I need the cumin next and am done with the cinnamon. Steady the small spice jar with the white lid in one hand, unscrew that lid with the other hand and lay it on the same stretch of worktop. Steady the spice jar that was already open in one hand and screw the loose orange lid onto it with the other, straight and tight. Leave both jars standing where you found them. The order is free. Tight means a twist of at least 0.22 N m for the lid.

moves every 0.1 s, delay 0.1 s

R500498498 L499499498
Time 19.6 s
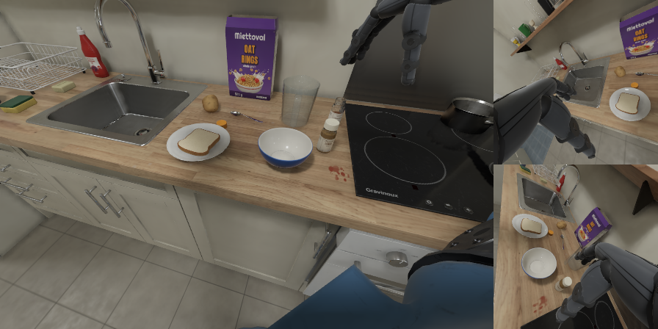C544 R559529347500600500452500588096t517487622i529606624m506607625r482607621e624532301 L443499336500600500548500412096t517513622i529394623m506393625r482393621e419486253

hold
Rr501490501 L500499498
Rr504458495
Rr505437468
Rr504448448
Rr501477454
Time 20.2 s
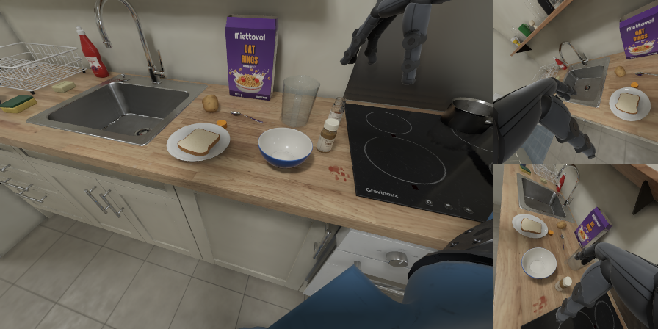C544 R560529347500600500452500588096t517487622i529606624m506607625r486564614e624532301 L444499336500600500548500412096t517513622i529394623m506393625r482393621e419486254

Rr500496476
hold
R499499499r500500497 Lm500501500r500501500
R500504503500499500500t500506502i499494501m500494500 L504504498502501496500t500495502i499506501m500506500r501506500
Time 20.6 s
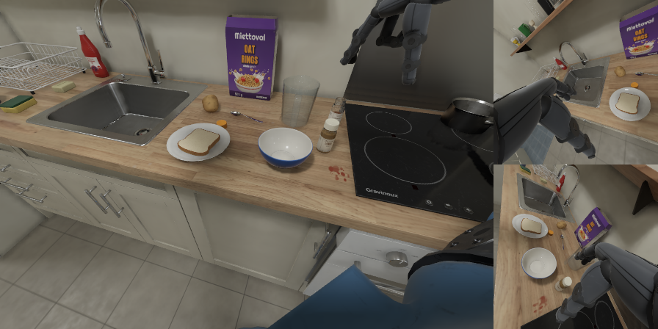C544 R560529347500600500452500588096t517487622i529606624m506607625r487540568e624532301 L444499336500600500548500412096t517513622i529394623m506393625r482393621e419486254

R501512511500497500500t500511502i499489501m500488500 L512512497503502491500t500489502i499511501m500512500r501512500
R500522521500494500500t500512502i499489501m500488500 L521524497505503484500i499511501m500512500r501512500
R501532530500492500500t500512500i499488500m500488500 L531535498508504477500t500492500i500505500m500511500r501510500
R502538536500490500500t500509500i499489500m500488500 L536542498510505473500i500505500m500505500
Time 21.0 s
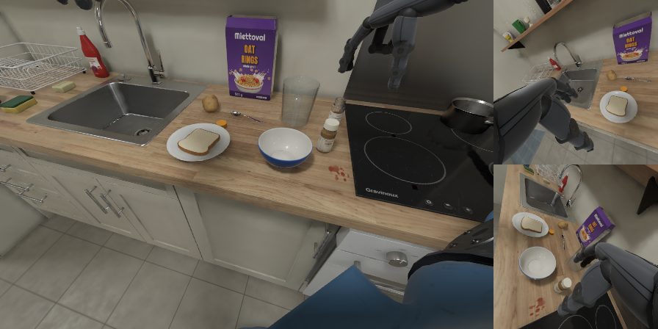C544 R560535352500600500448500585083t517497624i528595625m506597625r487540566e624536303 L450505336514599504546498411083t517503624i528405625m506404625r483404621e412490253

R502541538501489500500t500509500i500496500m500495500 L539544497510505471500t500497500i500504500m500503500e462543501
R502538532501491500500t500504500i500496500m500495500 L541545496510506470500i500501500e468546502
R502533521501493500500t500503500 L542546497511506470500t500491501i500503501m500503500
R501526512501495500500t500498500i500500499m500499500 L541547497511506470500t500498500i500501500m500501500
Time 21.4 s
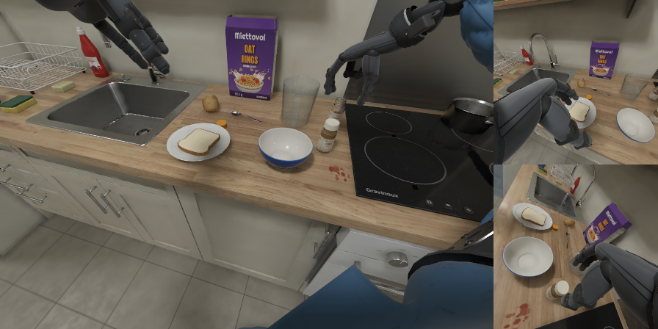C544 R561553369500600499435501576063t517507624i527587625m506587625r487540566e624543303 L469524336554583516536494407073t517499624i528409625m506409625r483409621e396508254

R500519505501497500500t500508500i500496500m500495500r500500499 L542548497510506470500t500495500i500504500m500501500
R500510500t500501500i500499500m500499500r500500501 L541547498510506470500t500489500i499507500m500503500
R500503498500499500500t500504499i500496500m500497499r500501500 L540544498510505472500t500499500i500499500m500500499e508579509
Rt500498499i500501500m500501500r500500501 L538541498509505474500t500505500m500499500e517577505
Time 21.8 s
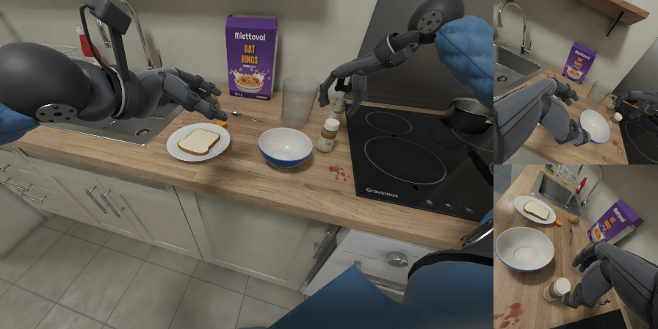C544 R561562372500600500431500573055t517511624i527583625m506583625r487540566e623548303 L488544335586548520525495403063t517492624i527413625m506411625r483409621e391538258

L538541498509505474500t500508499e527581500
L534538498508504477500e534578494
Rm500501500 L525528498506503484500e532561491
L514516499504502490500
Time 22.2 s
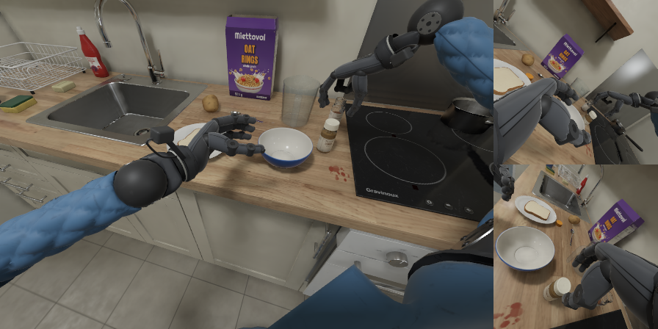C544 R561562372500600500431500572057t517510623i527584625m506584625r487540567e623548303 L505561335598510517517500401069t517496624i527410625m506410625r483409621e401572258

L505507499
R499498498
L499499499
hold
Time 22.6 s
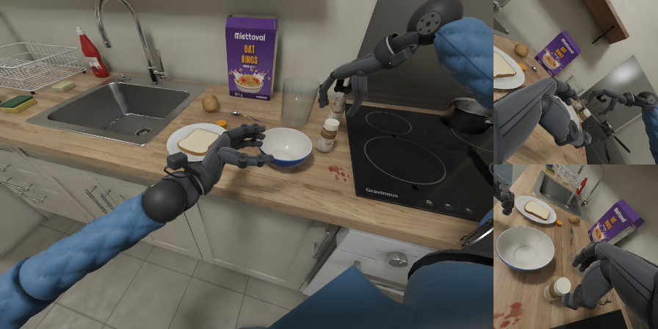C544 R561562372500600500431500572058t517510623i527584625m506584625r487540567e623547303 L509565335599500515515502401070t517497623i527410625m506410625r483409621e407582256

hold
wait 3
R500497497 L500497498
R500497496
L499497498
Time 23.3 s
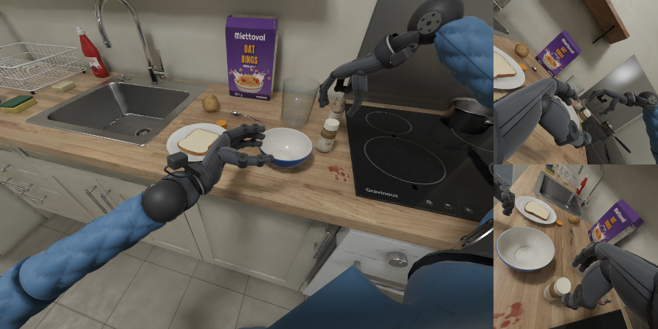C544 R561562372500600500431500572058t517510623i527584625m506584625r487540567e623547303 L509565335599501515515502401070t517497623i527410625m506410625r483409621e407582256

L499498498
hold
hold
R499503498
R500510498
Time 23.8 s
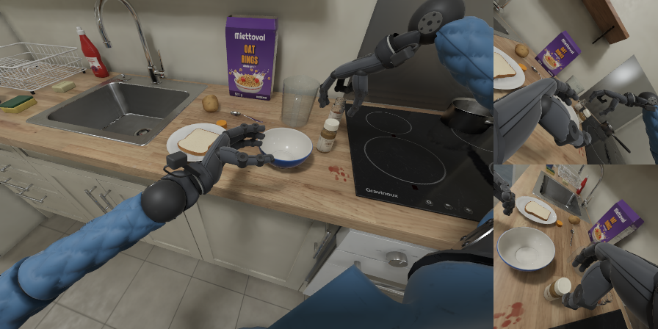C544 R561562372500600500431500572058t517510623i527584625m506584625r487540567e623548303 L509565335599501515515502401070t517497623i527410625m506410625r483409621e407582256

R500518498
R500524497
R500521498
R500513498
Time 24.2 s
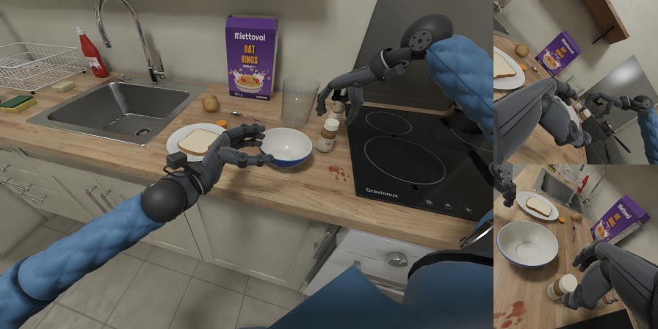C544 R561570372500600500431500572058t517510623i527584625m506584625r487540567e622555302 L509565335599501515515502401070t517497623i527410625m506410625r483409621e407582256

R500505498
hold
hold
Rt500504500i500497500m500497500
Rt500506500i500495500m500495500
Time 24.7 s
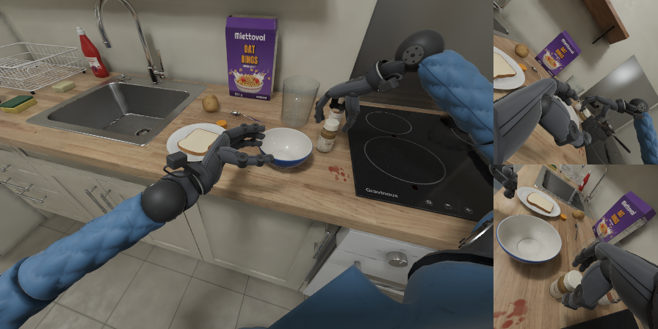C544 R561574372500600500431500572058t517510623i527584625m506584625r487540567e622559301 L509565335599501515515502401070t517497623i527410625m506410625r483409621e407582256

Rm500495500
Rt500505500i500495500m500495500
Rt500504500i500495500m500495500
Rt500504500i500495500m500495500
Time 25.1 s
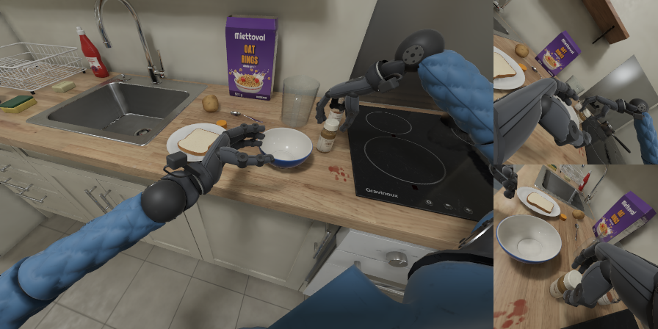C544 R561574372500600500431500572046t517516623i526578625m506578625r487540567e622559301 L509565335599501515515502401070t517497623i527410625m506410625r483409621e407582256

Ri500495500m500495500
Rt500503500i500495500m500495500
Rt500503500i500495500m500495500
Rt500503500i500495500m500495500
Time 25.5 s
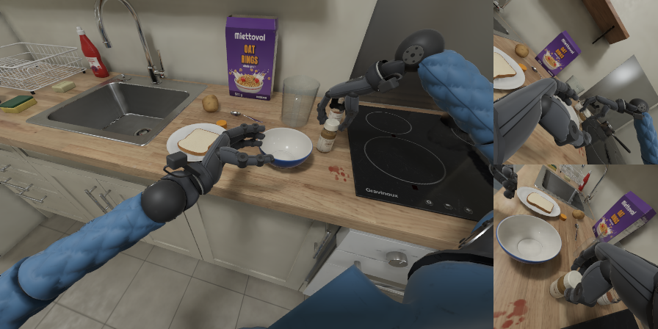C544 R561574372500600500431500572036t517519623i526572625m506572625r487540567e622559301 L509565335599501515515502401070t517497623i527410625m506410625r483409621e407582256

Rt500499500i500495500m500500499
Rt500509499i500496499m500496499r500500499
Rt502526494i499490497m500489496r500500497
Rt503531491i499487496m500486495
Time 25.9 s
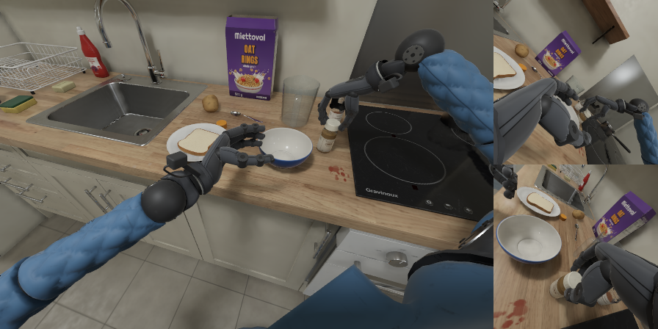C544 R561574372500600500431500572033t517520623i526569625m506570624r487540567e622559301 L509565335599501515515502401070t517497623i527410625m506410625r483409621e407582256

R499496498500502500500r500500497
R499485498500507500500t503529491i499485496m500484495r500500497
R499471498501514500500r500500497
R496458498501524500500t503531490i499484495m500482494r500500497
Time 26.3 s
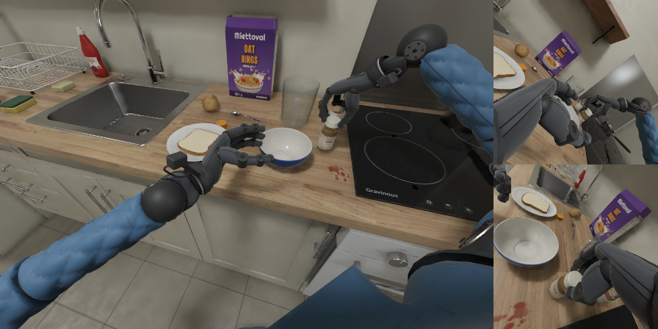C544 R561570372500600499437500577029t517523623i525567624m506570625r487540562e622557302 L509565335599501515515502401070t517497623i527410625m506410625r483409621e407582255

R492451498500531500500i499486496m500482493r500500497
R488454498500530500500t503534487i499484495m500480492
R483464498500527500500t504538485i499483495m500478491r500501497e491423500
R477477498500523500500t505540484i499482494m500477490
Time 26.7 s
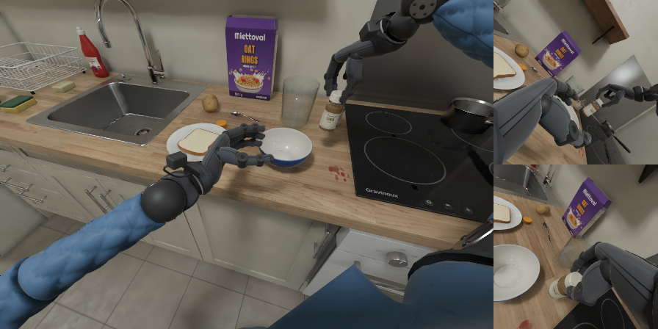C544 R557551372500600500475500597028t517523623i525566624m506570625r487540559e623532303 L509565335599500515515502401070t517497623i527410625m506410625r483409621e407582256

R472487497501521500500t505539484
R467492490501524500500r500501499
R463495482500528501500
R461496472500532501500
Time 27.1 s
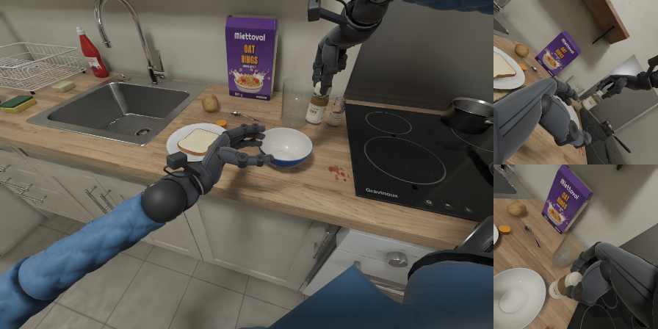C544 R544546369501600500512500599028t517524623i525566624m506570625r487542557e612504305 L509565335599501515515502401070t517497623i527410625m506410625r483409621e407582256

R463497462501535500500
R464497454501539500500e441466509
R466499450500541501500e442482516
R470503453500537501500e446489514
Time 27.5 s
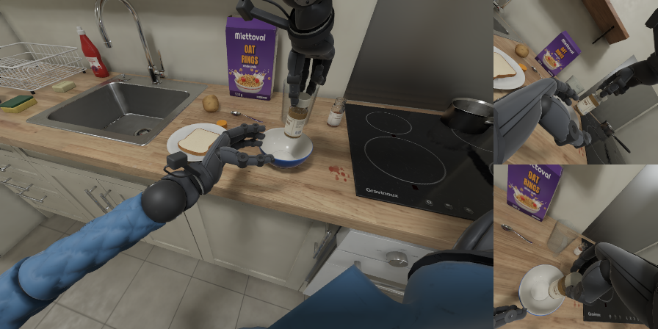C544 R529546355501600500557499582028t517524623i525566624m506570625r487542557e588484308 L509565335599500515515502401070t517497623i527410625m506410625r483409621e407582256

R475507461500532500500e457501518
R484510474499524500500e472514523
R493511487499515501500e486518521
R498506494499508501500e495512512
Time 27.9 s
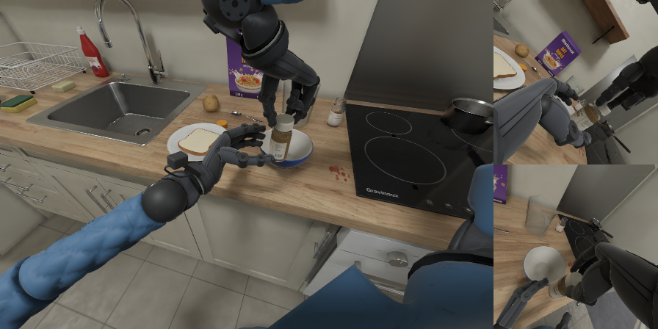C544 R518550338501600501590499544028t517524623i525566624m506570625r487542557e570483315 L509565335599500515515502401070t517497623i527410625m506410625r483409621e408582256

hold
hold
hold
hold
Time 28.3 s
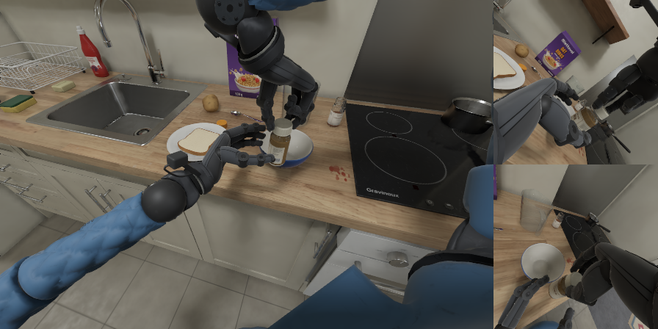C544 R518551337500600500592500540028t517524623i525566624m506570625r487542557e569486318 L509564335599501515515502401070t517497623i527410625m506410625r483409621e407582256

hold
hold
L505499498t500495500i500502500m500503500r500503500
L511499498t500493500i500503500m500505500r500505500
L518499498500500499500i500503500m500505500
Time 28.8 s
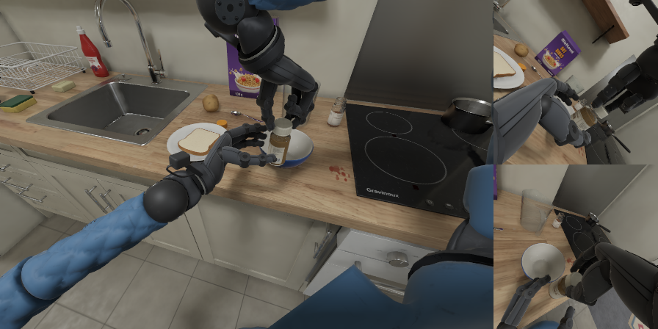C544 R518551337500600500592500540028t517524623i525566624m506570625r487542557e569486318 L510565335599501515515502401069t517496623i527410625m506411625r484410621e408582256

L524500498t500494500i500503500m500505500r500505500
L526501499i500504500m500505500r500505500
L524500501t500496500m500505500r500505500
L520499501t500496500i500504500m500505500r500505500
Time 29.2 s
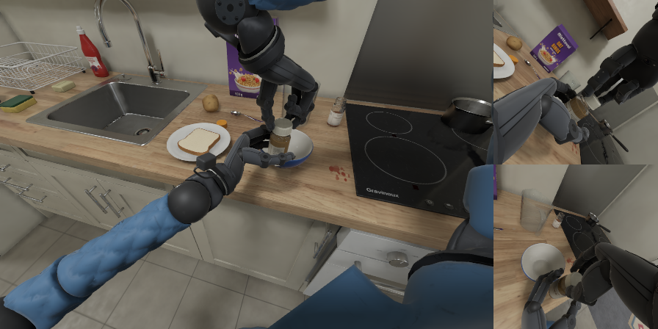C544 R518551337500600500592500540028t517524623i525566624m506570625r487542557e569486318 L521565335599500515515502401054t517488623i527415625m506418625r484417621e417586258

L516498501t500496500i500504500m500505500r500505500e513498506
L510498500t500496500i500504500m500505500r500505500e507495505
L505499499t500497500i500505500m500505500r500505500e503496504
L502499499t500497500i500505500m500505500r500505500
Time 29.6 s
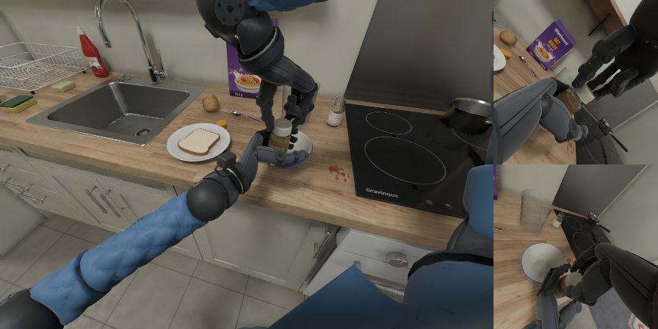C544 R518552337500600500592500540028t517524623i525566624m506570625r487542557e568486318 L527566336599500515515502401045t517483623i527420625m506424625r485423621e423586261

L500498499t500497500i499506500m500505500r500505500
Lt500497500i499506500m500505500r500505500
Lt500497500i499506500m500505500r500505500
Lt500496500i499506500m500505500r500505500
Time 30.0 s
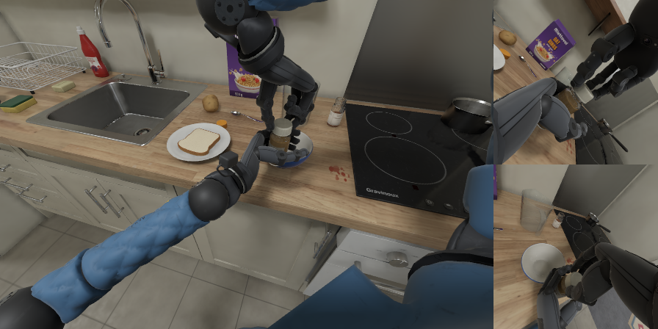C544 R518552337500600500592500540028t517524623i525566624m506570625r487542557e569486318 L528565336599500515515502401035t517480623i526427625m506431625r485429621e423586261

Li499507500m500505500r500505500
Lt500496500i500500499m500505500r500505500
Lt500496500m500505500r500505500
Lt499496500m500505500r500505500
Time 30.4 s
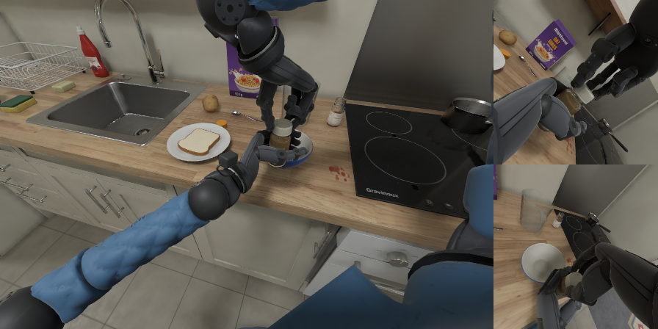C544 R518552337500600500592500540028t517524623i525566624m506570625r487542557e569486318 L528565336599500515515502401025t517476623i525432625m506437625r486435621e423586261

Lt499496500i500499500m500505500r500505500
Lt500496500i500499501m500505500r500505500
Lt500496500m500505500r500506500
Lt500496500i500499500m500505500r500501500
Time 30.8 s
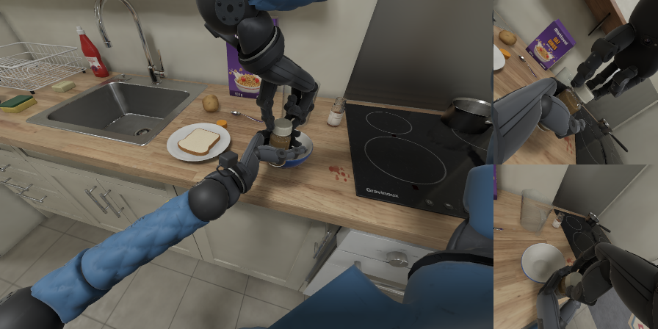C544 R518552337500600500592500540028t517524623i525566624m506570625r487542557e569486318 L528565336599500515515502401019t517471623i526429625m506443625r486441621e423586261

Lt500496500m500505500r500499500
Lt500496500
Lt500496500m500501500
Lt500496500
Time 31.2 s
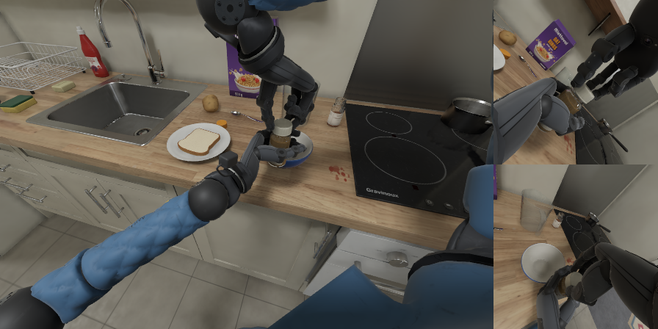C544 R518552337500600500592500540028t517524623i525566624m506570625r487542557e569486318 L528565336599500515515502401012t517466623i526429625m506448625r486441621e423586261

Lt500496500
Lt500496500
Lt501493497i500504499m500504498r500502499
Lt503479491i499513497m500509496r500504498
Lt505467482i498520494m500513493r500506498
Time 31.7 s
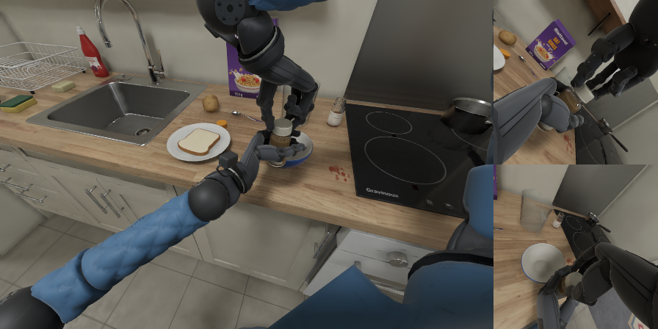C544 R518552337500600500592500540028t517524623i525566624m506570625r487542557e569486318 L528565336599500515515502401008t517462623i526429624m506447625r486441621e423586261

Lt505468482i499518494m500512493r500505498
Lt504471484i499511497r500504499
Lt503473485i499507498r500504499
Lr500503499
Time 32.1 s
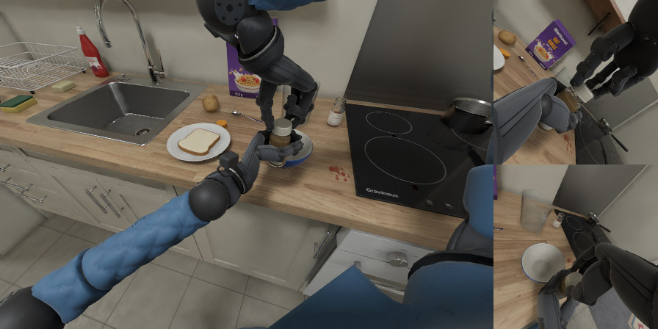C544 R518552337500600500592500540028t517524623i525566624m506570625r487542557e569486318 L528565336599500515515502401000t518456620i525441621m506452622r487446619e424586261

hold
hold
R500499498501488500500
R499499497501474500500
R499498497500462500500e524508501 L499498498500500500500
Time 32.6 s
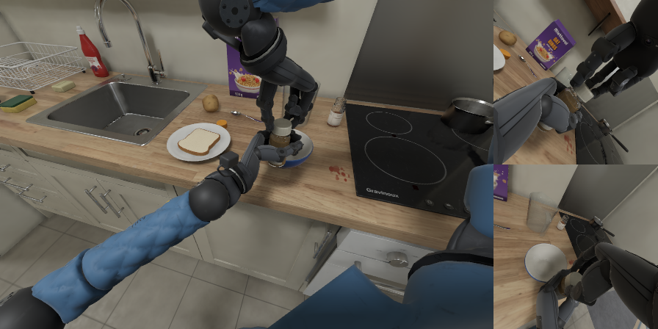C544 R518552337500600500588500547028t518523623i525566624m506570625r487542557e570486318 L528565336599500515515502401000t518456620i525441621m506452622r487447619e424586261

R499498497500452500500
R499498496500448500500t497540483r500501500
R499498496500448500500e547528499
R500498496500448500500e550538499
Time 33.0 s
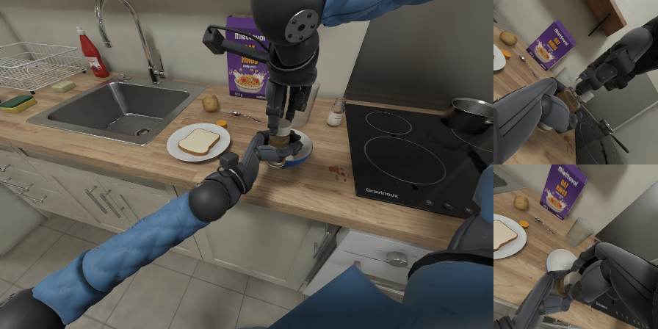C544 R517552336500600500540500592028t522523623i525566624m506568624r486542557e584491317 L528566336599500516516502401000t518456620i525441621m506452622r487447619e424586261

R501499496500448500500
R501498496500450501500
R501498496500452501500t501539483i499483494m500477489
R502499496500455500500
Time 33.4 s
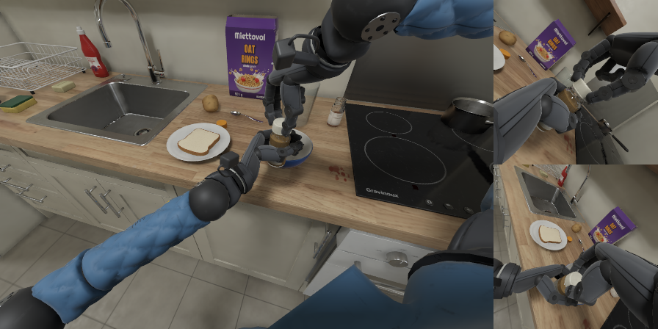C544 R517551335500600500455500589028t517524623i525566624m506570625r486543557e605507315 L528565336599500515515502401000t518456620i525441621m506452622r487447619e423586261

R502499497500457500500
R502499498499457500500
R502498498499458500500e506517501 Lt502473485m500508496
R502498499499459500500
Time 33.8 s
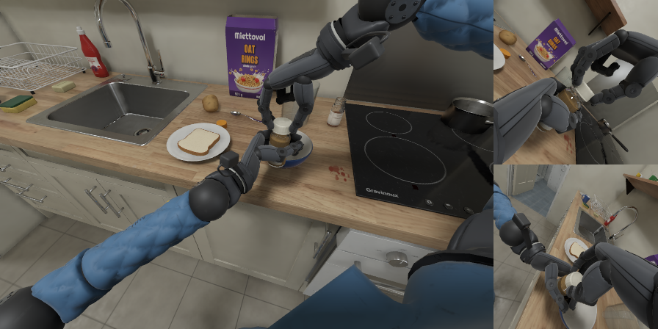C544 R518551334500600501409500542028t515524623i525566624m506571625r486543557e614520312 L528565336599500515515502401000t518456620i525441621m506452622r487448619e423586261

R503499499499458500500t505538484
R502498499499457499500e486499514
R502498500499456499500
R502498501499452499500
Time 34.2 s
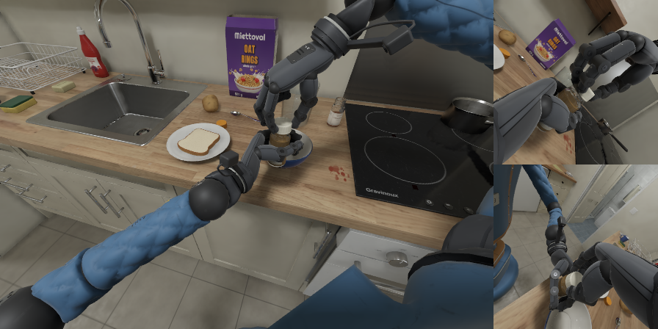C544 R519551334500600501402500478028t515524623i525566624m506571625r486543557e612522315 L528565336599500515515502401000t518455620i525441621m506452622r487448619e423586261

R502498501499449499500
R501498501500449499500
R501498501500449499500
R501498501500448498500e455484519 Lt501474486
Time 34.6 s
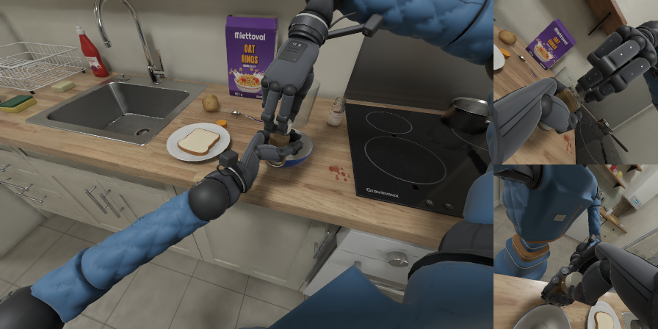C544 R520551335499600500445500416028t515524623i525566624m506571625r486543557e599517324 L528565336599500515515502401000t518455620i525441621m506452622r487447619e423586261

R500498501501448498500e454477513
R499498501501449499500e456476508
R499498501501449499500t506539484e461479504
R499498501501449499500e463476499
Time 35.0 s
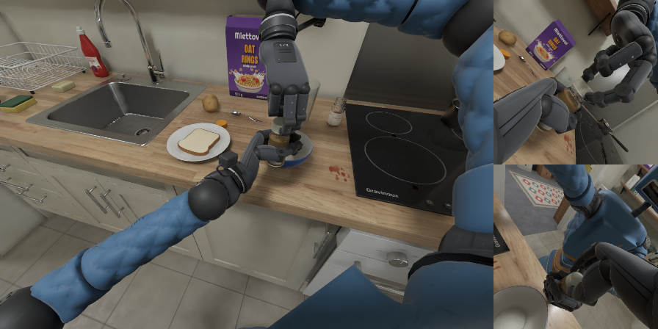C544 R520551336499600500522500402028t515524623i525566624m506571624r486543557e581509329 L528565336599500515515502401000t517456620i525441621m506452622r487447619e423586261

R498497500501454499500e468469491
R498498499500463499500e476472489
R499497498500476499500e485481491
R500495498501490500500
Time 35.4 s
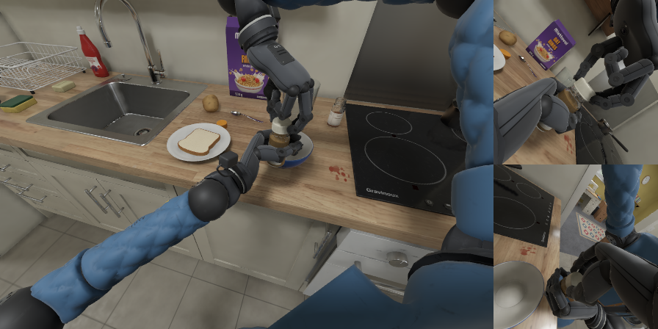C544 R519551337500600500576499435028t515524623i525566624m506571624r486543557e568497327 L528565336599500515515502401000t517456620i525441621m506452622r487447619e424586261

R500495499
R499496499e497498499
R499497498e496497499
Re497499500
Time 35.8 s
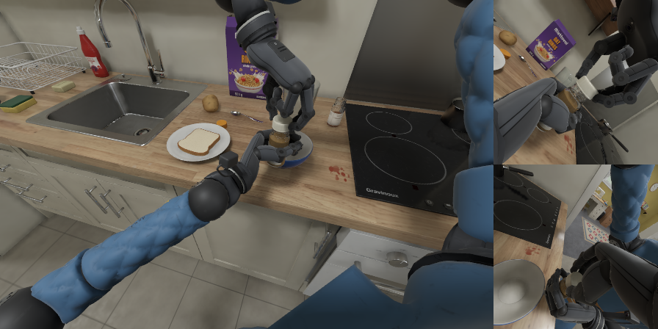C544 R519549337500600500579500438028t516524623i525566624m506571624r486543557e567494325 L528566336599500515515502401000t517456620i525441621m506452622r487447619e423586261

hold
Rt507539484
hold
R500497498500506500500
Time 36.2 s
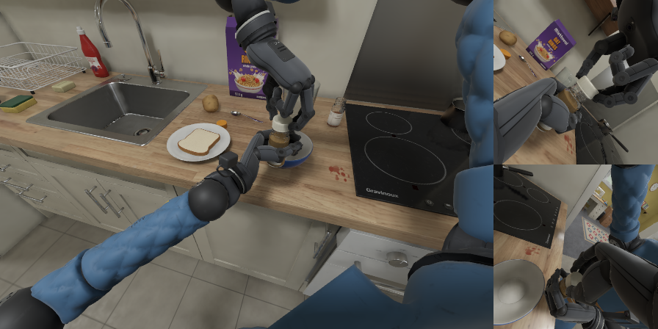C544 R519549337500600500579500438028t516524623i525566624m506571624r486543557e567493324 L528566336599500515515502401000t517456620i525441621m506452622r487447619e423586261

R500495498500518500500e504507504
R501493498500530500500e510509504
R502491498500540500500
R500488499500537500500
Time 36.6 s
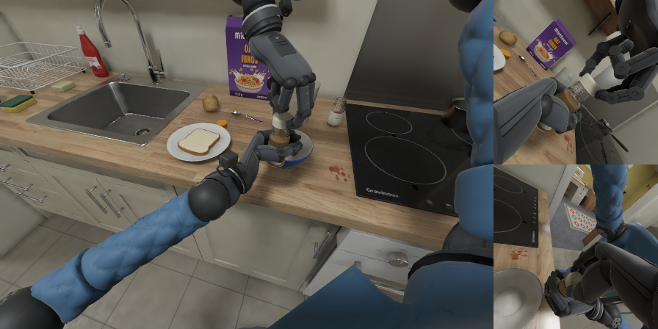C544 R520547337500600500553500415028t517524623i525566624m506570624r486543557e570495325 L528565336599500515515502401000t517456620i525441621m506452622r487447619e423586261

R498485504500523500500
R494491515501516500500e498510507 Lt501474487i500507498m500509495r500503499
R490504529500520500500
R488517541500527500500e486523517
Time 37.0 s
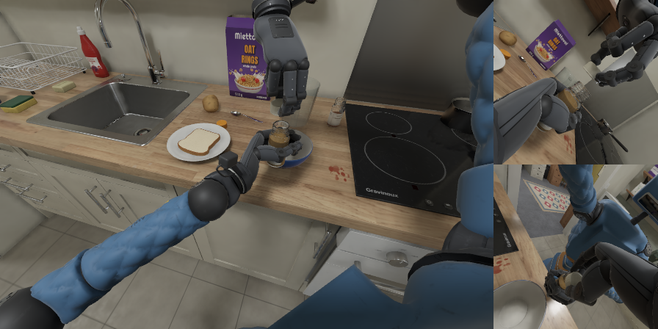C544 R518544342500600500517500401028t517524623i525566624m506570624r486543557e573496325 L527565336599500515515502401000t517456620i525441621m506452622r487447619e423586261

R486525548501533500500e484527518
R485528551501535500500e481528517
R485528550501535500500e479531517
R486527544501532500500e480527512
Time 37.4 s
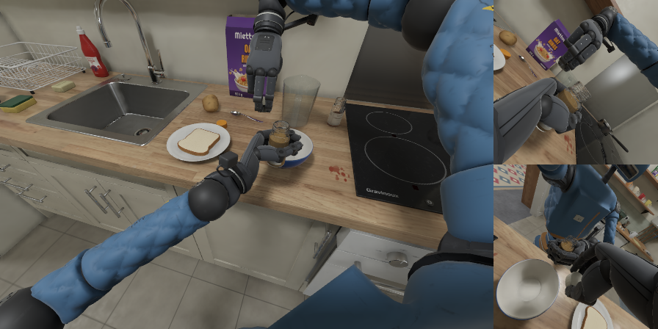C544 R512555364501600499467500406028t517524623i525566624m506570624r486543557e567507332 L528565336599500515515502401000t517456620i525441621m506452622r487447619e423586261

R489526535501527500500e484524509
R492528525502524501500e496523508
R494535519502524501500 Le500499501
R495541515501526500500
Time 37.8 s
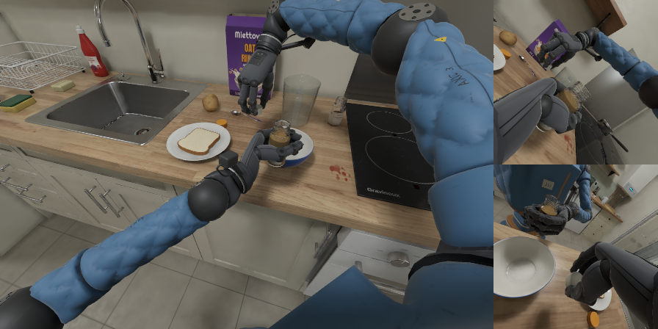C544 R508568379500600499431500428028t517524623i525566624m506570624r486543557e562517336 L528565335599500515515502401000t517456620i525441621m506452622r487447619e423585261

R496545509501529500500
R498546504501527500500
R499536501502520501500
R499525499502512501500
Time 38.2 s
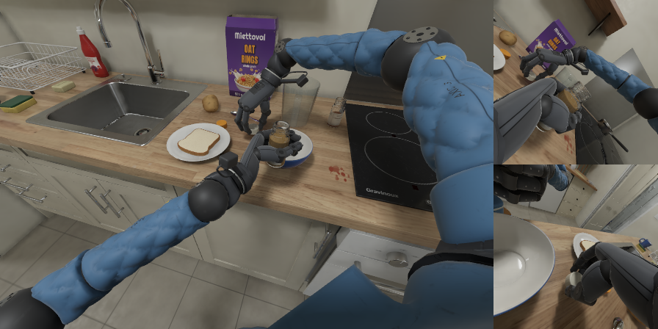C544 R507588384501600499408500461028t517524623i525566624m506570624r486543557e570524337 L528566336599500515515502401000t517456620i525441621m506452622r487447619e423586261

R499515498501505500500
R500508498e496503501
R500503498e496502501
Re496501501
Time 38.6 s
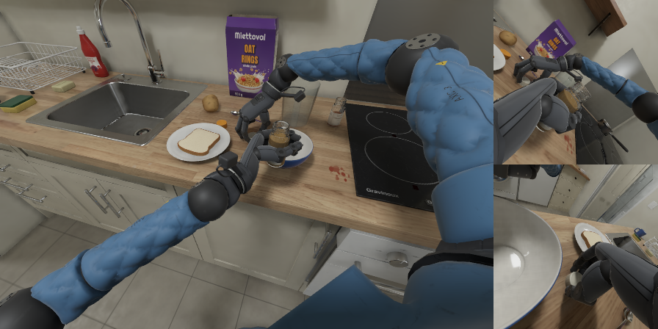C544 R507595384501600500405501468028t517524623i525566624m506570624r486543557e572526337 L528565336599500515515502401000t517456620i525441621m506452622r487447619e423586261

hold
hold
Rt502521494i500492498m500487496
Rt499500500i500499500m500499500
Rt500499500i500501500m500501500
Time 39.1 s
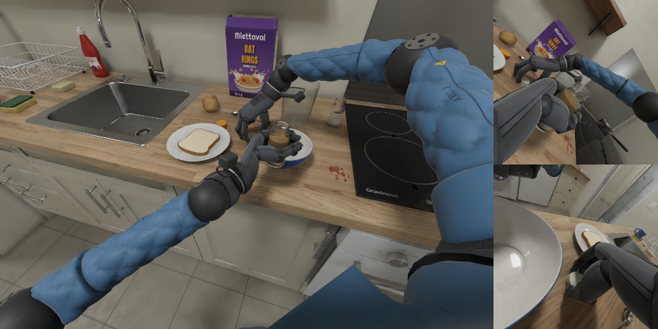C544 R507595384501600500405501468028t518524623i525566624m506570624r486543557e572526337 L528566336599500515515502401000t517456620i525441621m506452622r487447619e423586261

Rt500499500i500501500m500502500
Rt501500500i500502500m500502500
Rt500498500i500503500m500502500
Rt500492500i501509500m500508500r500499504 Lt501475487r500503498
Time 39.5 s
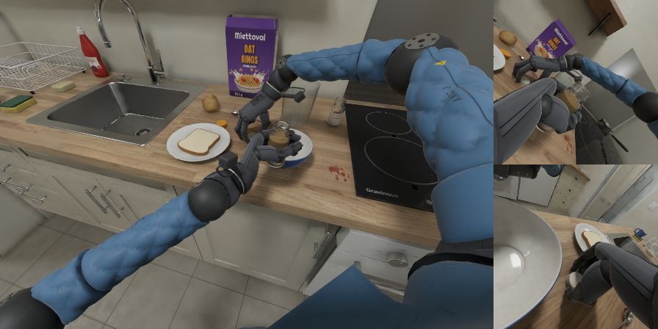C544 R507595384501600500405501468033t517521624i525568624m506573625r486543557e572526337 L528566336599500515515502401000t517456620i525441621m506452622r487447619e423586261

Rt500488500i501514500m500513500r500499505
Rt500491500m500509500r500499505
Rm500503500r500499505 Lr500501500
Rt500499500r500499504
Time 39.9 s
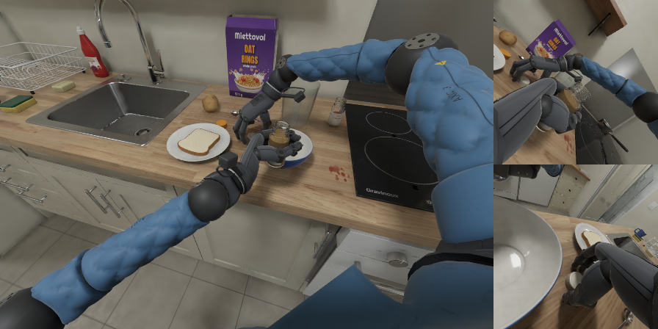C544 R507595384501600500405501468055t517511624i527581625m506584625r487542561e572526337 L528566336599500515515502401000t517456620i525441621m506452622r487448617e423586261

Rr500499504
R500492498500501500500t500501500
R500480498500502500500
R501467496500509500500
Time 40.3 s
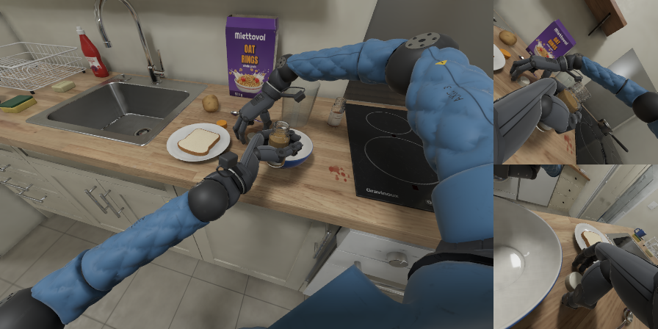C544 R507594384500600500405501468057t517510624i527583624m506583625r487541566e573526337 L528566336599500515515502401000t517456620i525441621m506452622r487448618e423586261

R503457494500521500500
R507453490500528500500
R511455485500528500500e530465476
R516461480500528500500e532468472
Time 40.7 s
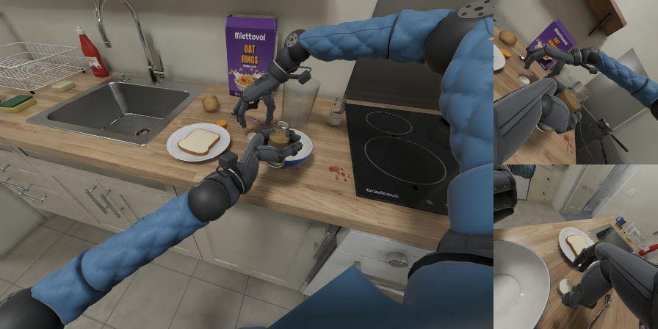C544 R508577382500600500400500495056t517510624i527583624m506583625r487541567e582514331 L528565336599500515515502401000t517456620i525441621m506452622r487448618e423586261

R521465474500529499500e538480470
R522467469500529500500e538486468
R519470467500529500500e530482466
R515471465499528500500e519474465
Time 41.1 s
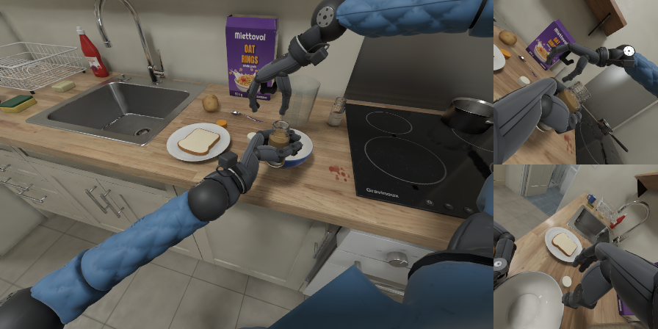C544 R516563373501600500406501533056t517510624i527583624m506583625r487541567e600503317 L527565336599500515515502401000t517456620i525441621m506452622r487448618e423586261

R509469461499529499500e508464461
R505467456499532499500e496455457
R499469455499532499500e487456458
R494473456499531499500e484467469
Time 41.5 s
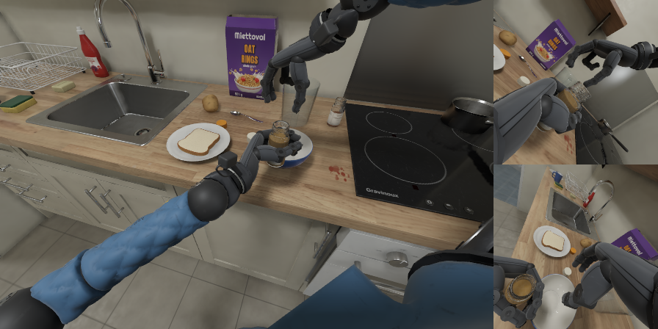C544 R521549355500600500434500575056t517510624i527583624m506583625r487541567e605488298 L527565336599500515515502401000t517456620i525441621m506452622r487448618e423586261

R492484462499527499500e486481485
R493495470499521500500e487489497
R495511479499518500500e486494508
R497523487499516499500e485499517
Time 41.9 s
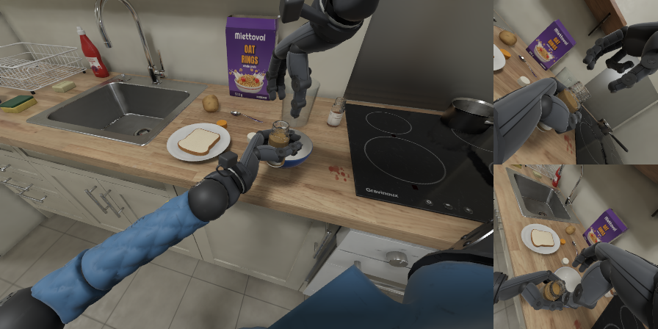C544 R519542339500600499470501595056t517510624i527583624m506583625r487541567e600478289 L527565336599500515515502401000t517456620i525441621m506452622r487448618e423586261

R498524493500510499500e489505521
R498519497500503500500e497510521 Lt500475488i500506499m500510495
R499510498e500508514
R500502498
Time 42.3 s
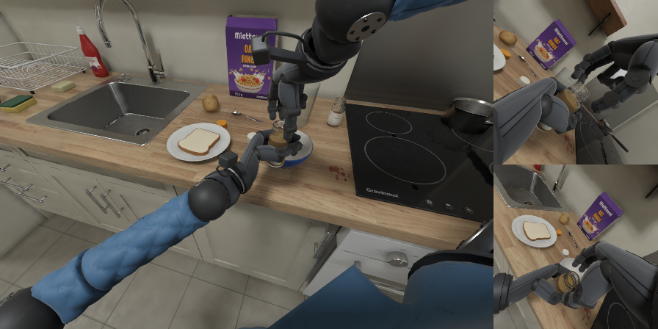C544 R518551335501600499485501599056t517510624i527583624m506583625r487541567e596480296 L528565336599500515515502401000t517456620i525441621m506452622r487448618e424586261

R500499498500500500500
hold
hold
hold
Rt500505500i500495500m500495500
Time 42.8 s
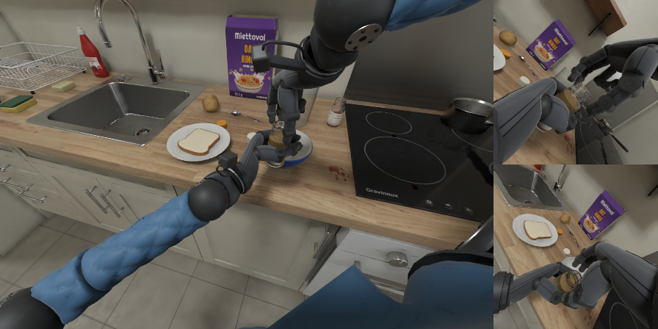C544 R518553335500600499485502599056t517510624i527583624m506583625r487541567e596481298 L527565336599500515515502401000t516456620i525441621m506452622r487448618e423586261

hold
Rt500505500i500495500m500495500
Rt500504500i500495500m500494500
Rt500504500i500495500m500494500 Lr500501500
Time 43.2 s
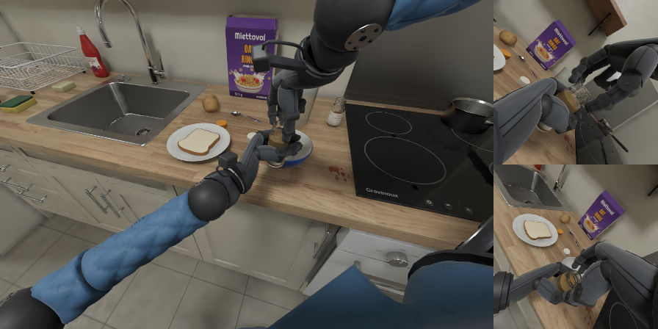C544 R518553335500600498485502599046t517515624i526578625m506578625r487541567e596481298 L527565336599500515515502401000t516456620i525441621m506452622r487448618e423586261

Rt499504500i500495500m500494500
Rt499504500i500495500m500494500 Lm500510494
Rt500504500i500496500m500494500
Rt500504500i500496500m500494500 Li500507497
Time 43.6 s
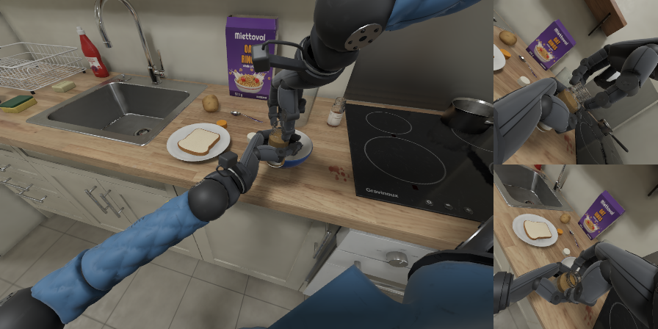C544 R518553335500600498485502599035t517520624i526572625m506570625r487541567e596481298 L527565336599500515515502401000t516456620i525441621m506453622r487447618e423586261

Rt500504500i500496500m500494500
Rt500505500i500496500m500499499
Rt500501500i500499500m500498499 Li500505500r500502499
Rt501514497i500494499m500492497r500500499
Rt503527491i499487496m500485494r500500497
Rt503529490i499485496m500484494 Li500507498m500509495
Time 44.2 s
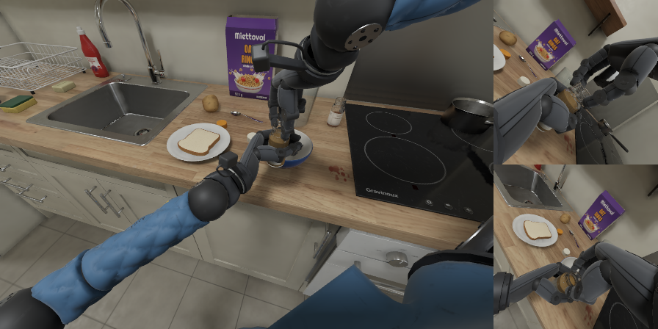C544 R518553335500600499485502599027t517524624i525568625m506566625r487541566e596481298 L527565336599500515515502401000t516456620i525441621m506453622r487447618e423586261

Rt503529490i499484495m500483493r500500497
Rr500500497
Rr500500497
Rr500500497
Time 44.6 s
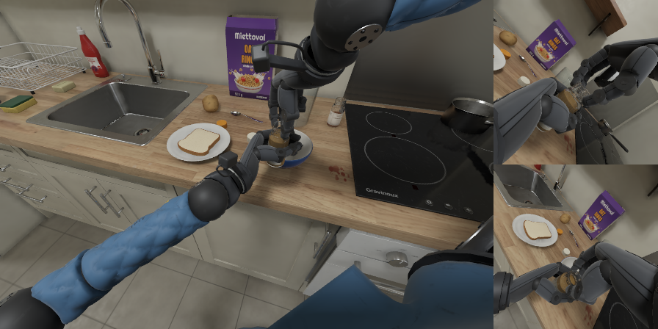C544 R518553335500600499485501599024t517525623i525567625m506565625r487541563e596481298 L527565336599500515515502401000t516456620i525441621m506453622r487448618e423586261

Lt500485494i500504499m500505497r500501500
Rr500501497 Lt500499500i500501500m500501500r500501500
Lt500501500i500499500m500499500r500499500
Lt499501500i500498500m500498500r500498500
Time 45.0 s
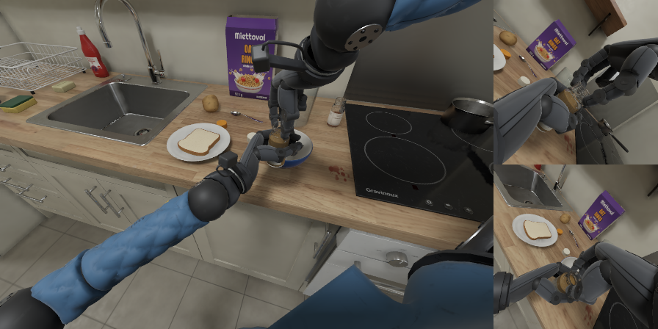C544 R518553335500600499485501599024t517525623i525567624m506565625r487541559e596481297 L527565336599500515515502401000t517459621i525441621m506452622r487448618e423586261

Rr500501498 Lt499500499i500498500m500497500r500497500
Lt499501499i500498500m500497500r500497500
Lt499510501i501489502m500486501r499489501
Lt500521502i502478503m500481502r499485502
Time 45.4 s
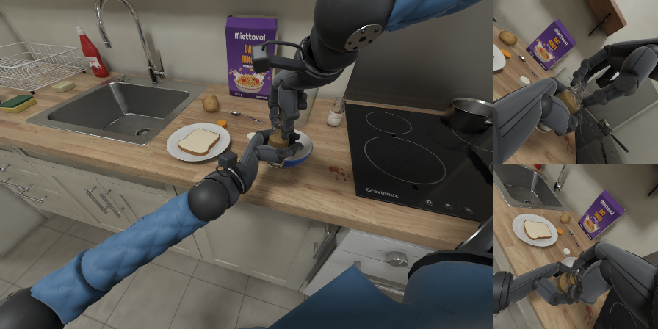C544 R518553335500600499485501599024t517525623i525567624m506565625r486542557e596481298 L527565336599500515515502401000t517461621i525438621m506449622r487445618e423586261

Lt500525502i502473502m500479501r498481502
Lt501523501i502478501m500481501r498480502
Lt500518501i502484501m500478501r499484502
Li501493500r499486500
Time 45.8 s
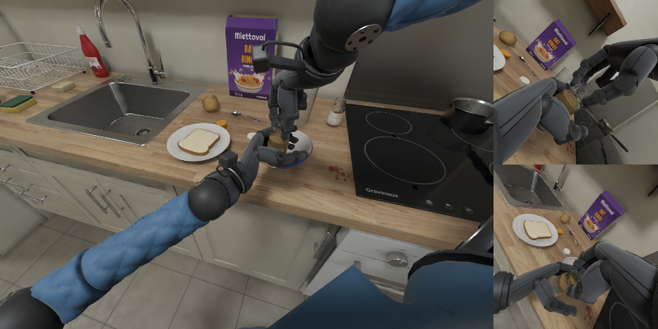C544 R518553335500600498485502599024t517525623i525567624m506565625r486542556e596481298 L527565336599500515515502401056t517488623i528408625m506423624r485421621e423586261

Lt500506500i500499500
Li500503500
R505498499 Li500503500
R517498501 Li500504500
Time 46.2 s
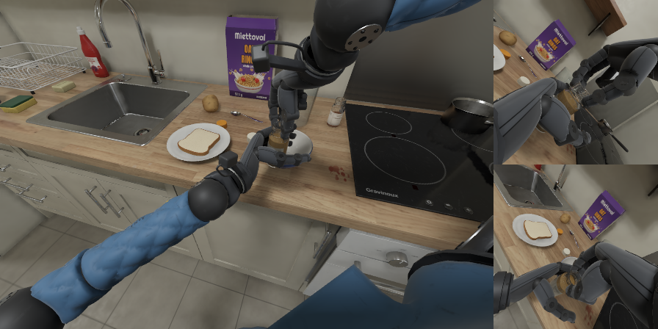C544 R518553335500600498485502599024t517525623i525567624m506565625r486542556e596481298 L527565336599500515515502401072t516496623i528405625m506410625r484410621e423586261

R527497503500499500500 Li500504500
R532495504500497500500
R532492505500491500500t504533487i499483494m500482492
R530490505500482500500t504536485i498481494m500481492
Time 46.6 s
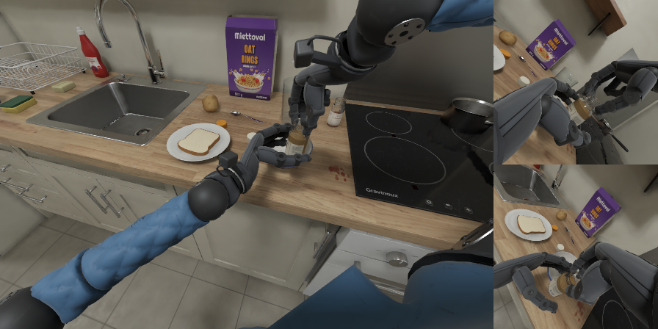C544 R529553337500600498483502598024t517525623i525567624m506565625r486542556e609490295 L527565336599500515515502401070t517496623i528409625m506410625r484410621e423586261

R528490506501476499500t505540482i498479492m500479490
R520495505501481499500m500478490
R510499502500489499500
R508500501500493499500e503529507
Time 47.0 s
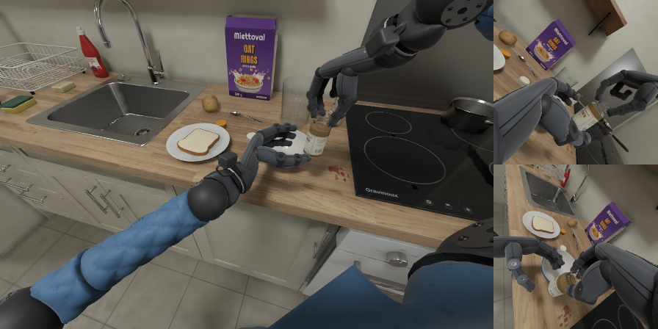C544 R540550340500600499453501589024t515526623i525567624m506565625r486542556e624519296 L527565336599500515515502401070t517496623i528410625m506410625r484410621e423586261

R508501501500493500500e503527504
R507501501500492500500
R507500501500492499500
R508500500500493499500
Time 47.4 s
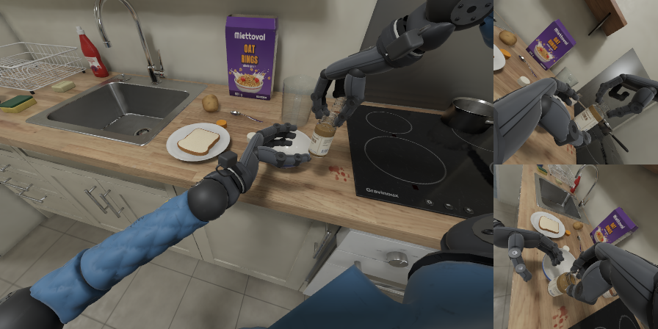C544 R544551341501600499443501582023t515526623i525567624m506565625r486542556e627527296 L527565336599500515515502401070t517496623i528410625m506410625r484410621e423586261

R508501501500493500500e505485482
R507501502500493501500
R507500502501493500500
R508500502501493500500
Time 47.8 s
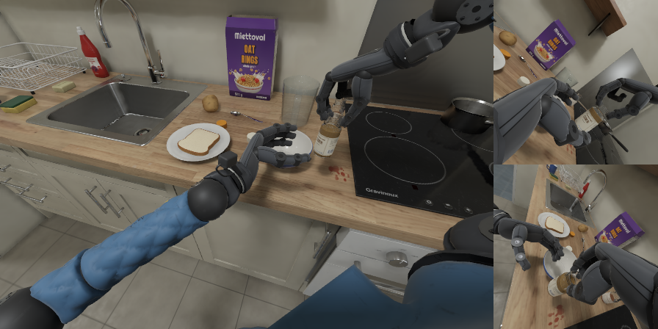C544 R547552343501600499434501575023t515526623i525567624m506565625r486542556e629522289 L527565336599500515515502401070t517496623i528410625m506410625r484410621e423586261

R507500501500493500500t508539483e502502496
R511503505500488500500e503511500
R518509514500478500500e503520505
R523513521500470501500e499526514
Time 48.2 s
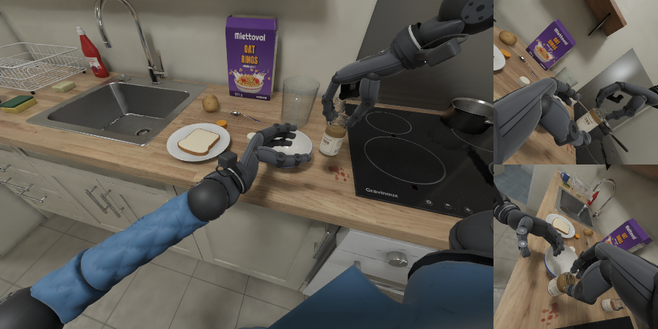C544 R552554346501600499422501563024t517526623i525567624m506565625r486542556e631523286 L527565336599500515515502401070t517496623i528410625m506410625r484410621e423586261

R520516529500464500500e491528531 L500499499
R514517537501460500500e480527547
R508520540501458499500
R505523538501459499500
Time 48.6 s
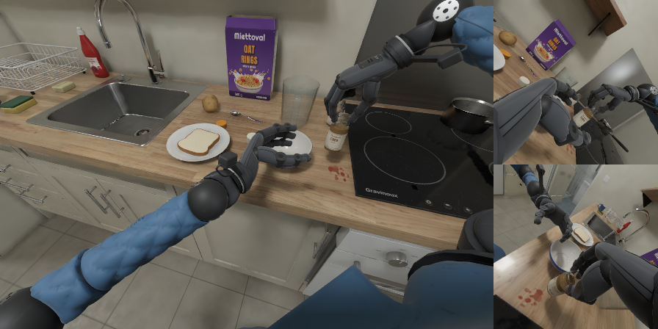C544 R560562361500600500401500511023t517526623i525567624m506565625r486542556e627534298 L527565336599500515515502401070t517496623i528410625m506410625r484410621e423586261

R502522526500466500500
R501521513500476500500
R501516504501487499500
R500511499
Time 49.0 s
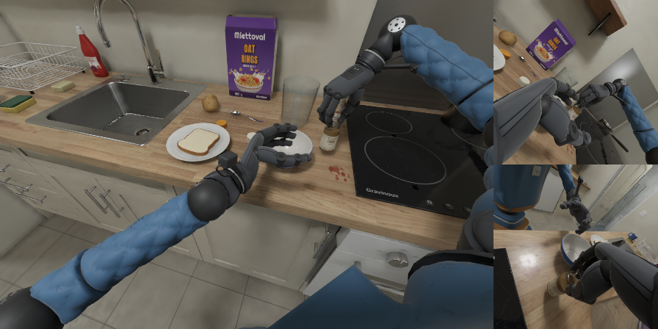C544 R561573371499600499406499466023t518526623i525567624m506565625r486542556e613544316 L527565336599500515515502401070t517496623i528410625m506410625r484410621e423586261

R499505498
hold
hold
Rt504534486i499482494m500482491
R500499498t501515496i499492498m500492497
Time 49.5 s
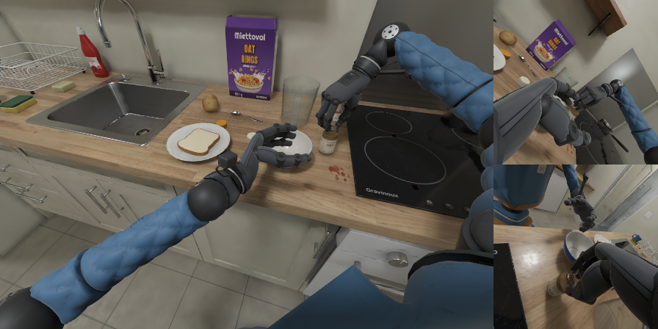C544 R561575371500600500406500465024t518526623i525567624m506565625r486542556e613545316 L527565336599500515515502401070t517496623i528410625m506410625r484410621e423586261

R500499498500499500500t500499500i500501500m500501500
Rt500499500
Rt500499500i500502500m500502500
Rt500499500i500502500m500502500
Rt500496500i500504500m500505500r500500501
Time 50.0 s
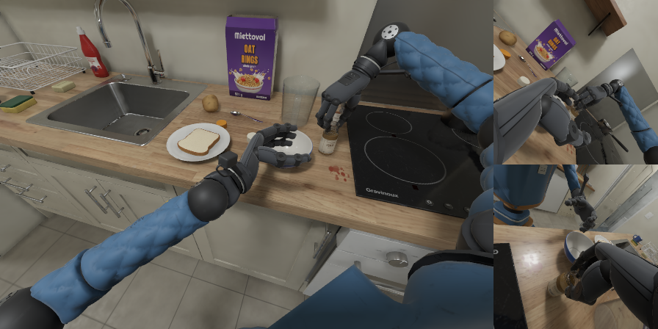C544 R561575371500600500407500464028t517523624i526569625m506566625r486542556e612545317 L527565336599500515515502401070t517496623i528410625m506410625r484410621e423586261

Rt500491500i501511500m500512499r500499505
Rt500488500i501515500m500515499
Rt500489500m500513499r500499505
Rt500494500i501505500m500507500r500499505
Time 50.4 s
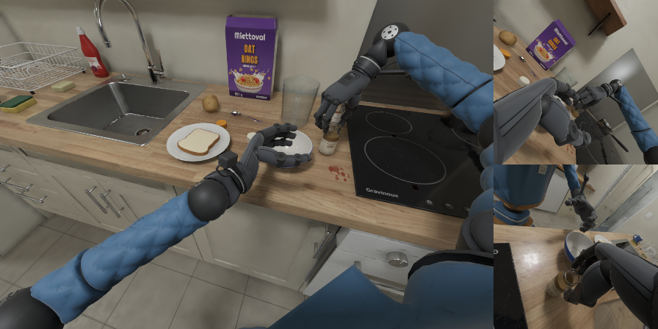C544 R561575371500600500407500464042t517517624i526577625m506575625r487542559e612545316 L527565336599500515515502401070t517496623i528410625m506410625r484410621e423586261

Ri500499500r500499505
R499497499i500499500
R499488499500501500500r500500502 L492499500500496500500
R500477499500503500500 L482499502500490500500
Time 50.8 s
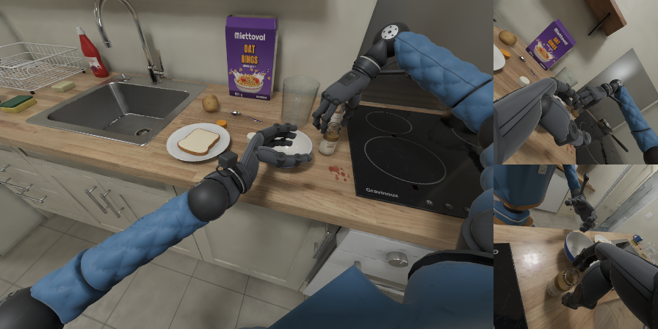C544 R561575371500600500407500464059t517509624i527584625m506585625r487540566e612545317 L527565336599500515515502401070t517496623i528410625m506410625r484410621e423586261

R504472506501513500500 L469499503500484500500
R509473516501525500500 L458499506500478500500e504526477
R516477530500536500500 L453500508500474500500e508526476
R522482543500544500500 L452500508501473500500e513524478
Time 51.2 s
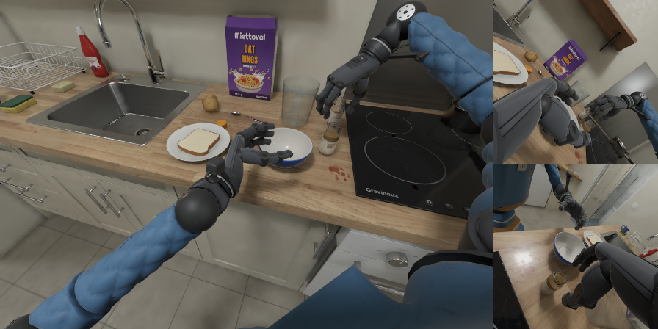C544 R563565375500600500401500484059t517509624i527584625m506585625r487540567e613543317 L514566339593501538538502407070t517496623i528410625m506410625r484410621e423595253

R525485549500548500500 L459504507501476500500e515521481
R526486550501549499500 L469509506500480499500e517517484
R523492544501543499500 L481512503500485499500
R518499535501535500500 L491513500500490500500e513508492
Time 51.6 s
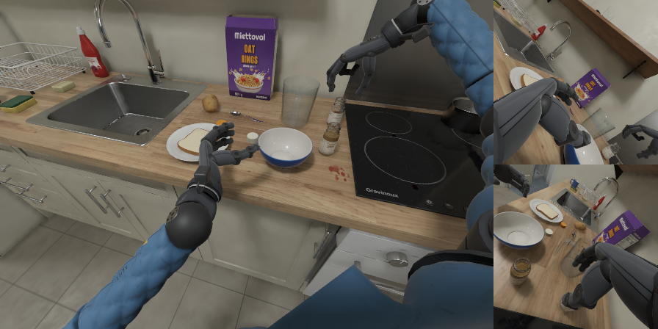C544 R574558396500600499415501553059t517509624i527584625m506585625r487540567e611540318 L495568344573500568568502427070t517496623i528410625m506410625r484410621e429604244

R511507521501525499500 L497509499500494500500e506503497
R504511508501515499500
R501509501501507499500
R500503499
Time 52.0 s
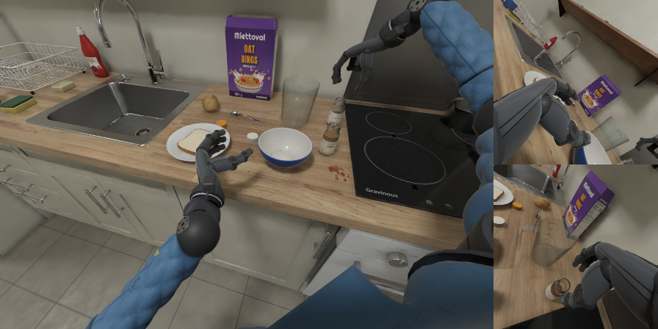C544 R580561407500600499443501582059t517509624i527584625m506585625r487540567e610541319 L493572344566500575575502434070t517496623i528410625m506410625r484410621e432607242

hold
hold
hold
R499503499
R499508499
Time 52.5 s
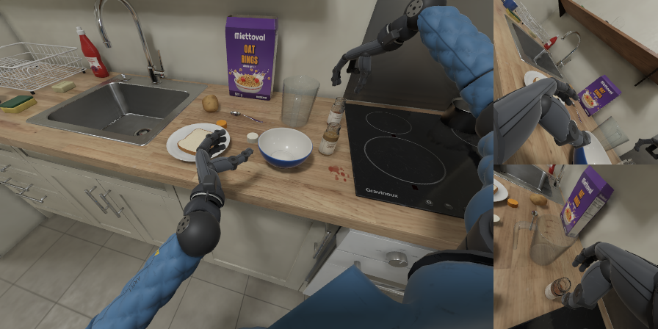C544 R580562407500600500444500583059t517509624i527584625m506585625r487540567e610541319 L493572344566500575575502434070t517496623i528410625m506410625r484410621e432607242

R499515500
R499520501
R500520500
R500516499
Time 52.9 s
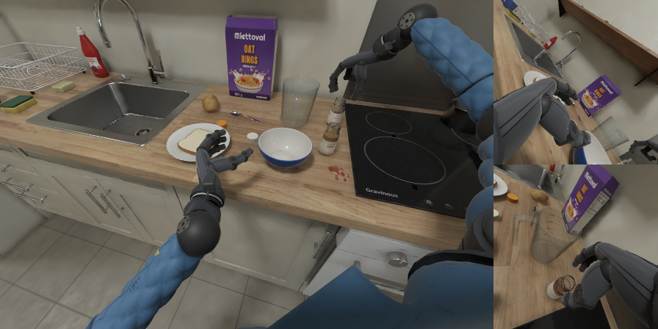C544 R579569408500600499444501583059t517509624i527584625m506585625r487540567e611543318 L493572344566500575575502434070t517496623i528410625m506410625r484410621e432607242

R500509498
R499504498
hold
hold
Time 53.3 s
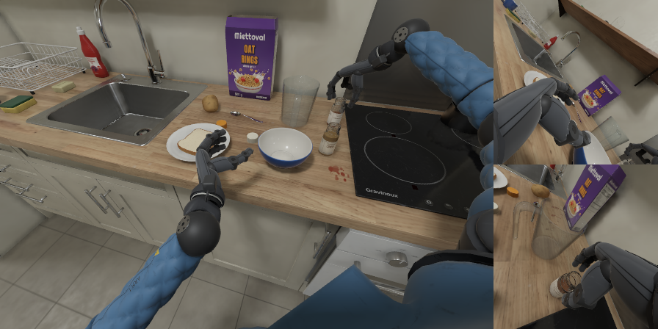C544 R580575408500600500444500583059t517509624i527584625m506585625r487540567e612544317 L493572344566500575575502434070t517496623i528410625m506410625r484410621e432607242

R500498499
hold
Rt500503500i500497500m500497500
Rt500505500i500495500m500495500
Ri500495500m500495500
Rt500504500i500495500m500495500
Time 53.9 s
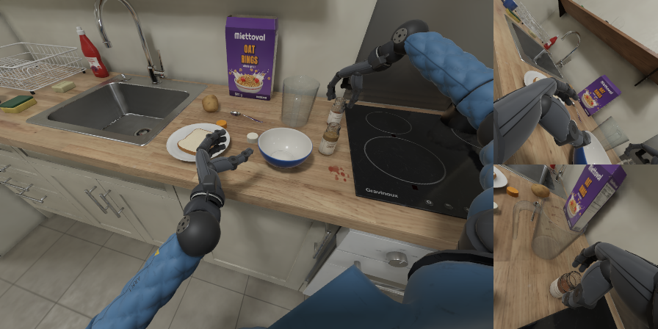C544 R580575409500600500444500583054t517511624i527582625m506582625r487540567e612544317 L493572344566500575575502434070t517496623i528410625m506410625r484410621e432607242

Rt500504500i500495500m500495500
Rt500504500i500495500m500495500
Rt500504500i500495500m500495500
Rt500504500i500495500m500495500
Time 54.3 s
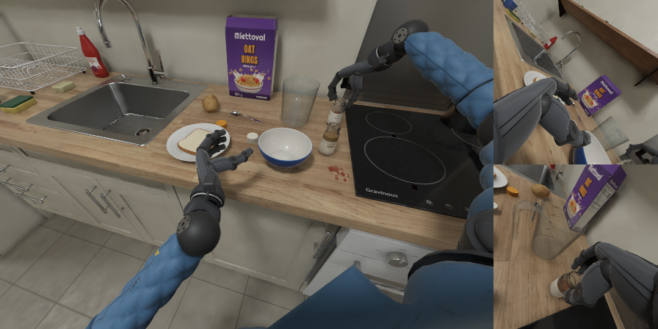C544 R580575409500600500444500583044t517516624i526576625m506577625r487540567e612544317 L493572344566500575575502434070t517496623i528410625m506410625r484410621e432607242

Rt500504500i500495500m500495500
Rt500504500i500495500m500495500
Rt500504500i500495500m500495500
Rt500505500i500495500m500495500
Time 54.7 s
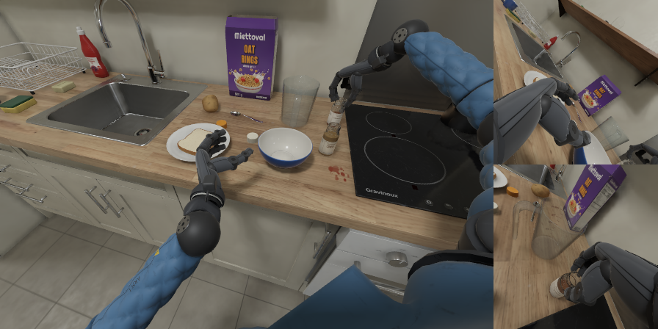C544 R580575409500600500444500583032t517521624i526569625m506570625r487540567e612544317 L493572344566500575575502434070t517496623i528410625m506410625r484410621e432607242

Rt499505500i500498500m500495500
Rt500508498i500496499m500496498
Rt502524493i499489496m500490495r500500498
Rt504538485i499482494m500483492r500500497
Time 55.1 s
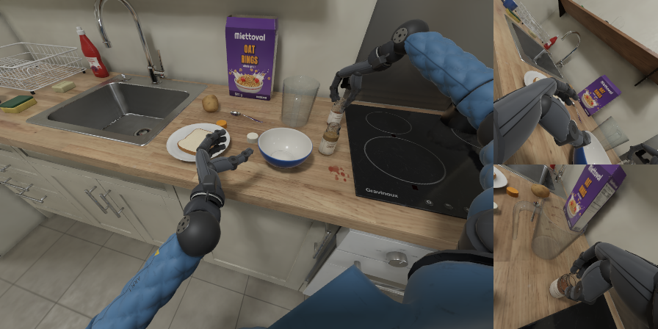C544 R580575409500600500444500583028t517523624i525567625m506567625r487540567e612544317 L493572344566500575575502434070t517496623i528410625m506410625r484410621e432607242

R499496497t505540483i498480493m500481491
R499486495t505540483i498479493m500479491r500500497
R499475491501499500500r500500497
R496466486500497500500i498479492
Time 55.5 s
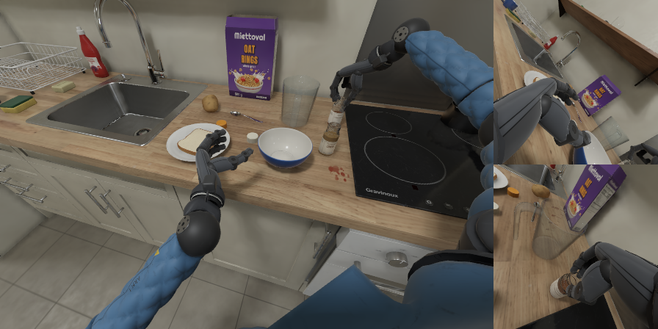C544 R580573408500600500444500583024t516526623i525566624m506566624r487540563e612544317 L493572344566500575575502434070t517496623i528410625m506410625r484410621e432607242

R491462481500496500500t507540482m500479490r500500497
R485463477500496500500
R480466475500497500500e502491499
R472470472500496500500r500501498
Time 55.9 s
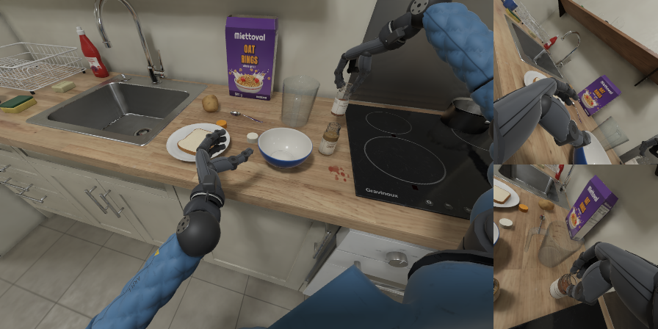C544 R576558400500600500440500580024t515526623i525565624m506566625r487540560e614541316 L493572344566500575575502434070t517496623i528410625m506410625r484410621e432607242

R464474468500495500500
R457480466499495501500
R452484464499495501500t508540482r500501498
R448488464500495500500
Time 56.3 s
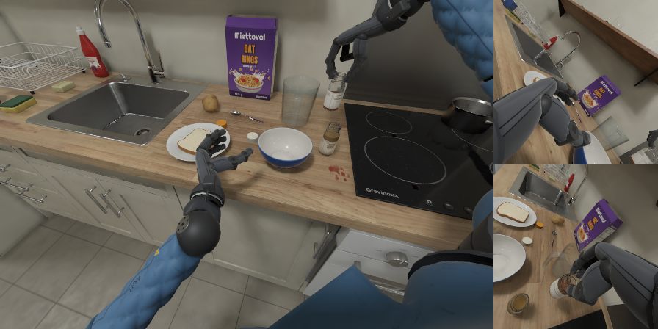C544 R561547387500600500435500576024t515526623i525565624m506566625r487541558e614538315 L493572344566500575575502434070t517496623i528410625m506410625r484410621e432607242

R446492464500494500500
R444496465499494500500e484501515
R443500466499494501500e480500517
R443503467500494501500
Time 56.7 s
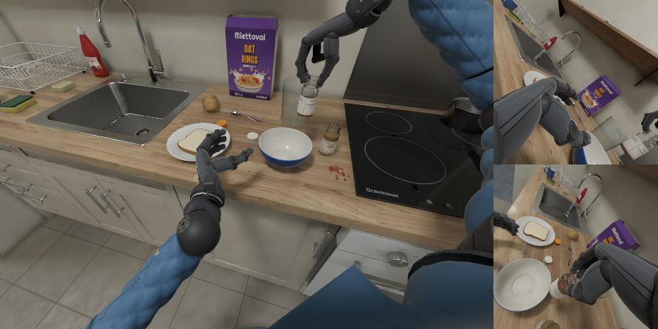C544 R540544374501600500429500571024t517526623i525566624m506566625r486542556e609538320 L493572344566500575575502434070t517496623i528410625m506410625r484410621e432607242

R445506468500495500500
R449510471500495500500
R455514475500495500500
R463518480500496500500
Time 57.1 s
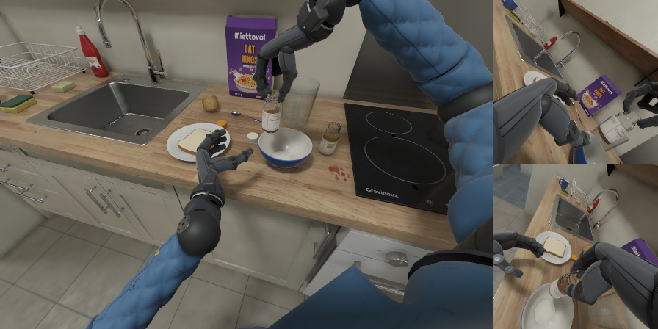C544 R513548358500600500423500564024t517526623i525566624m506566624r486542556e597539329 L493572344566500575575502434070t517496623i528410625m506410625r484410621e432607242

R471520484500497501500
R481520489500497501500
R489517494
R495509497500499500500
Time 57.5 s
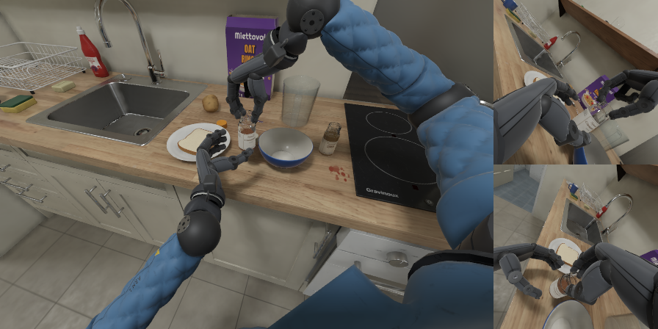C544 R500557352500600500420500560024t517526623i525566624m506566624r486542556e589543333 L493572344566500575575502434070t517496623i528410625m506410625r484410621e433607242

hold
hold
hold
hold
R496498495 Lt500494501i500504500m500505500r501506500
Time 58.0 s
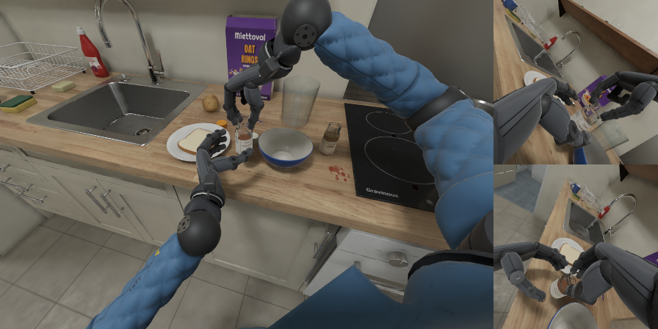C544 R498560351500600500419500559024t517526623i525566624m506566624r486542556e589545333 L493572344566500575575502434070t517496623i528410625m506410625r484410621e433607242

R492498491e494497503
R487498486 Lt500495500m500505500
R483497483 Li500504500m500505500r500505500
R482497481 Lt500498500i500504500m500505500r500505500
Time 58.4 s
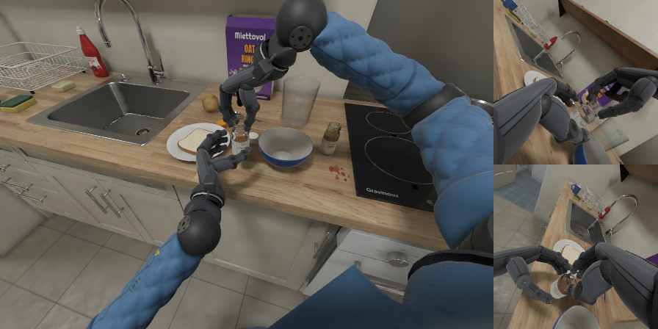C544 R496560349500600500420500559024t517526623i525566624m506566624r486542556e586544334 L493572344566500575575502434061t517492624i527413625m506414625r484415621e432607242

R483498481 Lt500497500i500504500m500505500r500505500
R486498483 Lt500496500i500504500m500505500r500505500
R489498486 Li500504500m500506500r500505500
R493498490 Lt500496500i500505500m500506500r500505500
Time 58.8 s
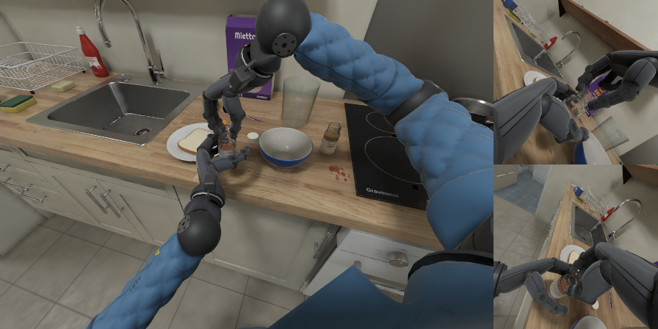C544 R488560341500600500419500559024t517526623i525566624m506566624r486542556e579543337 L493572344566500575575502434052t517488624i527418625m506421625r485421621e433607242

R496498494 Lt500496500i500505500m500506500r500505500
Lt500496500i500505500m500506500r500505500
Rt508540482i498478492r500501500 Lt500496500i499506500m500506500r500505500
Lt500496500i499506500m500506500r500504500
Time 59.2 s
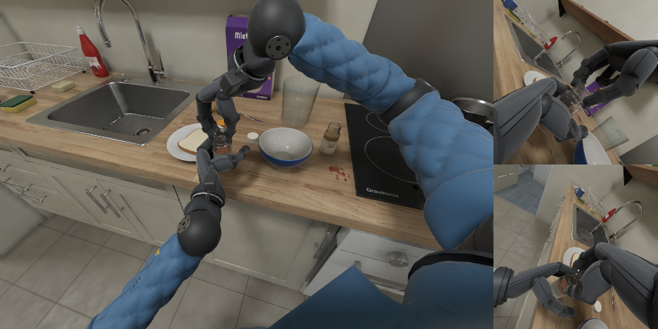C544 R486560338500600500419500559024t517526623i525566624m506566624r486542556e576543337 L493572344566500575575502434041t517484624i526424625m506428625r485428621e433607242

Lt500495500i499506500m500506500r500505500
Lt500495500i499506500m500506500r500504500
Lt500495500i499506500m500506500r500504500
Lt500495500i500501500m500506500r500504500
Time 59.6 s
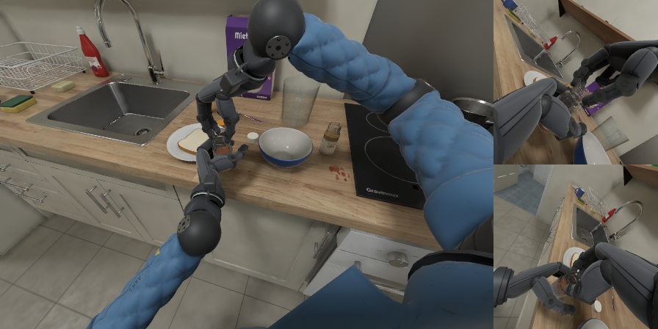C544 R486560339500600500419500559024t519525623i525566625m506565624r486543556e576543337 L493572344566500575575502434030t517479624i526430625m506435625r486433621e433607242

Lt500494500m500506500r500504500
Rt504540482 Lt500494500m500506500r500504500
Lt500494500m500506500r500504500
Lt500494500m500506500r500504500
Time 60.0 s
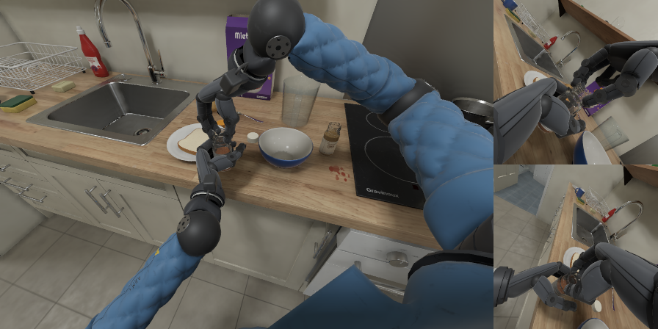C544 R486560339500600500419500559024t520525623i525566625m506565624r486543556e576543337 L493572344566500575575502434018t517472624i525432625m506443625r486438621e433607242

Lt500494500r500505500
Lt500494499m500501499r500505500
Lt500494500r500505500
Lt501492497i499506498m500504498r500501500
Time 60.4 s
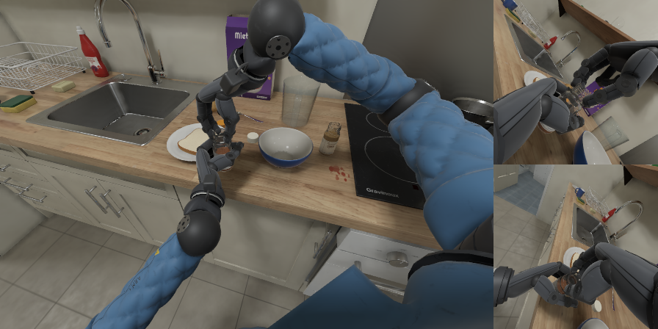C544 R486560339500600500419500559024t519525623i525566625m506565624r486543556e576543337 L493572344566500575575502434009t517465624i525432625m506448625r487443621e433607242

Lt502478491i499515495m500509496r500503499
Rt503540483 Lt505465481i498522492m500513494r501506497
Lt505466481i498519493m500512494r501508497
Li499513496
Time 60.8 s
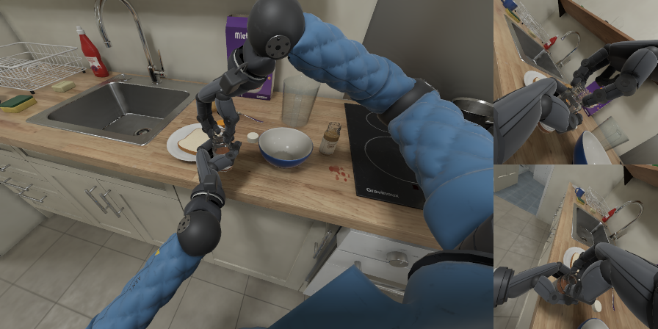C544 R486560338500600500419500559024t519525623i525566625m506565624r486543556e576543337 L493572344566500575575502434000t518459621i525441622m506451623r487445620e433607242

Lt504469483i499510497
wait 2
Rt501521494i499489497m500490496
Rt500501500i500499500m500499500
Rt500499500i500501500m500501500
Rt500499500i500502500m500501500
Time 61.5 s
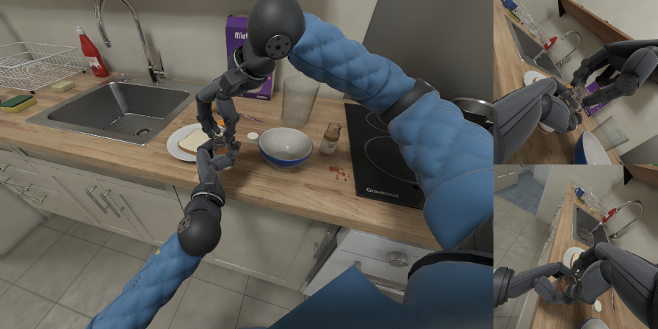C544 R486560338500600500420500559026t518524624i525566625m506566625r486543556e576543337 L493572344566501575575502434000t518459621i525443621m506453622r487448619e433607242

R500499498t500499499m500502499
Rt500499500i500502500m500502500
Rt499493500i501507500m500508500r500498504
Rt498488500i501512500m500513500r500497506
Ri501512500m500512500r500498507
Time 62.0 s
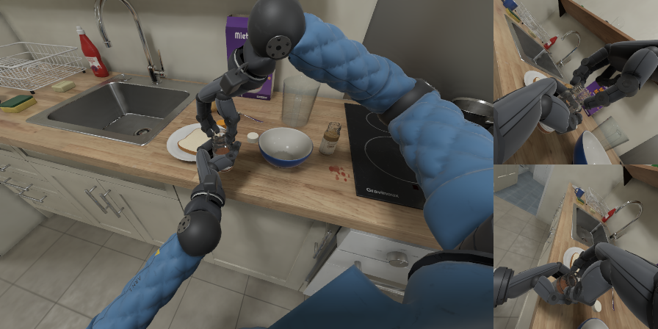C544 R486560338500600500420500559034t519520624i526571625m506570625r486543557e576543337 L493572344566500575575502434000t518459621i525443621m506453622r487448619e433607242

Rt499495500r500499506
Rr500500504 Li499509498m500508496r500505498
Rr500500503
R499493498
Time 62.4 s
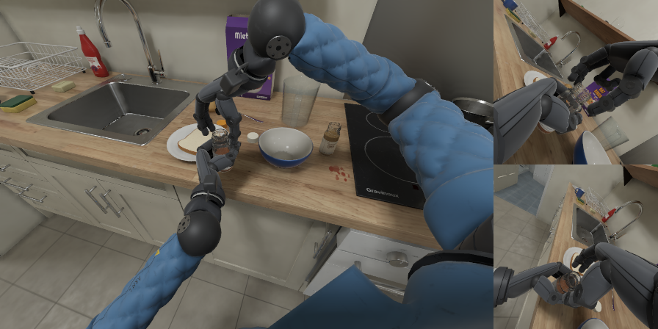C544 R486560338500600500419500559055t517511624i527582625m506582625r487540565e576543337 L493572344566500575575502434000t518459621i525442621m506453622r487448619e433607242

R499483498
R499478503
R498481511
R497490523
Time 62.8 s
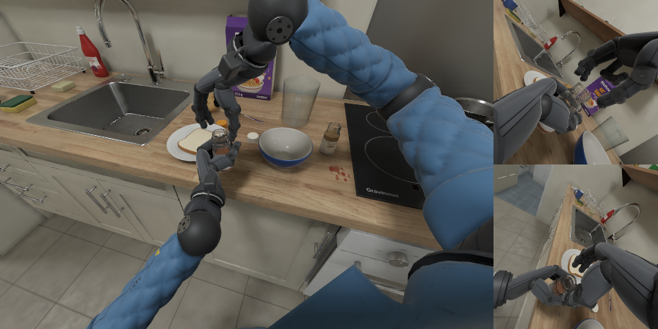C544 R486554339500600500420500559055t517511624i527582625m506582625r487540567e575540338 L493572344566500575575502434000t518459621i525441622m506453623r487449619e433607242

R495501538
R494510549
R493515555e493507501
R493517557e489506502
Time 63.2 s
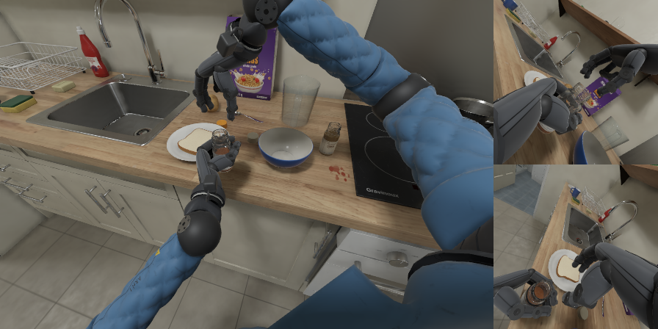C544 R484554356500600499419501559055t517511624i527582625m506582625r487540567e573542338 L493572344566500575575502434000t518459621i525441622m506453623r487449619e433607242

R493517557e483505503
R493518557
R493517555
R493519549
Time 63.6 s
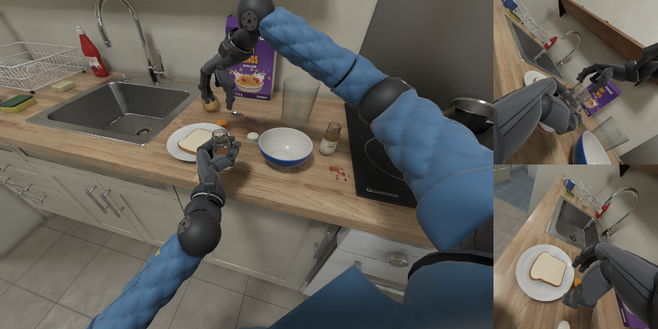C544 R481562382500600499419501559055t517511624i527582625m506582625r487540567e566544339 L493572344566500575575502434000t518459621i525441622m506453623r487449619e433607242

R494521540 Lt503468483r500505497
R496524530
R497527521
R498526512 Lr500502499
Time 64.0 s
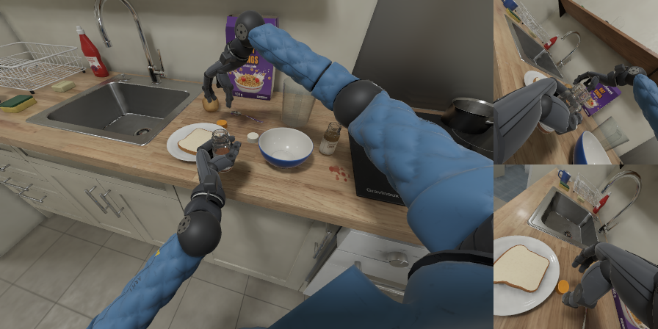C544 R479572401500600499419501559055t517511624i527582625m506582625r487540567e555545339 L493572344566500575575502434000t517459621i525441622m506453623r487450618e433607242

R499521505
R500513500
R499504498
hold
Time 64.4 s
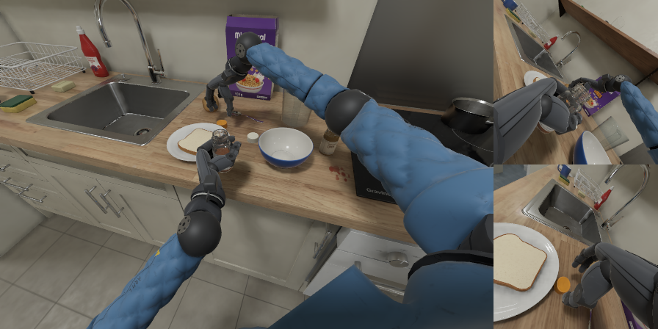C544 R478582405500600499419500559055t517511624i527582625m506582625r487540567e553549339 L493572344566500575575502434000t517459621i525441622m506453623r487449618e433607242

hold
hold
hold
R500503498
R500508498
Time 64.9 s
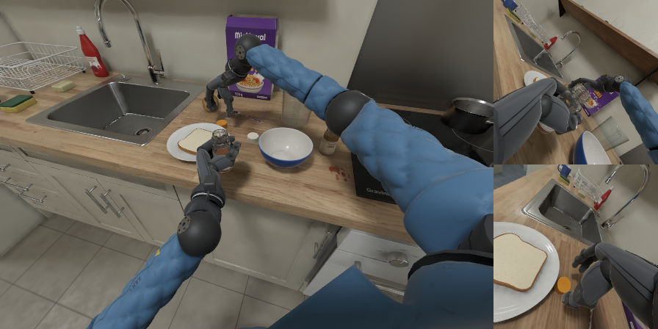C544 R478583405500600500419500559055t517511624i527582625m506582625r487540567e553550339 L493572344566500575575502434000t517459621i525441622m506453623r487449618e433607242

R499515499
R499520499
R499520499
R499516499
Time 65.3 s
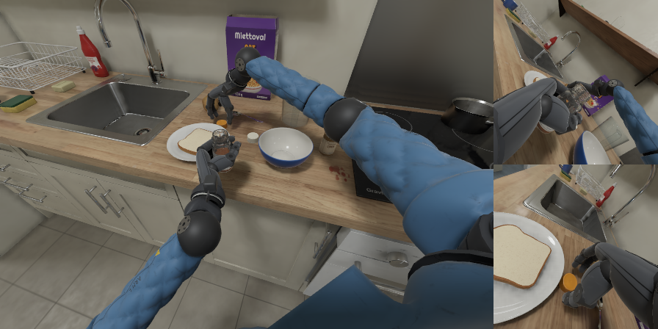C544 R478591405500600500419501559055t517511624i527582625m506582625r487540567e553553338 L493572344566500575575502434000t517459621i525441622m506453623r487449618e433607242

R499510498e498502499
R500504498
R500499498
R500499498
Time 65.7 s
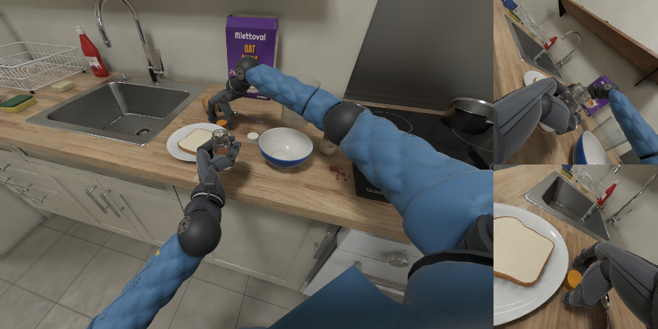C544 R478595405500600500419500559055t517511624i527582625m506582625r487540567e553555338 L493572344566500575575502434000t517459621i525441622m506453623r487449618e433607242

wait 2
Rt500503500i500497500m500497500
Rt500505500i500495500m500495500
Rm500495500
Rt500504500i500495500m500495500
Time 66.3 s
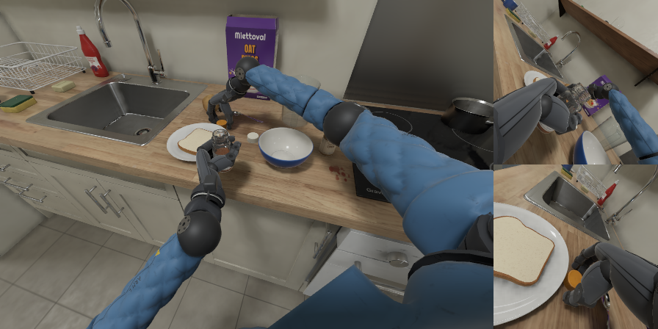C544 R478595405500600500419500559048t517514624i526579625m506579625r487540567e553555338 L493572344566500575575502434000t517459621i525441622m506453623r487449618e433607242

Rt500504500i499494500m500495500
Rt500504500i499494500m500495500
Rt500504500i499494500m500495500
Rt500504500i499494500m500495500
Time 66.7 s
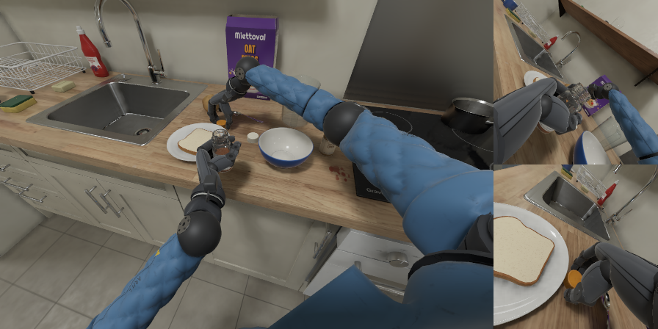C544 R478595405500600500419500559037t517519624i526572625m506573625r487540567e553555338 L493572344566500575575502434000t517459621i525441622m506453623r487449618e433607242

Rt500505500i499493500m500495500
Rt500501500i500498500m500499500
R500499498t501516496i499491497m500493497r500500499
Rt503532490i499484495m500486494r500500497
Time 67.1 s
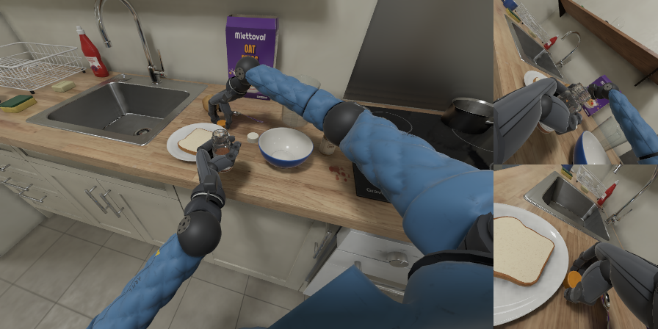C544 R478595405500600500419500559034t517519624i526569626m506570625r487540567e553555338 L493572344566500575575502434000t517459621i525441622m506453623r487449618e433607242

R500497498500499500500t505542483i498478492m500481491
R501489496500494500500m500481492r500500497
R504480494500487500500t505541483i498477492m500480492r500500497
R512474487500476500500r500500497
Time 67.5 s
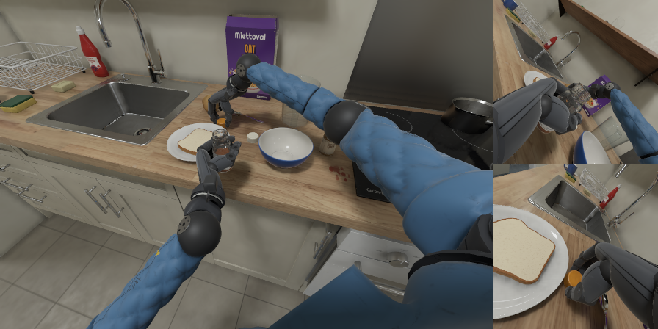C544 R478593404500600500415500553029t516523623i525568625m506569624r487540563e553554338 L493572344566500575575502434000t517459621i525441622m506453623r487449618e433607242

R519472478500464500500r500500497
R525472473501457500500
R527473469500454500500t507540483m500479491r500501497
R528475467499453500500
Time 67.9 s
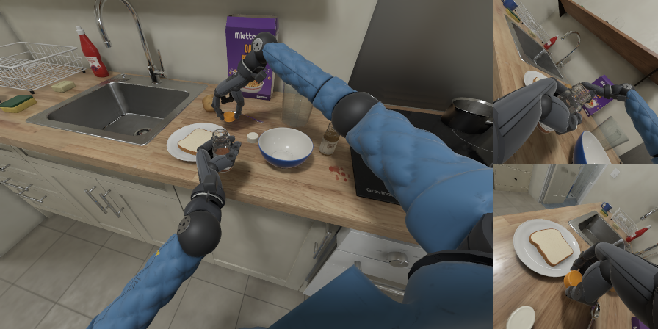C544 R486583397500600501400500509029t515523623i525568625m506569624r487540560e557550339 L493572344566500575575502434000t517459621i525441622m506453623r487449618e433607242

R527475466499453500500
R523476466499455500500r500501498
R517477466499458500500e490483500
R510480468499464500500e493482500
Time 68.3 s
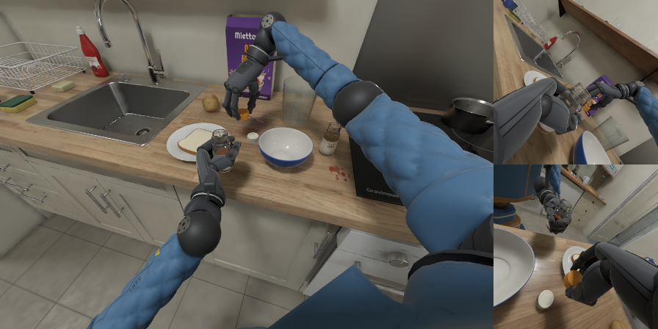C544 R498571381499600501423499436029t516523623i525568625m506569624r487542557e555545339 L493572344566500575575502434000t517459621i525441622m506453623r487449618e433607242

R506482472500470499500e493482501
R503483474500472499500e495475500
R499483474499472500500e495465498
R496483474499472500500e490461496
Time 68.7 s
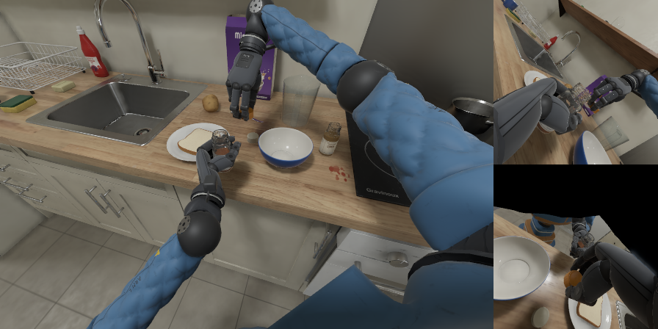C544 R501564370498600500462500408029t516523623i525568625m506569624r486542556e555536340 L493572344566500575575502434000t517459621i525441622m506453623r487449618e433607242

R494483473500471500500e486461494
R492484472500470500500e481459490 Le499499501
R489484472500469500500e474455486
R487483472500467500500e469455480
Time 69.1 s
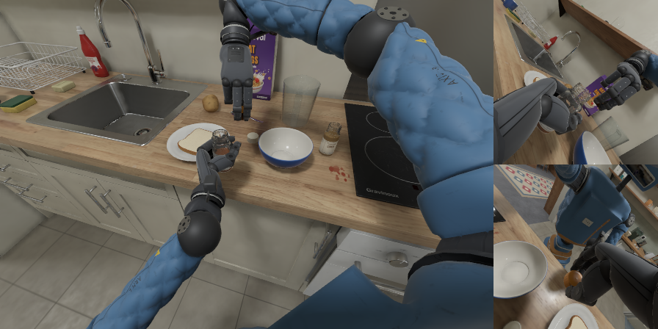C544 R498558360498600499501499400029t516523623i525568625m506569624r486542556e551518337 L493572344566500575575502434000t517459621i525441622m506453623r487449618e433607242

R484483468500463500500e462455474
R481483464500458499500e459457467
R482487466500461499500e468470471
R486495472499469500500e478487484
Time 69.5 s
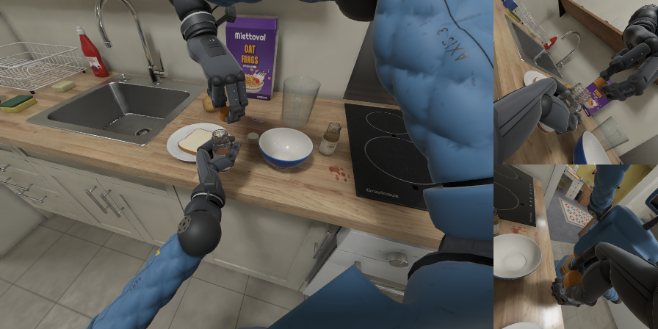C544 R490550344500600499562499421029t516523623i525568625m506569624r486542556e537497325 L493572344566500575575502434000t517459621i525441622m506453623r487449618e433607242

R492504483499480500500e489501497
R497509492500489500500e497509506
R500508497e500510507
hold
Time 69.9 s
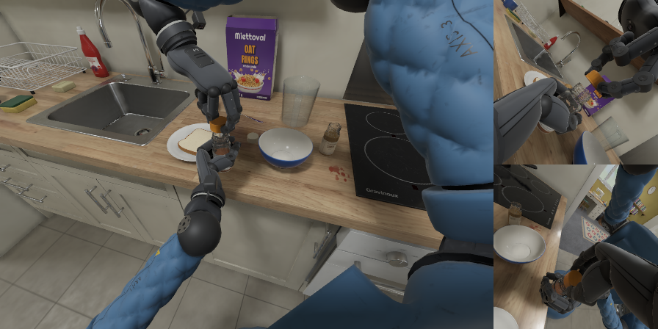C544 R487553338500600498581498441029t516523623i525568625m506569624r486542556e532495322 L493572344566500575575502434000t517459621i525441622m506453623r487449618e433607242

R500499498500500500500
hold
hold
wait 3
R501499499
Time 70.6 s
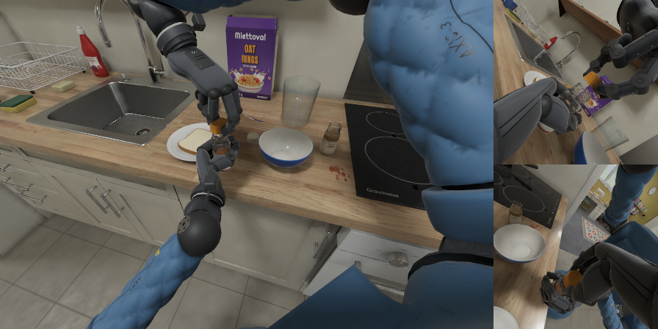C544 R487553338500600498581499441029t516523623i525568625m506569624r486542556e533495322 L493572344566500575575502434000t517459621i525441622m506453623r487449618e433607242

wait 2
R500500499
R500502499e498506504
R500503499e500509506
R500503499e499509506
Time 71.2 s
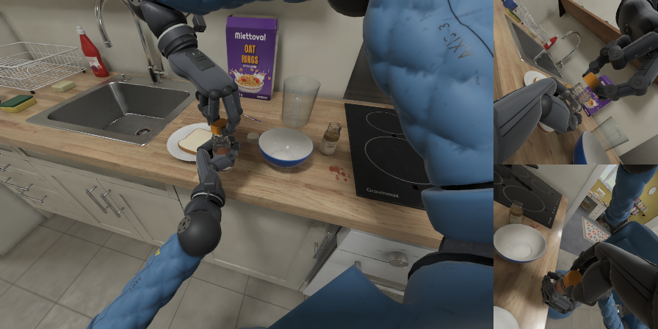C544 R487554339500600498580498441029t516523623i525568625m506569624r486542556e533496323 L493572344566500575575502434000t517459621i525441622m506453623r487449618e433607242

R500503499e499508505
R500504498e499507504
R500506498t507540483i498476492r500501500e499509505
R500506498e499509505
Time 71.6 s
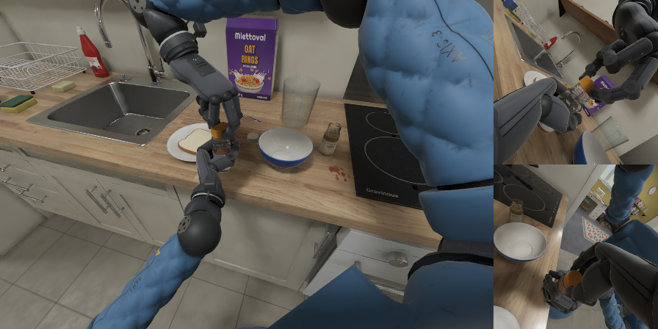C544 R487556339500600498581498441029t516523623i525568625m506569624r486542556e534499325 L493572344566500575575502434000t517459621i525441622m506453623r487449618e433607242

R500505499e500508504
R500504499e498505502
hold
hold
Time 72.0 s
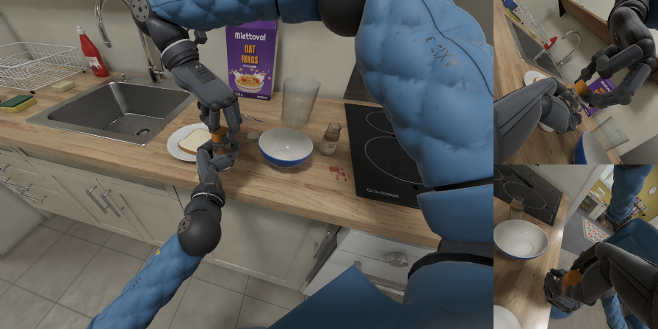C544 R487559339500600498581498441029t518523623i525569625m506569624r486543556e534501327 L493572344566500575575502434000t516459621i525441622m506453623r487449618e433607242

hold
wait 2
R501500498500512500500
R501500498500526500500e508512510 Lt505468483i500509498r500502499
R501500499500538499500
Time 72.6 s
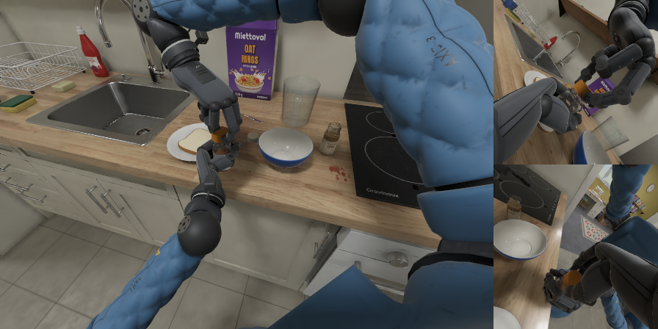C544 R487559338500600498576498435029t518523623i525569625m506568624r486543556e535502327 L493572344566500575575502434000t516459621i525441622m506453623r487449618e433607242

R501501499500547499500
R501501498500551499500e535517515 Li500511497
R501500498500552499500e545524516
R501500499500553499500e548525513
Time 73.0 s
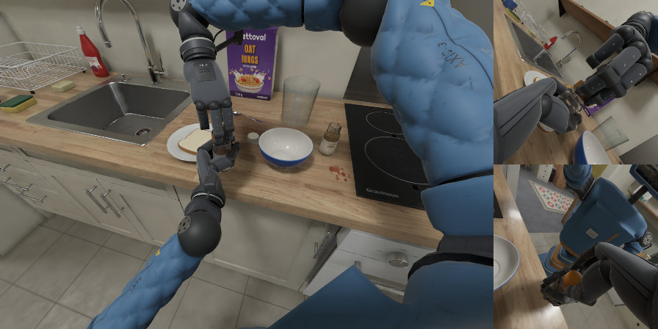C544 R487559338500600498520498402029t518523623i525569625m506568624r486543556e546507332 L493572344566500575575502434000t516459621i525440623m506453623r487449618e433607242

R501500499500553499500e550524508
R500500498500552499500
R500500498500552499500 L499498498500500500500
R500500498500552499500e541492488
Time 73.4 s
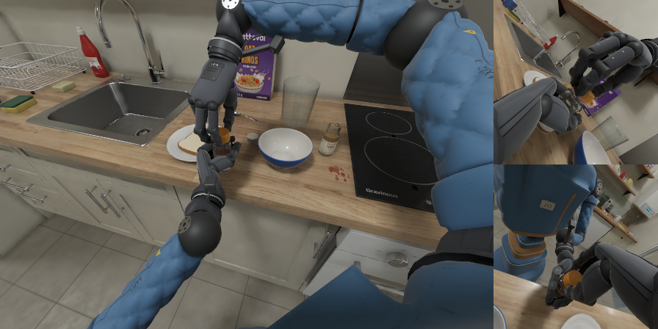C544 R487560338501600499444499417029t518523623i525569625m506569624r486543556e568515335 L493573344566500575575502434000t516459621i525441623m506453623r487449618e433607242

R500500498500550500500
R499500498500545500500e525482484
R499499498500541500500
R499499498500539499500e508473483
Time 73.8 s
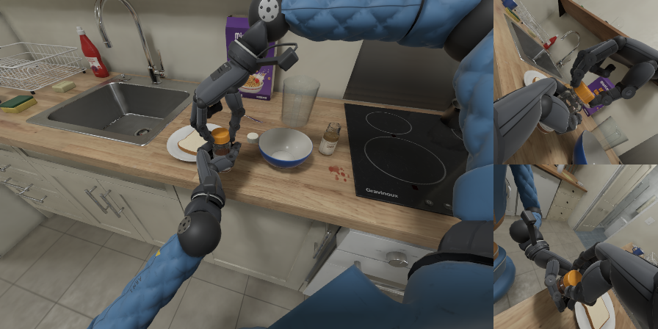C544 R486559338501600498403500477029t518523623i525569625m506568624r486543556e583509329 L493572344566500575575502434000t516459621i525441623m506453623r487449618e432607242

R500499498500536499500e500467481
R500500498500534500500
R500500498500534499500
R500500498500534498500e484476488
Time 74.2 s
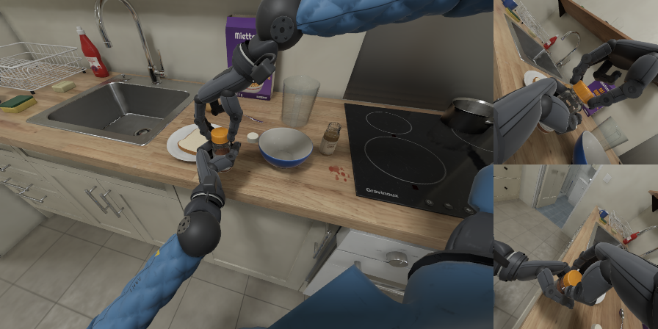C544 R486559338500600498406500533029t518523623i525569625m506569624r486543556e585495320 L493572344566500575575502434000t517459621i525441623m506453623r487449618e433607242

R499500498500533499500e485490498
R500500499500533499500e483498505 Li500511496r500501500
R500500499500539498500t505540483e475503511
R499500498500546498500e464506515
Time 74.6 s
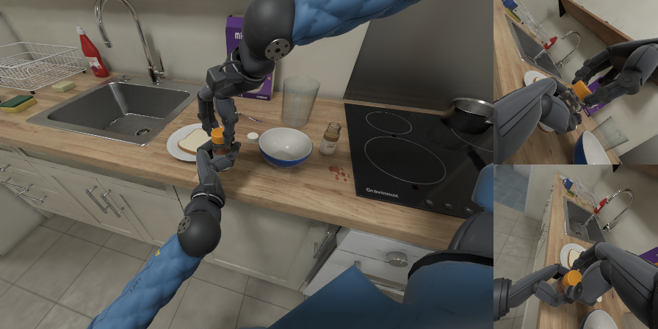C544 R486559338499600497429501571029t518523623i525569625m506569624r486543556e579489318 L493572344566500575575502434000t517459621i525441623m506453623r487449618e433607242

R499500498500550498500 Li500509498r500502499
R499499499500551498500
R499499498500552498500
R500500498500552498500
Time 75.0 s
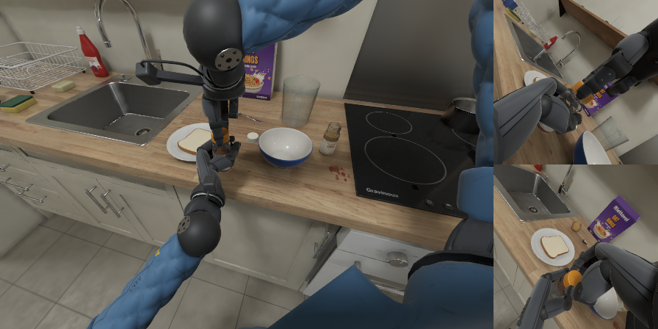C544 R486559338499600498502502600029t517523623i525569625m506569624r486543556e561487320 L493572344566500575575502434000t517459621i525441622m506453623r487449618e433607242

R500500499500552498500e452498493
R501500499499551498500
R501499498499542498500
R501500498500532498500
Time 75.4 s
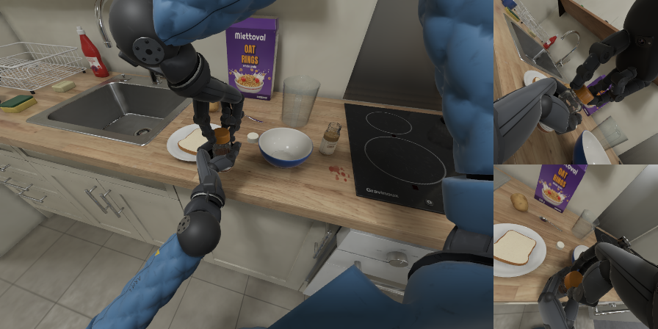C544 R486560339499600498573502569029t511522623i525567625m506569624r486543556e542485317 L493572344567500575575502433000t516459621i525441622m506453623r487448618e433607242

R501500498500519499500t514541483i498479492
Li500511496m500509495
R501499497t520542484m500478491
hold
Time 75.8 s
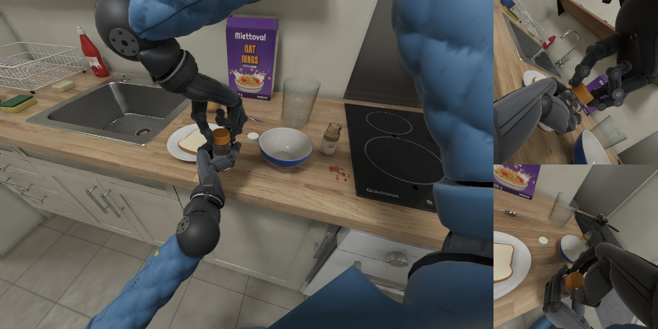C544 R486560339501600499590500545028t507522622i525565624m506569624r486543556e536487317 L494572344567500574574502433000t516458620i525441622m506452623r487448618e432607242

Rt521542483 Lt505475488i500507498m500508496r500501500
Lt502490497i500503500m500503499
Lt500501500i500499500m500499500r500499500
R501499500m500482492 Lt498504501i500499500
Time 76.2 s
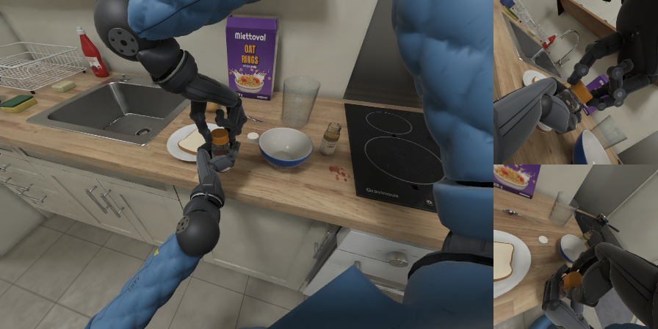C544 R486560338500600498589501545029t515521623i525566625m506567624r486543556e536487317 L494572344567500574574502433000t518456620i525442622m506452623r487448618e432607242

Lt498503500i500499500m500498500r500497500
Lt499503500i500499500m500497500r500497500
Rt503543482 Lt499506501i500495501m500493501r499493501
Lt500516502i501485502m500484501r499485502
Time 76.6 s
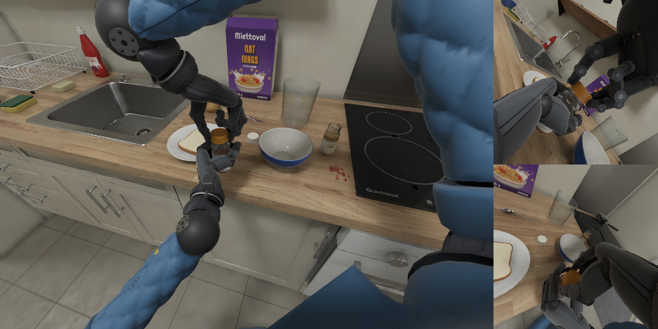C544 R487560338501600498590500544029t524522624i525568625m506566624r486543556e536487317 L493572345567500575575502433001t516462621i525438622m506450623r487446618e432607242

Rt500542483i498476492 L501499498t500522503i502475502m500475502r498480502
Lt501523502i503469500m500474501r498478502
Lt500520501i502478500m500482501r499484502
Lt500514500i501490500m500484500r499485501
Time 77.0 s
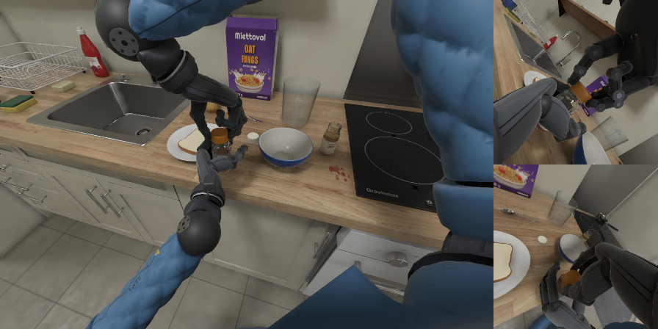C544 R486560339501600498590500543029t523522624i525568625m506566624r486543556e536487317 L493572344566500575575502434046t516482624i527413625m506426625r485425620e433607242

Lt500508500i500501501
Rt501541483i498476491 Li500504501
R501498500 Li500505500
R508498507 Li500504500
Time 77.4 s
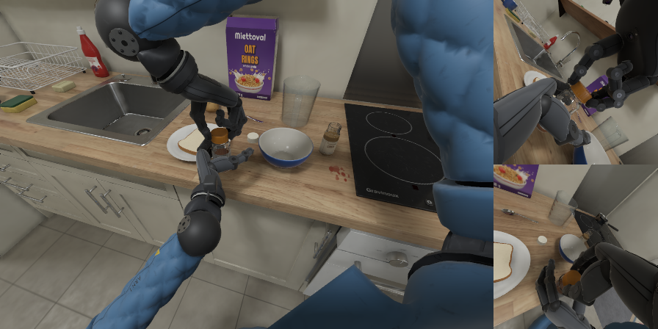C544 R486560339501600498590500544029t522522623i525568625m506567624r486543556e536487317 L493572344566500575575502434072t516496624i528405625m506410625r484411622e433607242

R516498516e512501505 Li500503500
R520497521e516501505 Li500502500
R522494522t502541483e518502506
R526488521e524499504
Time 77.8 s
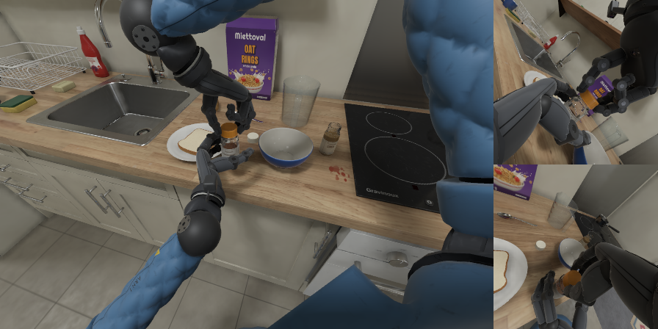C544 R492559345500600498590501544029t520522623i525568625m506567624r486543556e541487319 L493572344566500575575502434070t517496624i528409625m506410625r484410621e433607242

R532481519e529496501
R542479519501499500500e539496500
R551481521501498500500e547498499
R557484522e551505500
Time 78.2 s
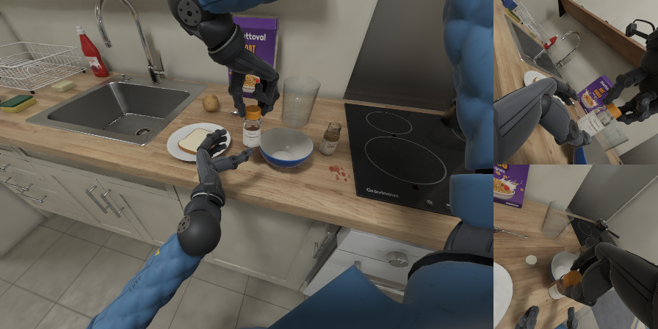C544 R507553355500600498590501544029t518522623i525568625m506568624r486543556e556486319 L493572344566500575575502434070t517496624i527410625m506410625r484410621e433607242

R558487522500499500500e553515502
R557488524500498500500e550520502
R556487527e545524502
R554486531501499499500e537524501
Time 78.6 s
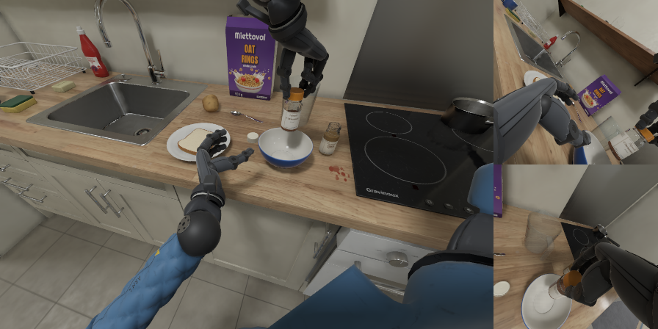C544 R532547366499600498588502547029t517522623i525568625m506568624r486543556e580491319 L493572344566500575575502434070t517496624i527410625m506410625r484410621e432607242

R551487535501499499500e528523501
R547487539501499499500
R544488541501498499500e510516504
R539490539e503513506
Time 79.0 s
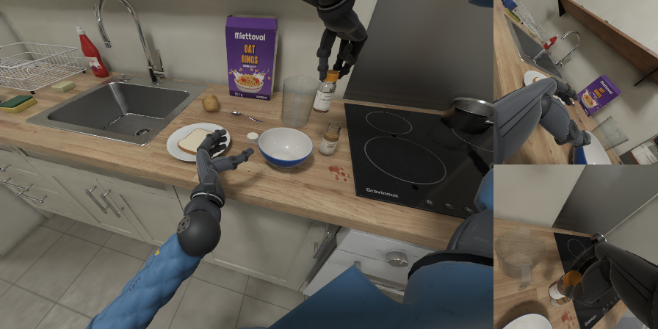C544 R553543380500600498588501548029t517522623i525568625m506568624r486543556e593501319 L493572344566500575575502434070t517496624i527410625m506410625r484410621e432607242

R533494535502499500500
R526499531
R522505527e495513509
R518513522501499499500e497515508
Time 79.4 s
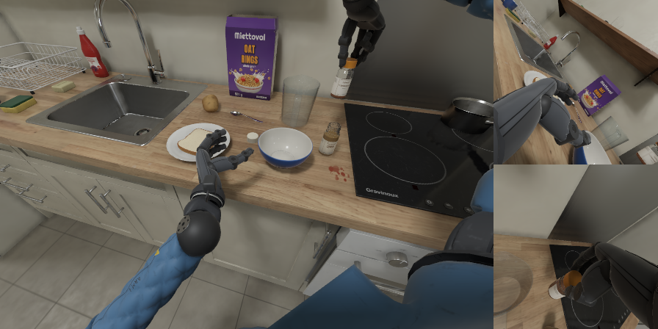C544 R572541398500600498587501550029t517522623i525568625m506568624r486543556e594505321 L493572344566500575575502434070t517496624i527410625m506410625r484410621e432607242

R515521517
R510527512501499500500
R507533508502499500500e504519506
R503538504502499500500
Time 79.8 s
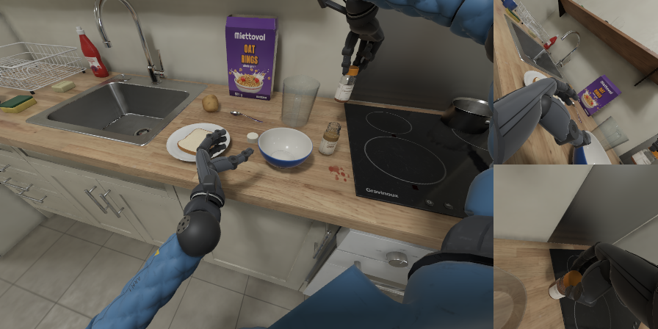C544 R578549406500600499586501551029t517522623i525568625m506568624r486543556e594512324 L493572344566500575575502434070t517496624i527410625m506410625r484410621e432607242

R501541500501499500500
R500535498e505520503
R500526498500499500500
R499517498
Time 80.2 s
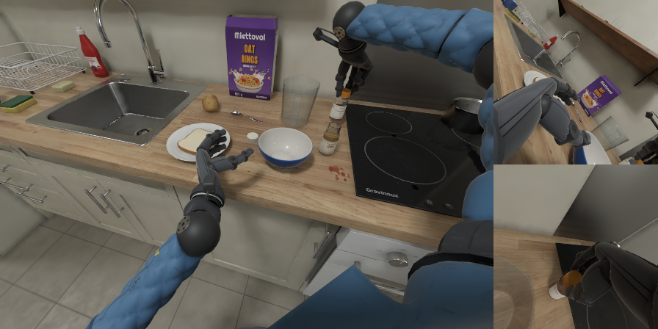C544 R580568408500600500585500552029t517522623i525568625m506568624r486543556e598521325 L493572344566500575575502434070t517496624i527410625m506410625r484410621e432607242

R499510498
R499504498
hold
hold
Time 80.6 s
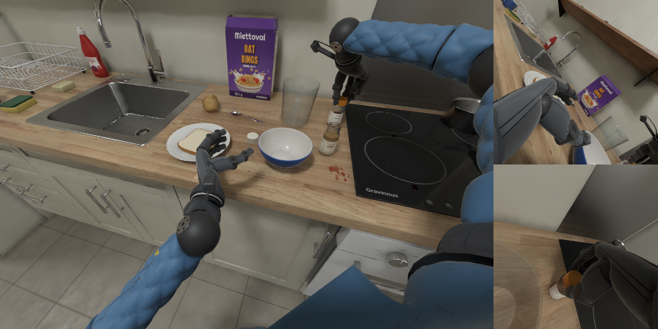C544 R580574409500600500585500553029t517522623i525568625m506568624r486543556e598523326 L493572344566500575575502434070t517496624i527410625m506410625r484410621e432607242

hold
Rt502534489i499481494m500484494
Rt501513497i500493498m500494498
Rt501500500i500501500m500501500
Rt501499500i500502500
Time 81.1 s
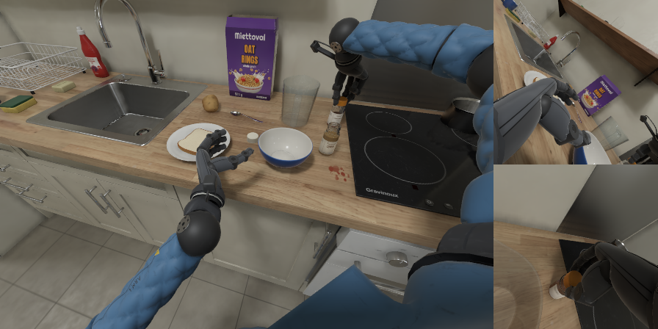C544 R580574409500600500585500553030t516521623i525568625m506568624r486543556e598523326 L493572344566500575575502434070t517496624i527410625m506410625r484410621e432607242

Rt501499500i500502500m500502500
Rt500499500i500502500m500502500
R500500498t500496499i500505500m500505500r500499501
Rt500492500i501509500m500511500r500499505
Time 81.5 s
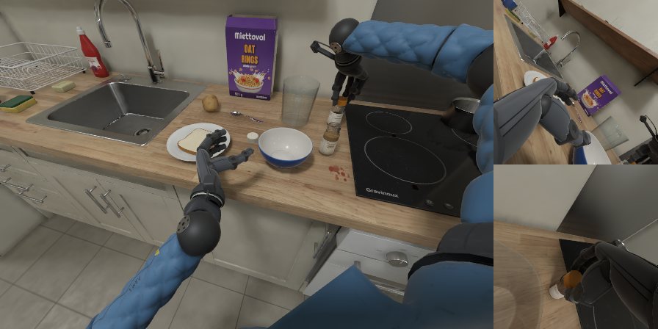C544 R580574409500600500585500553035t517519624i526570625m506570624r486543556e598523326 L493572344566500575575502434070t517496624i527410625m506410625r484410621e432607242

Rt500489500i501513500m500514500r500497506
Rt500493500i501509500m500509500r500498507
Rt500497500r500499505
Rr500500504
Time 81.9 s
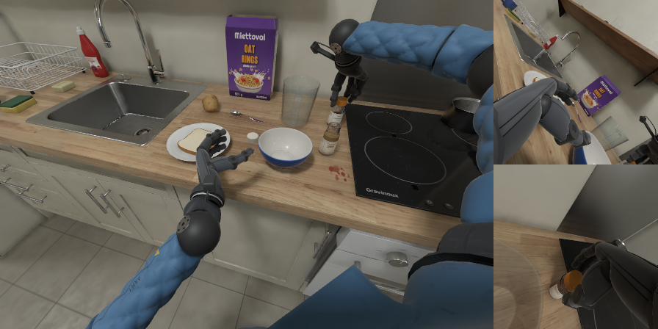C544 R580575408500600500585500553058t517509623i527583625m506584625r487540562e598524326 L493572344566500575575502434070t517496624i527410625m506410625r484410621e432607242

hold
R500494499
R500490498
R499483496
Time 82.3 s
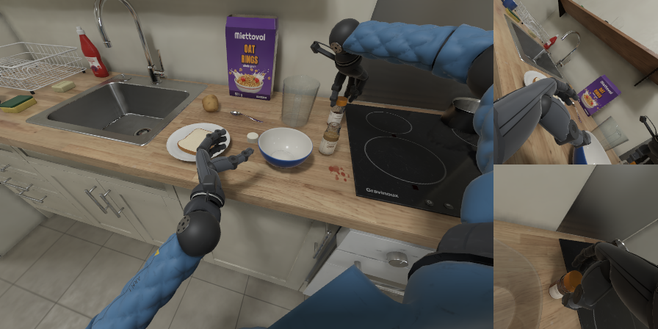C544 R580574409500600500585500553059t517509623i527584625m506584625r487540566e598523326 L493572344566500575575502434070t517496624i527410625m506410625r484410621e432607242

R499476493
R498468488
R497464482
R497465478
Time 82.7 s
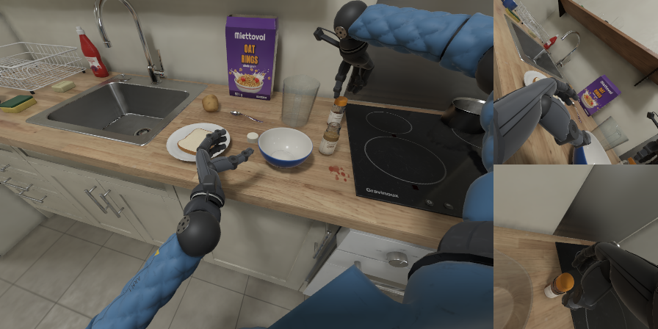C544 R580564406500600500585500553059t517509623i527584625m506584625r487540566e600521324 L493572344566500575575502434070t517496624i527410625m506410625r484410621e432607242

R497469477
R498476482e505492493
R498484488
R498491493
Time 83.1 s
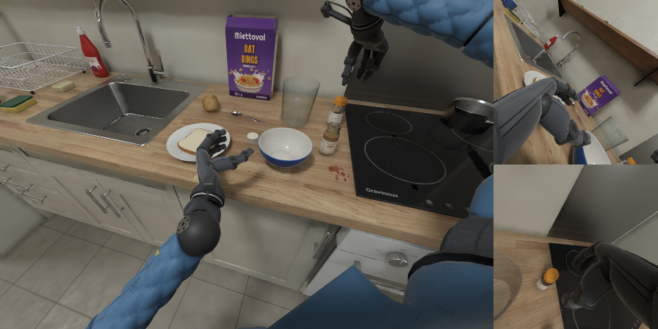C544 R579552398500600500585500553059t517509623i527584625m506584625r487540566e603518321 L493572344566500575575502434070t517496624i527410625m506410625r484410621e432607242

hold
hold
hold
hold
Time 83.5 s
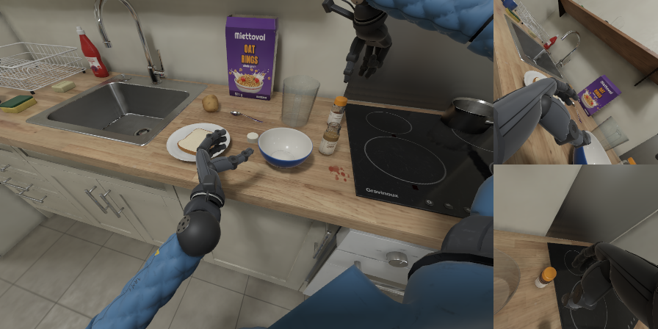C544 R578550396500600500585500553059t517509623i527584625m506584625r487540566e604517320 L493572344566500575575502434070t517496624i527410625m506410625r484410621e432607242

hold
hold
hold
hold
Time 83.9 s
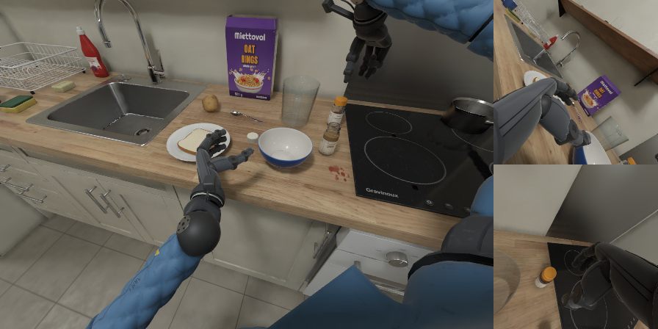C544 R578550396500600500585500553059t517509623i527584625m506584625r487540566e604517320 L493572344566500575575502434070t517496624i527410625m506410625r484410621e432607242

hold
hold
hold
hold
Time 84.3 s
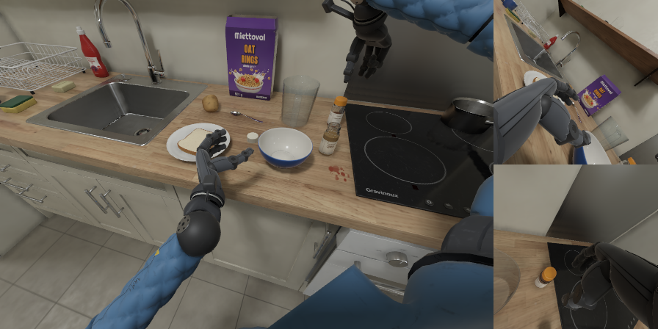C544 R578550396500600500585500553059t517509623i527584625m506584625r487540566e604517320 L493572344566500575575502434070t517496624i527410625m506410625r484410621e432607242

done
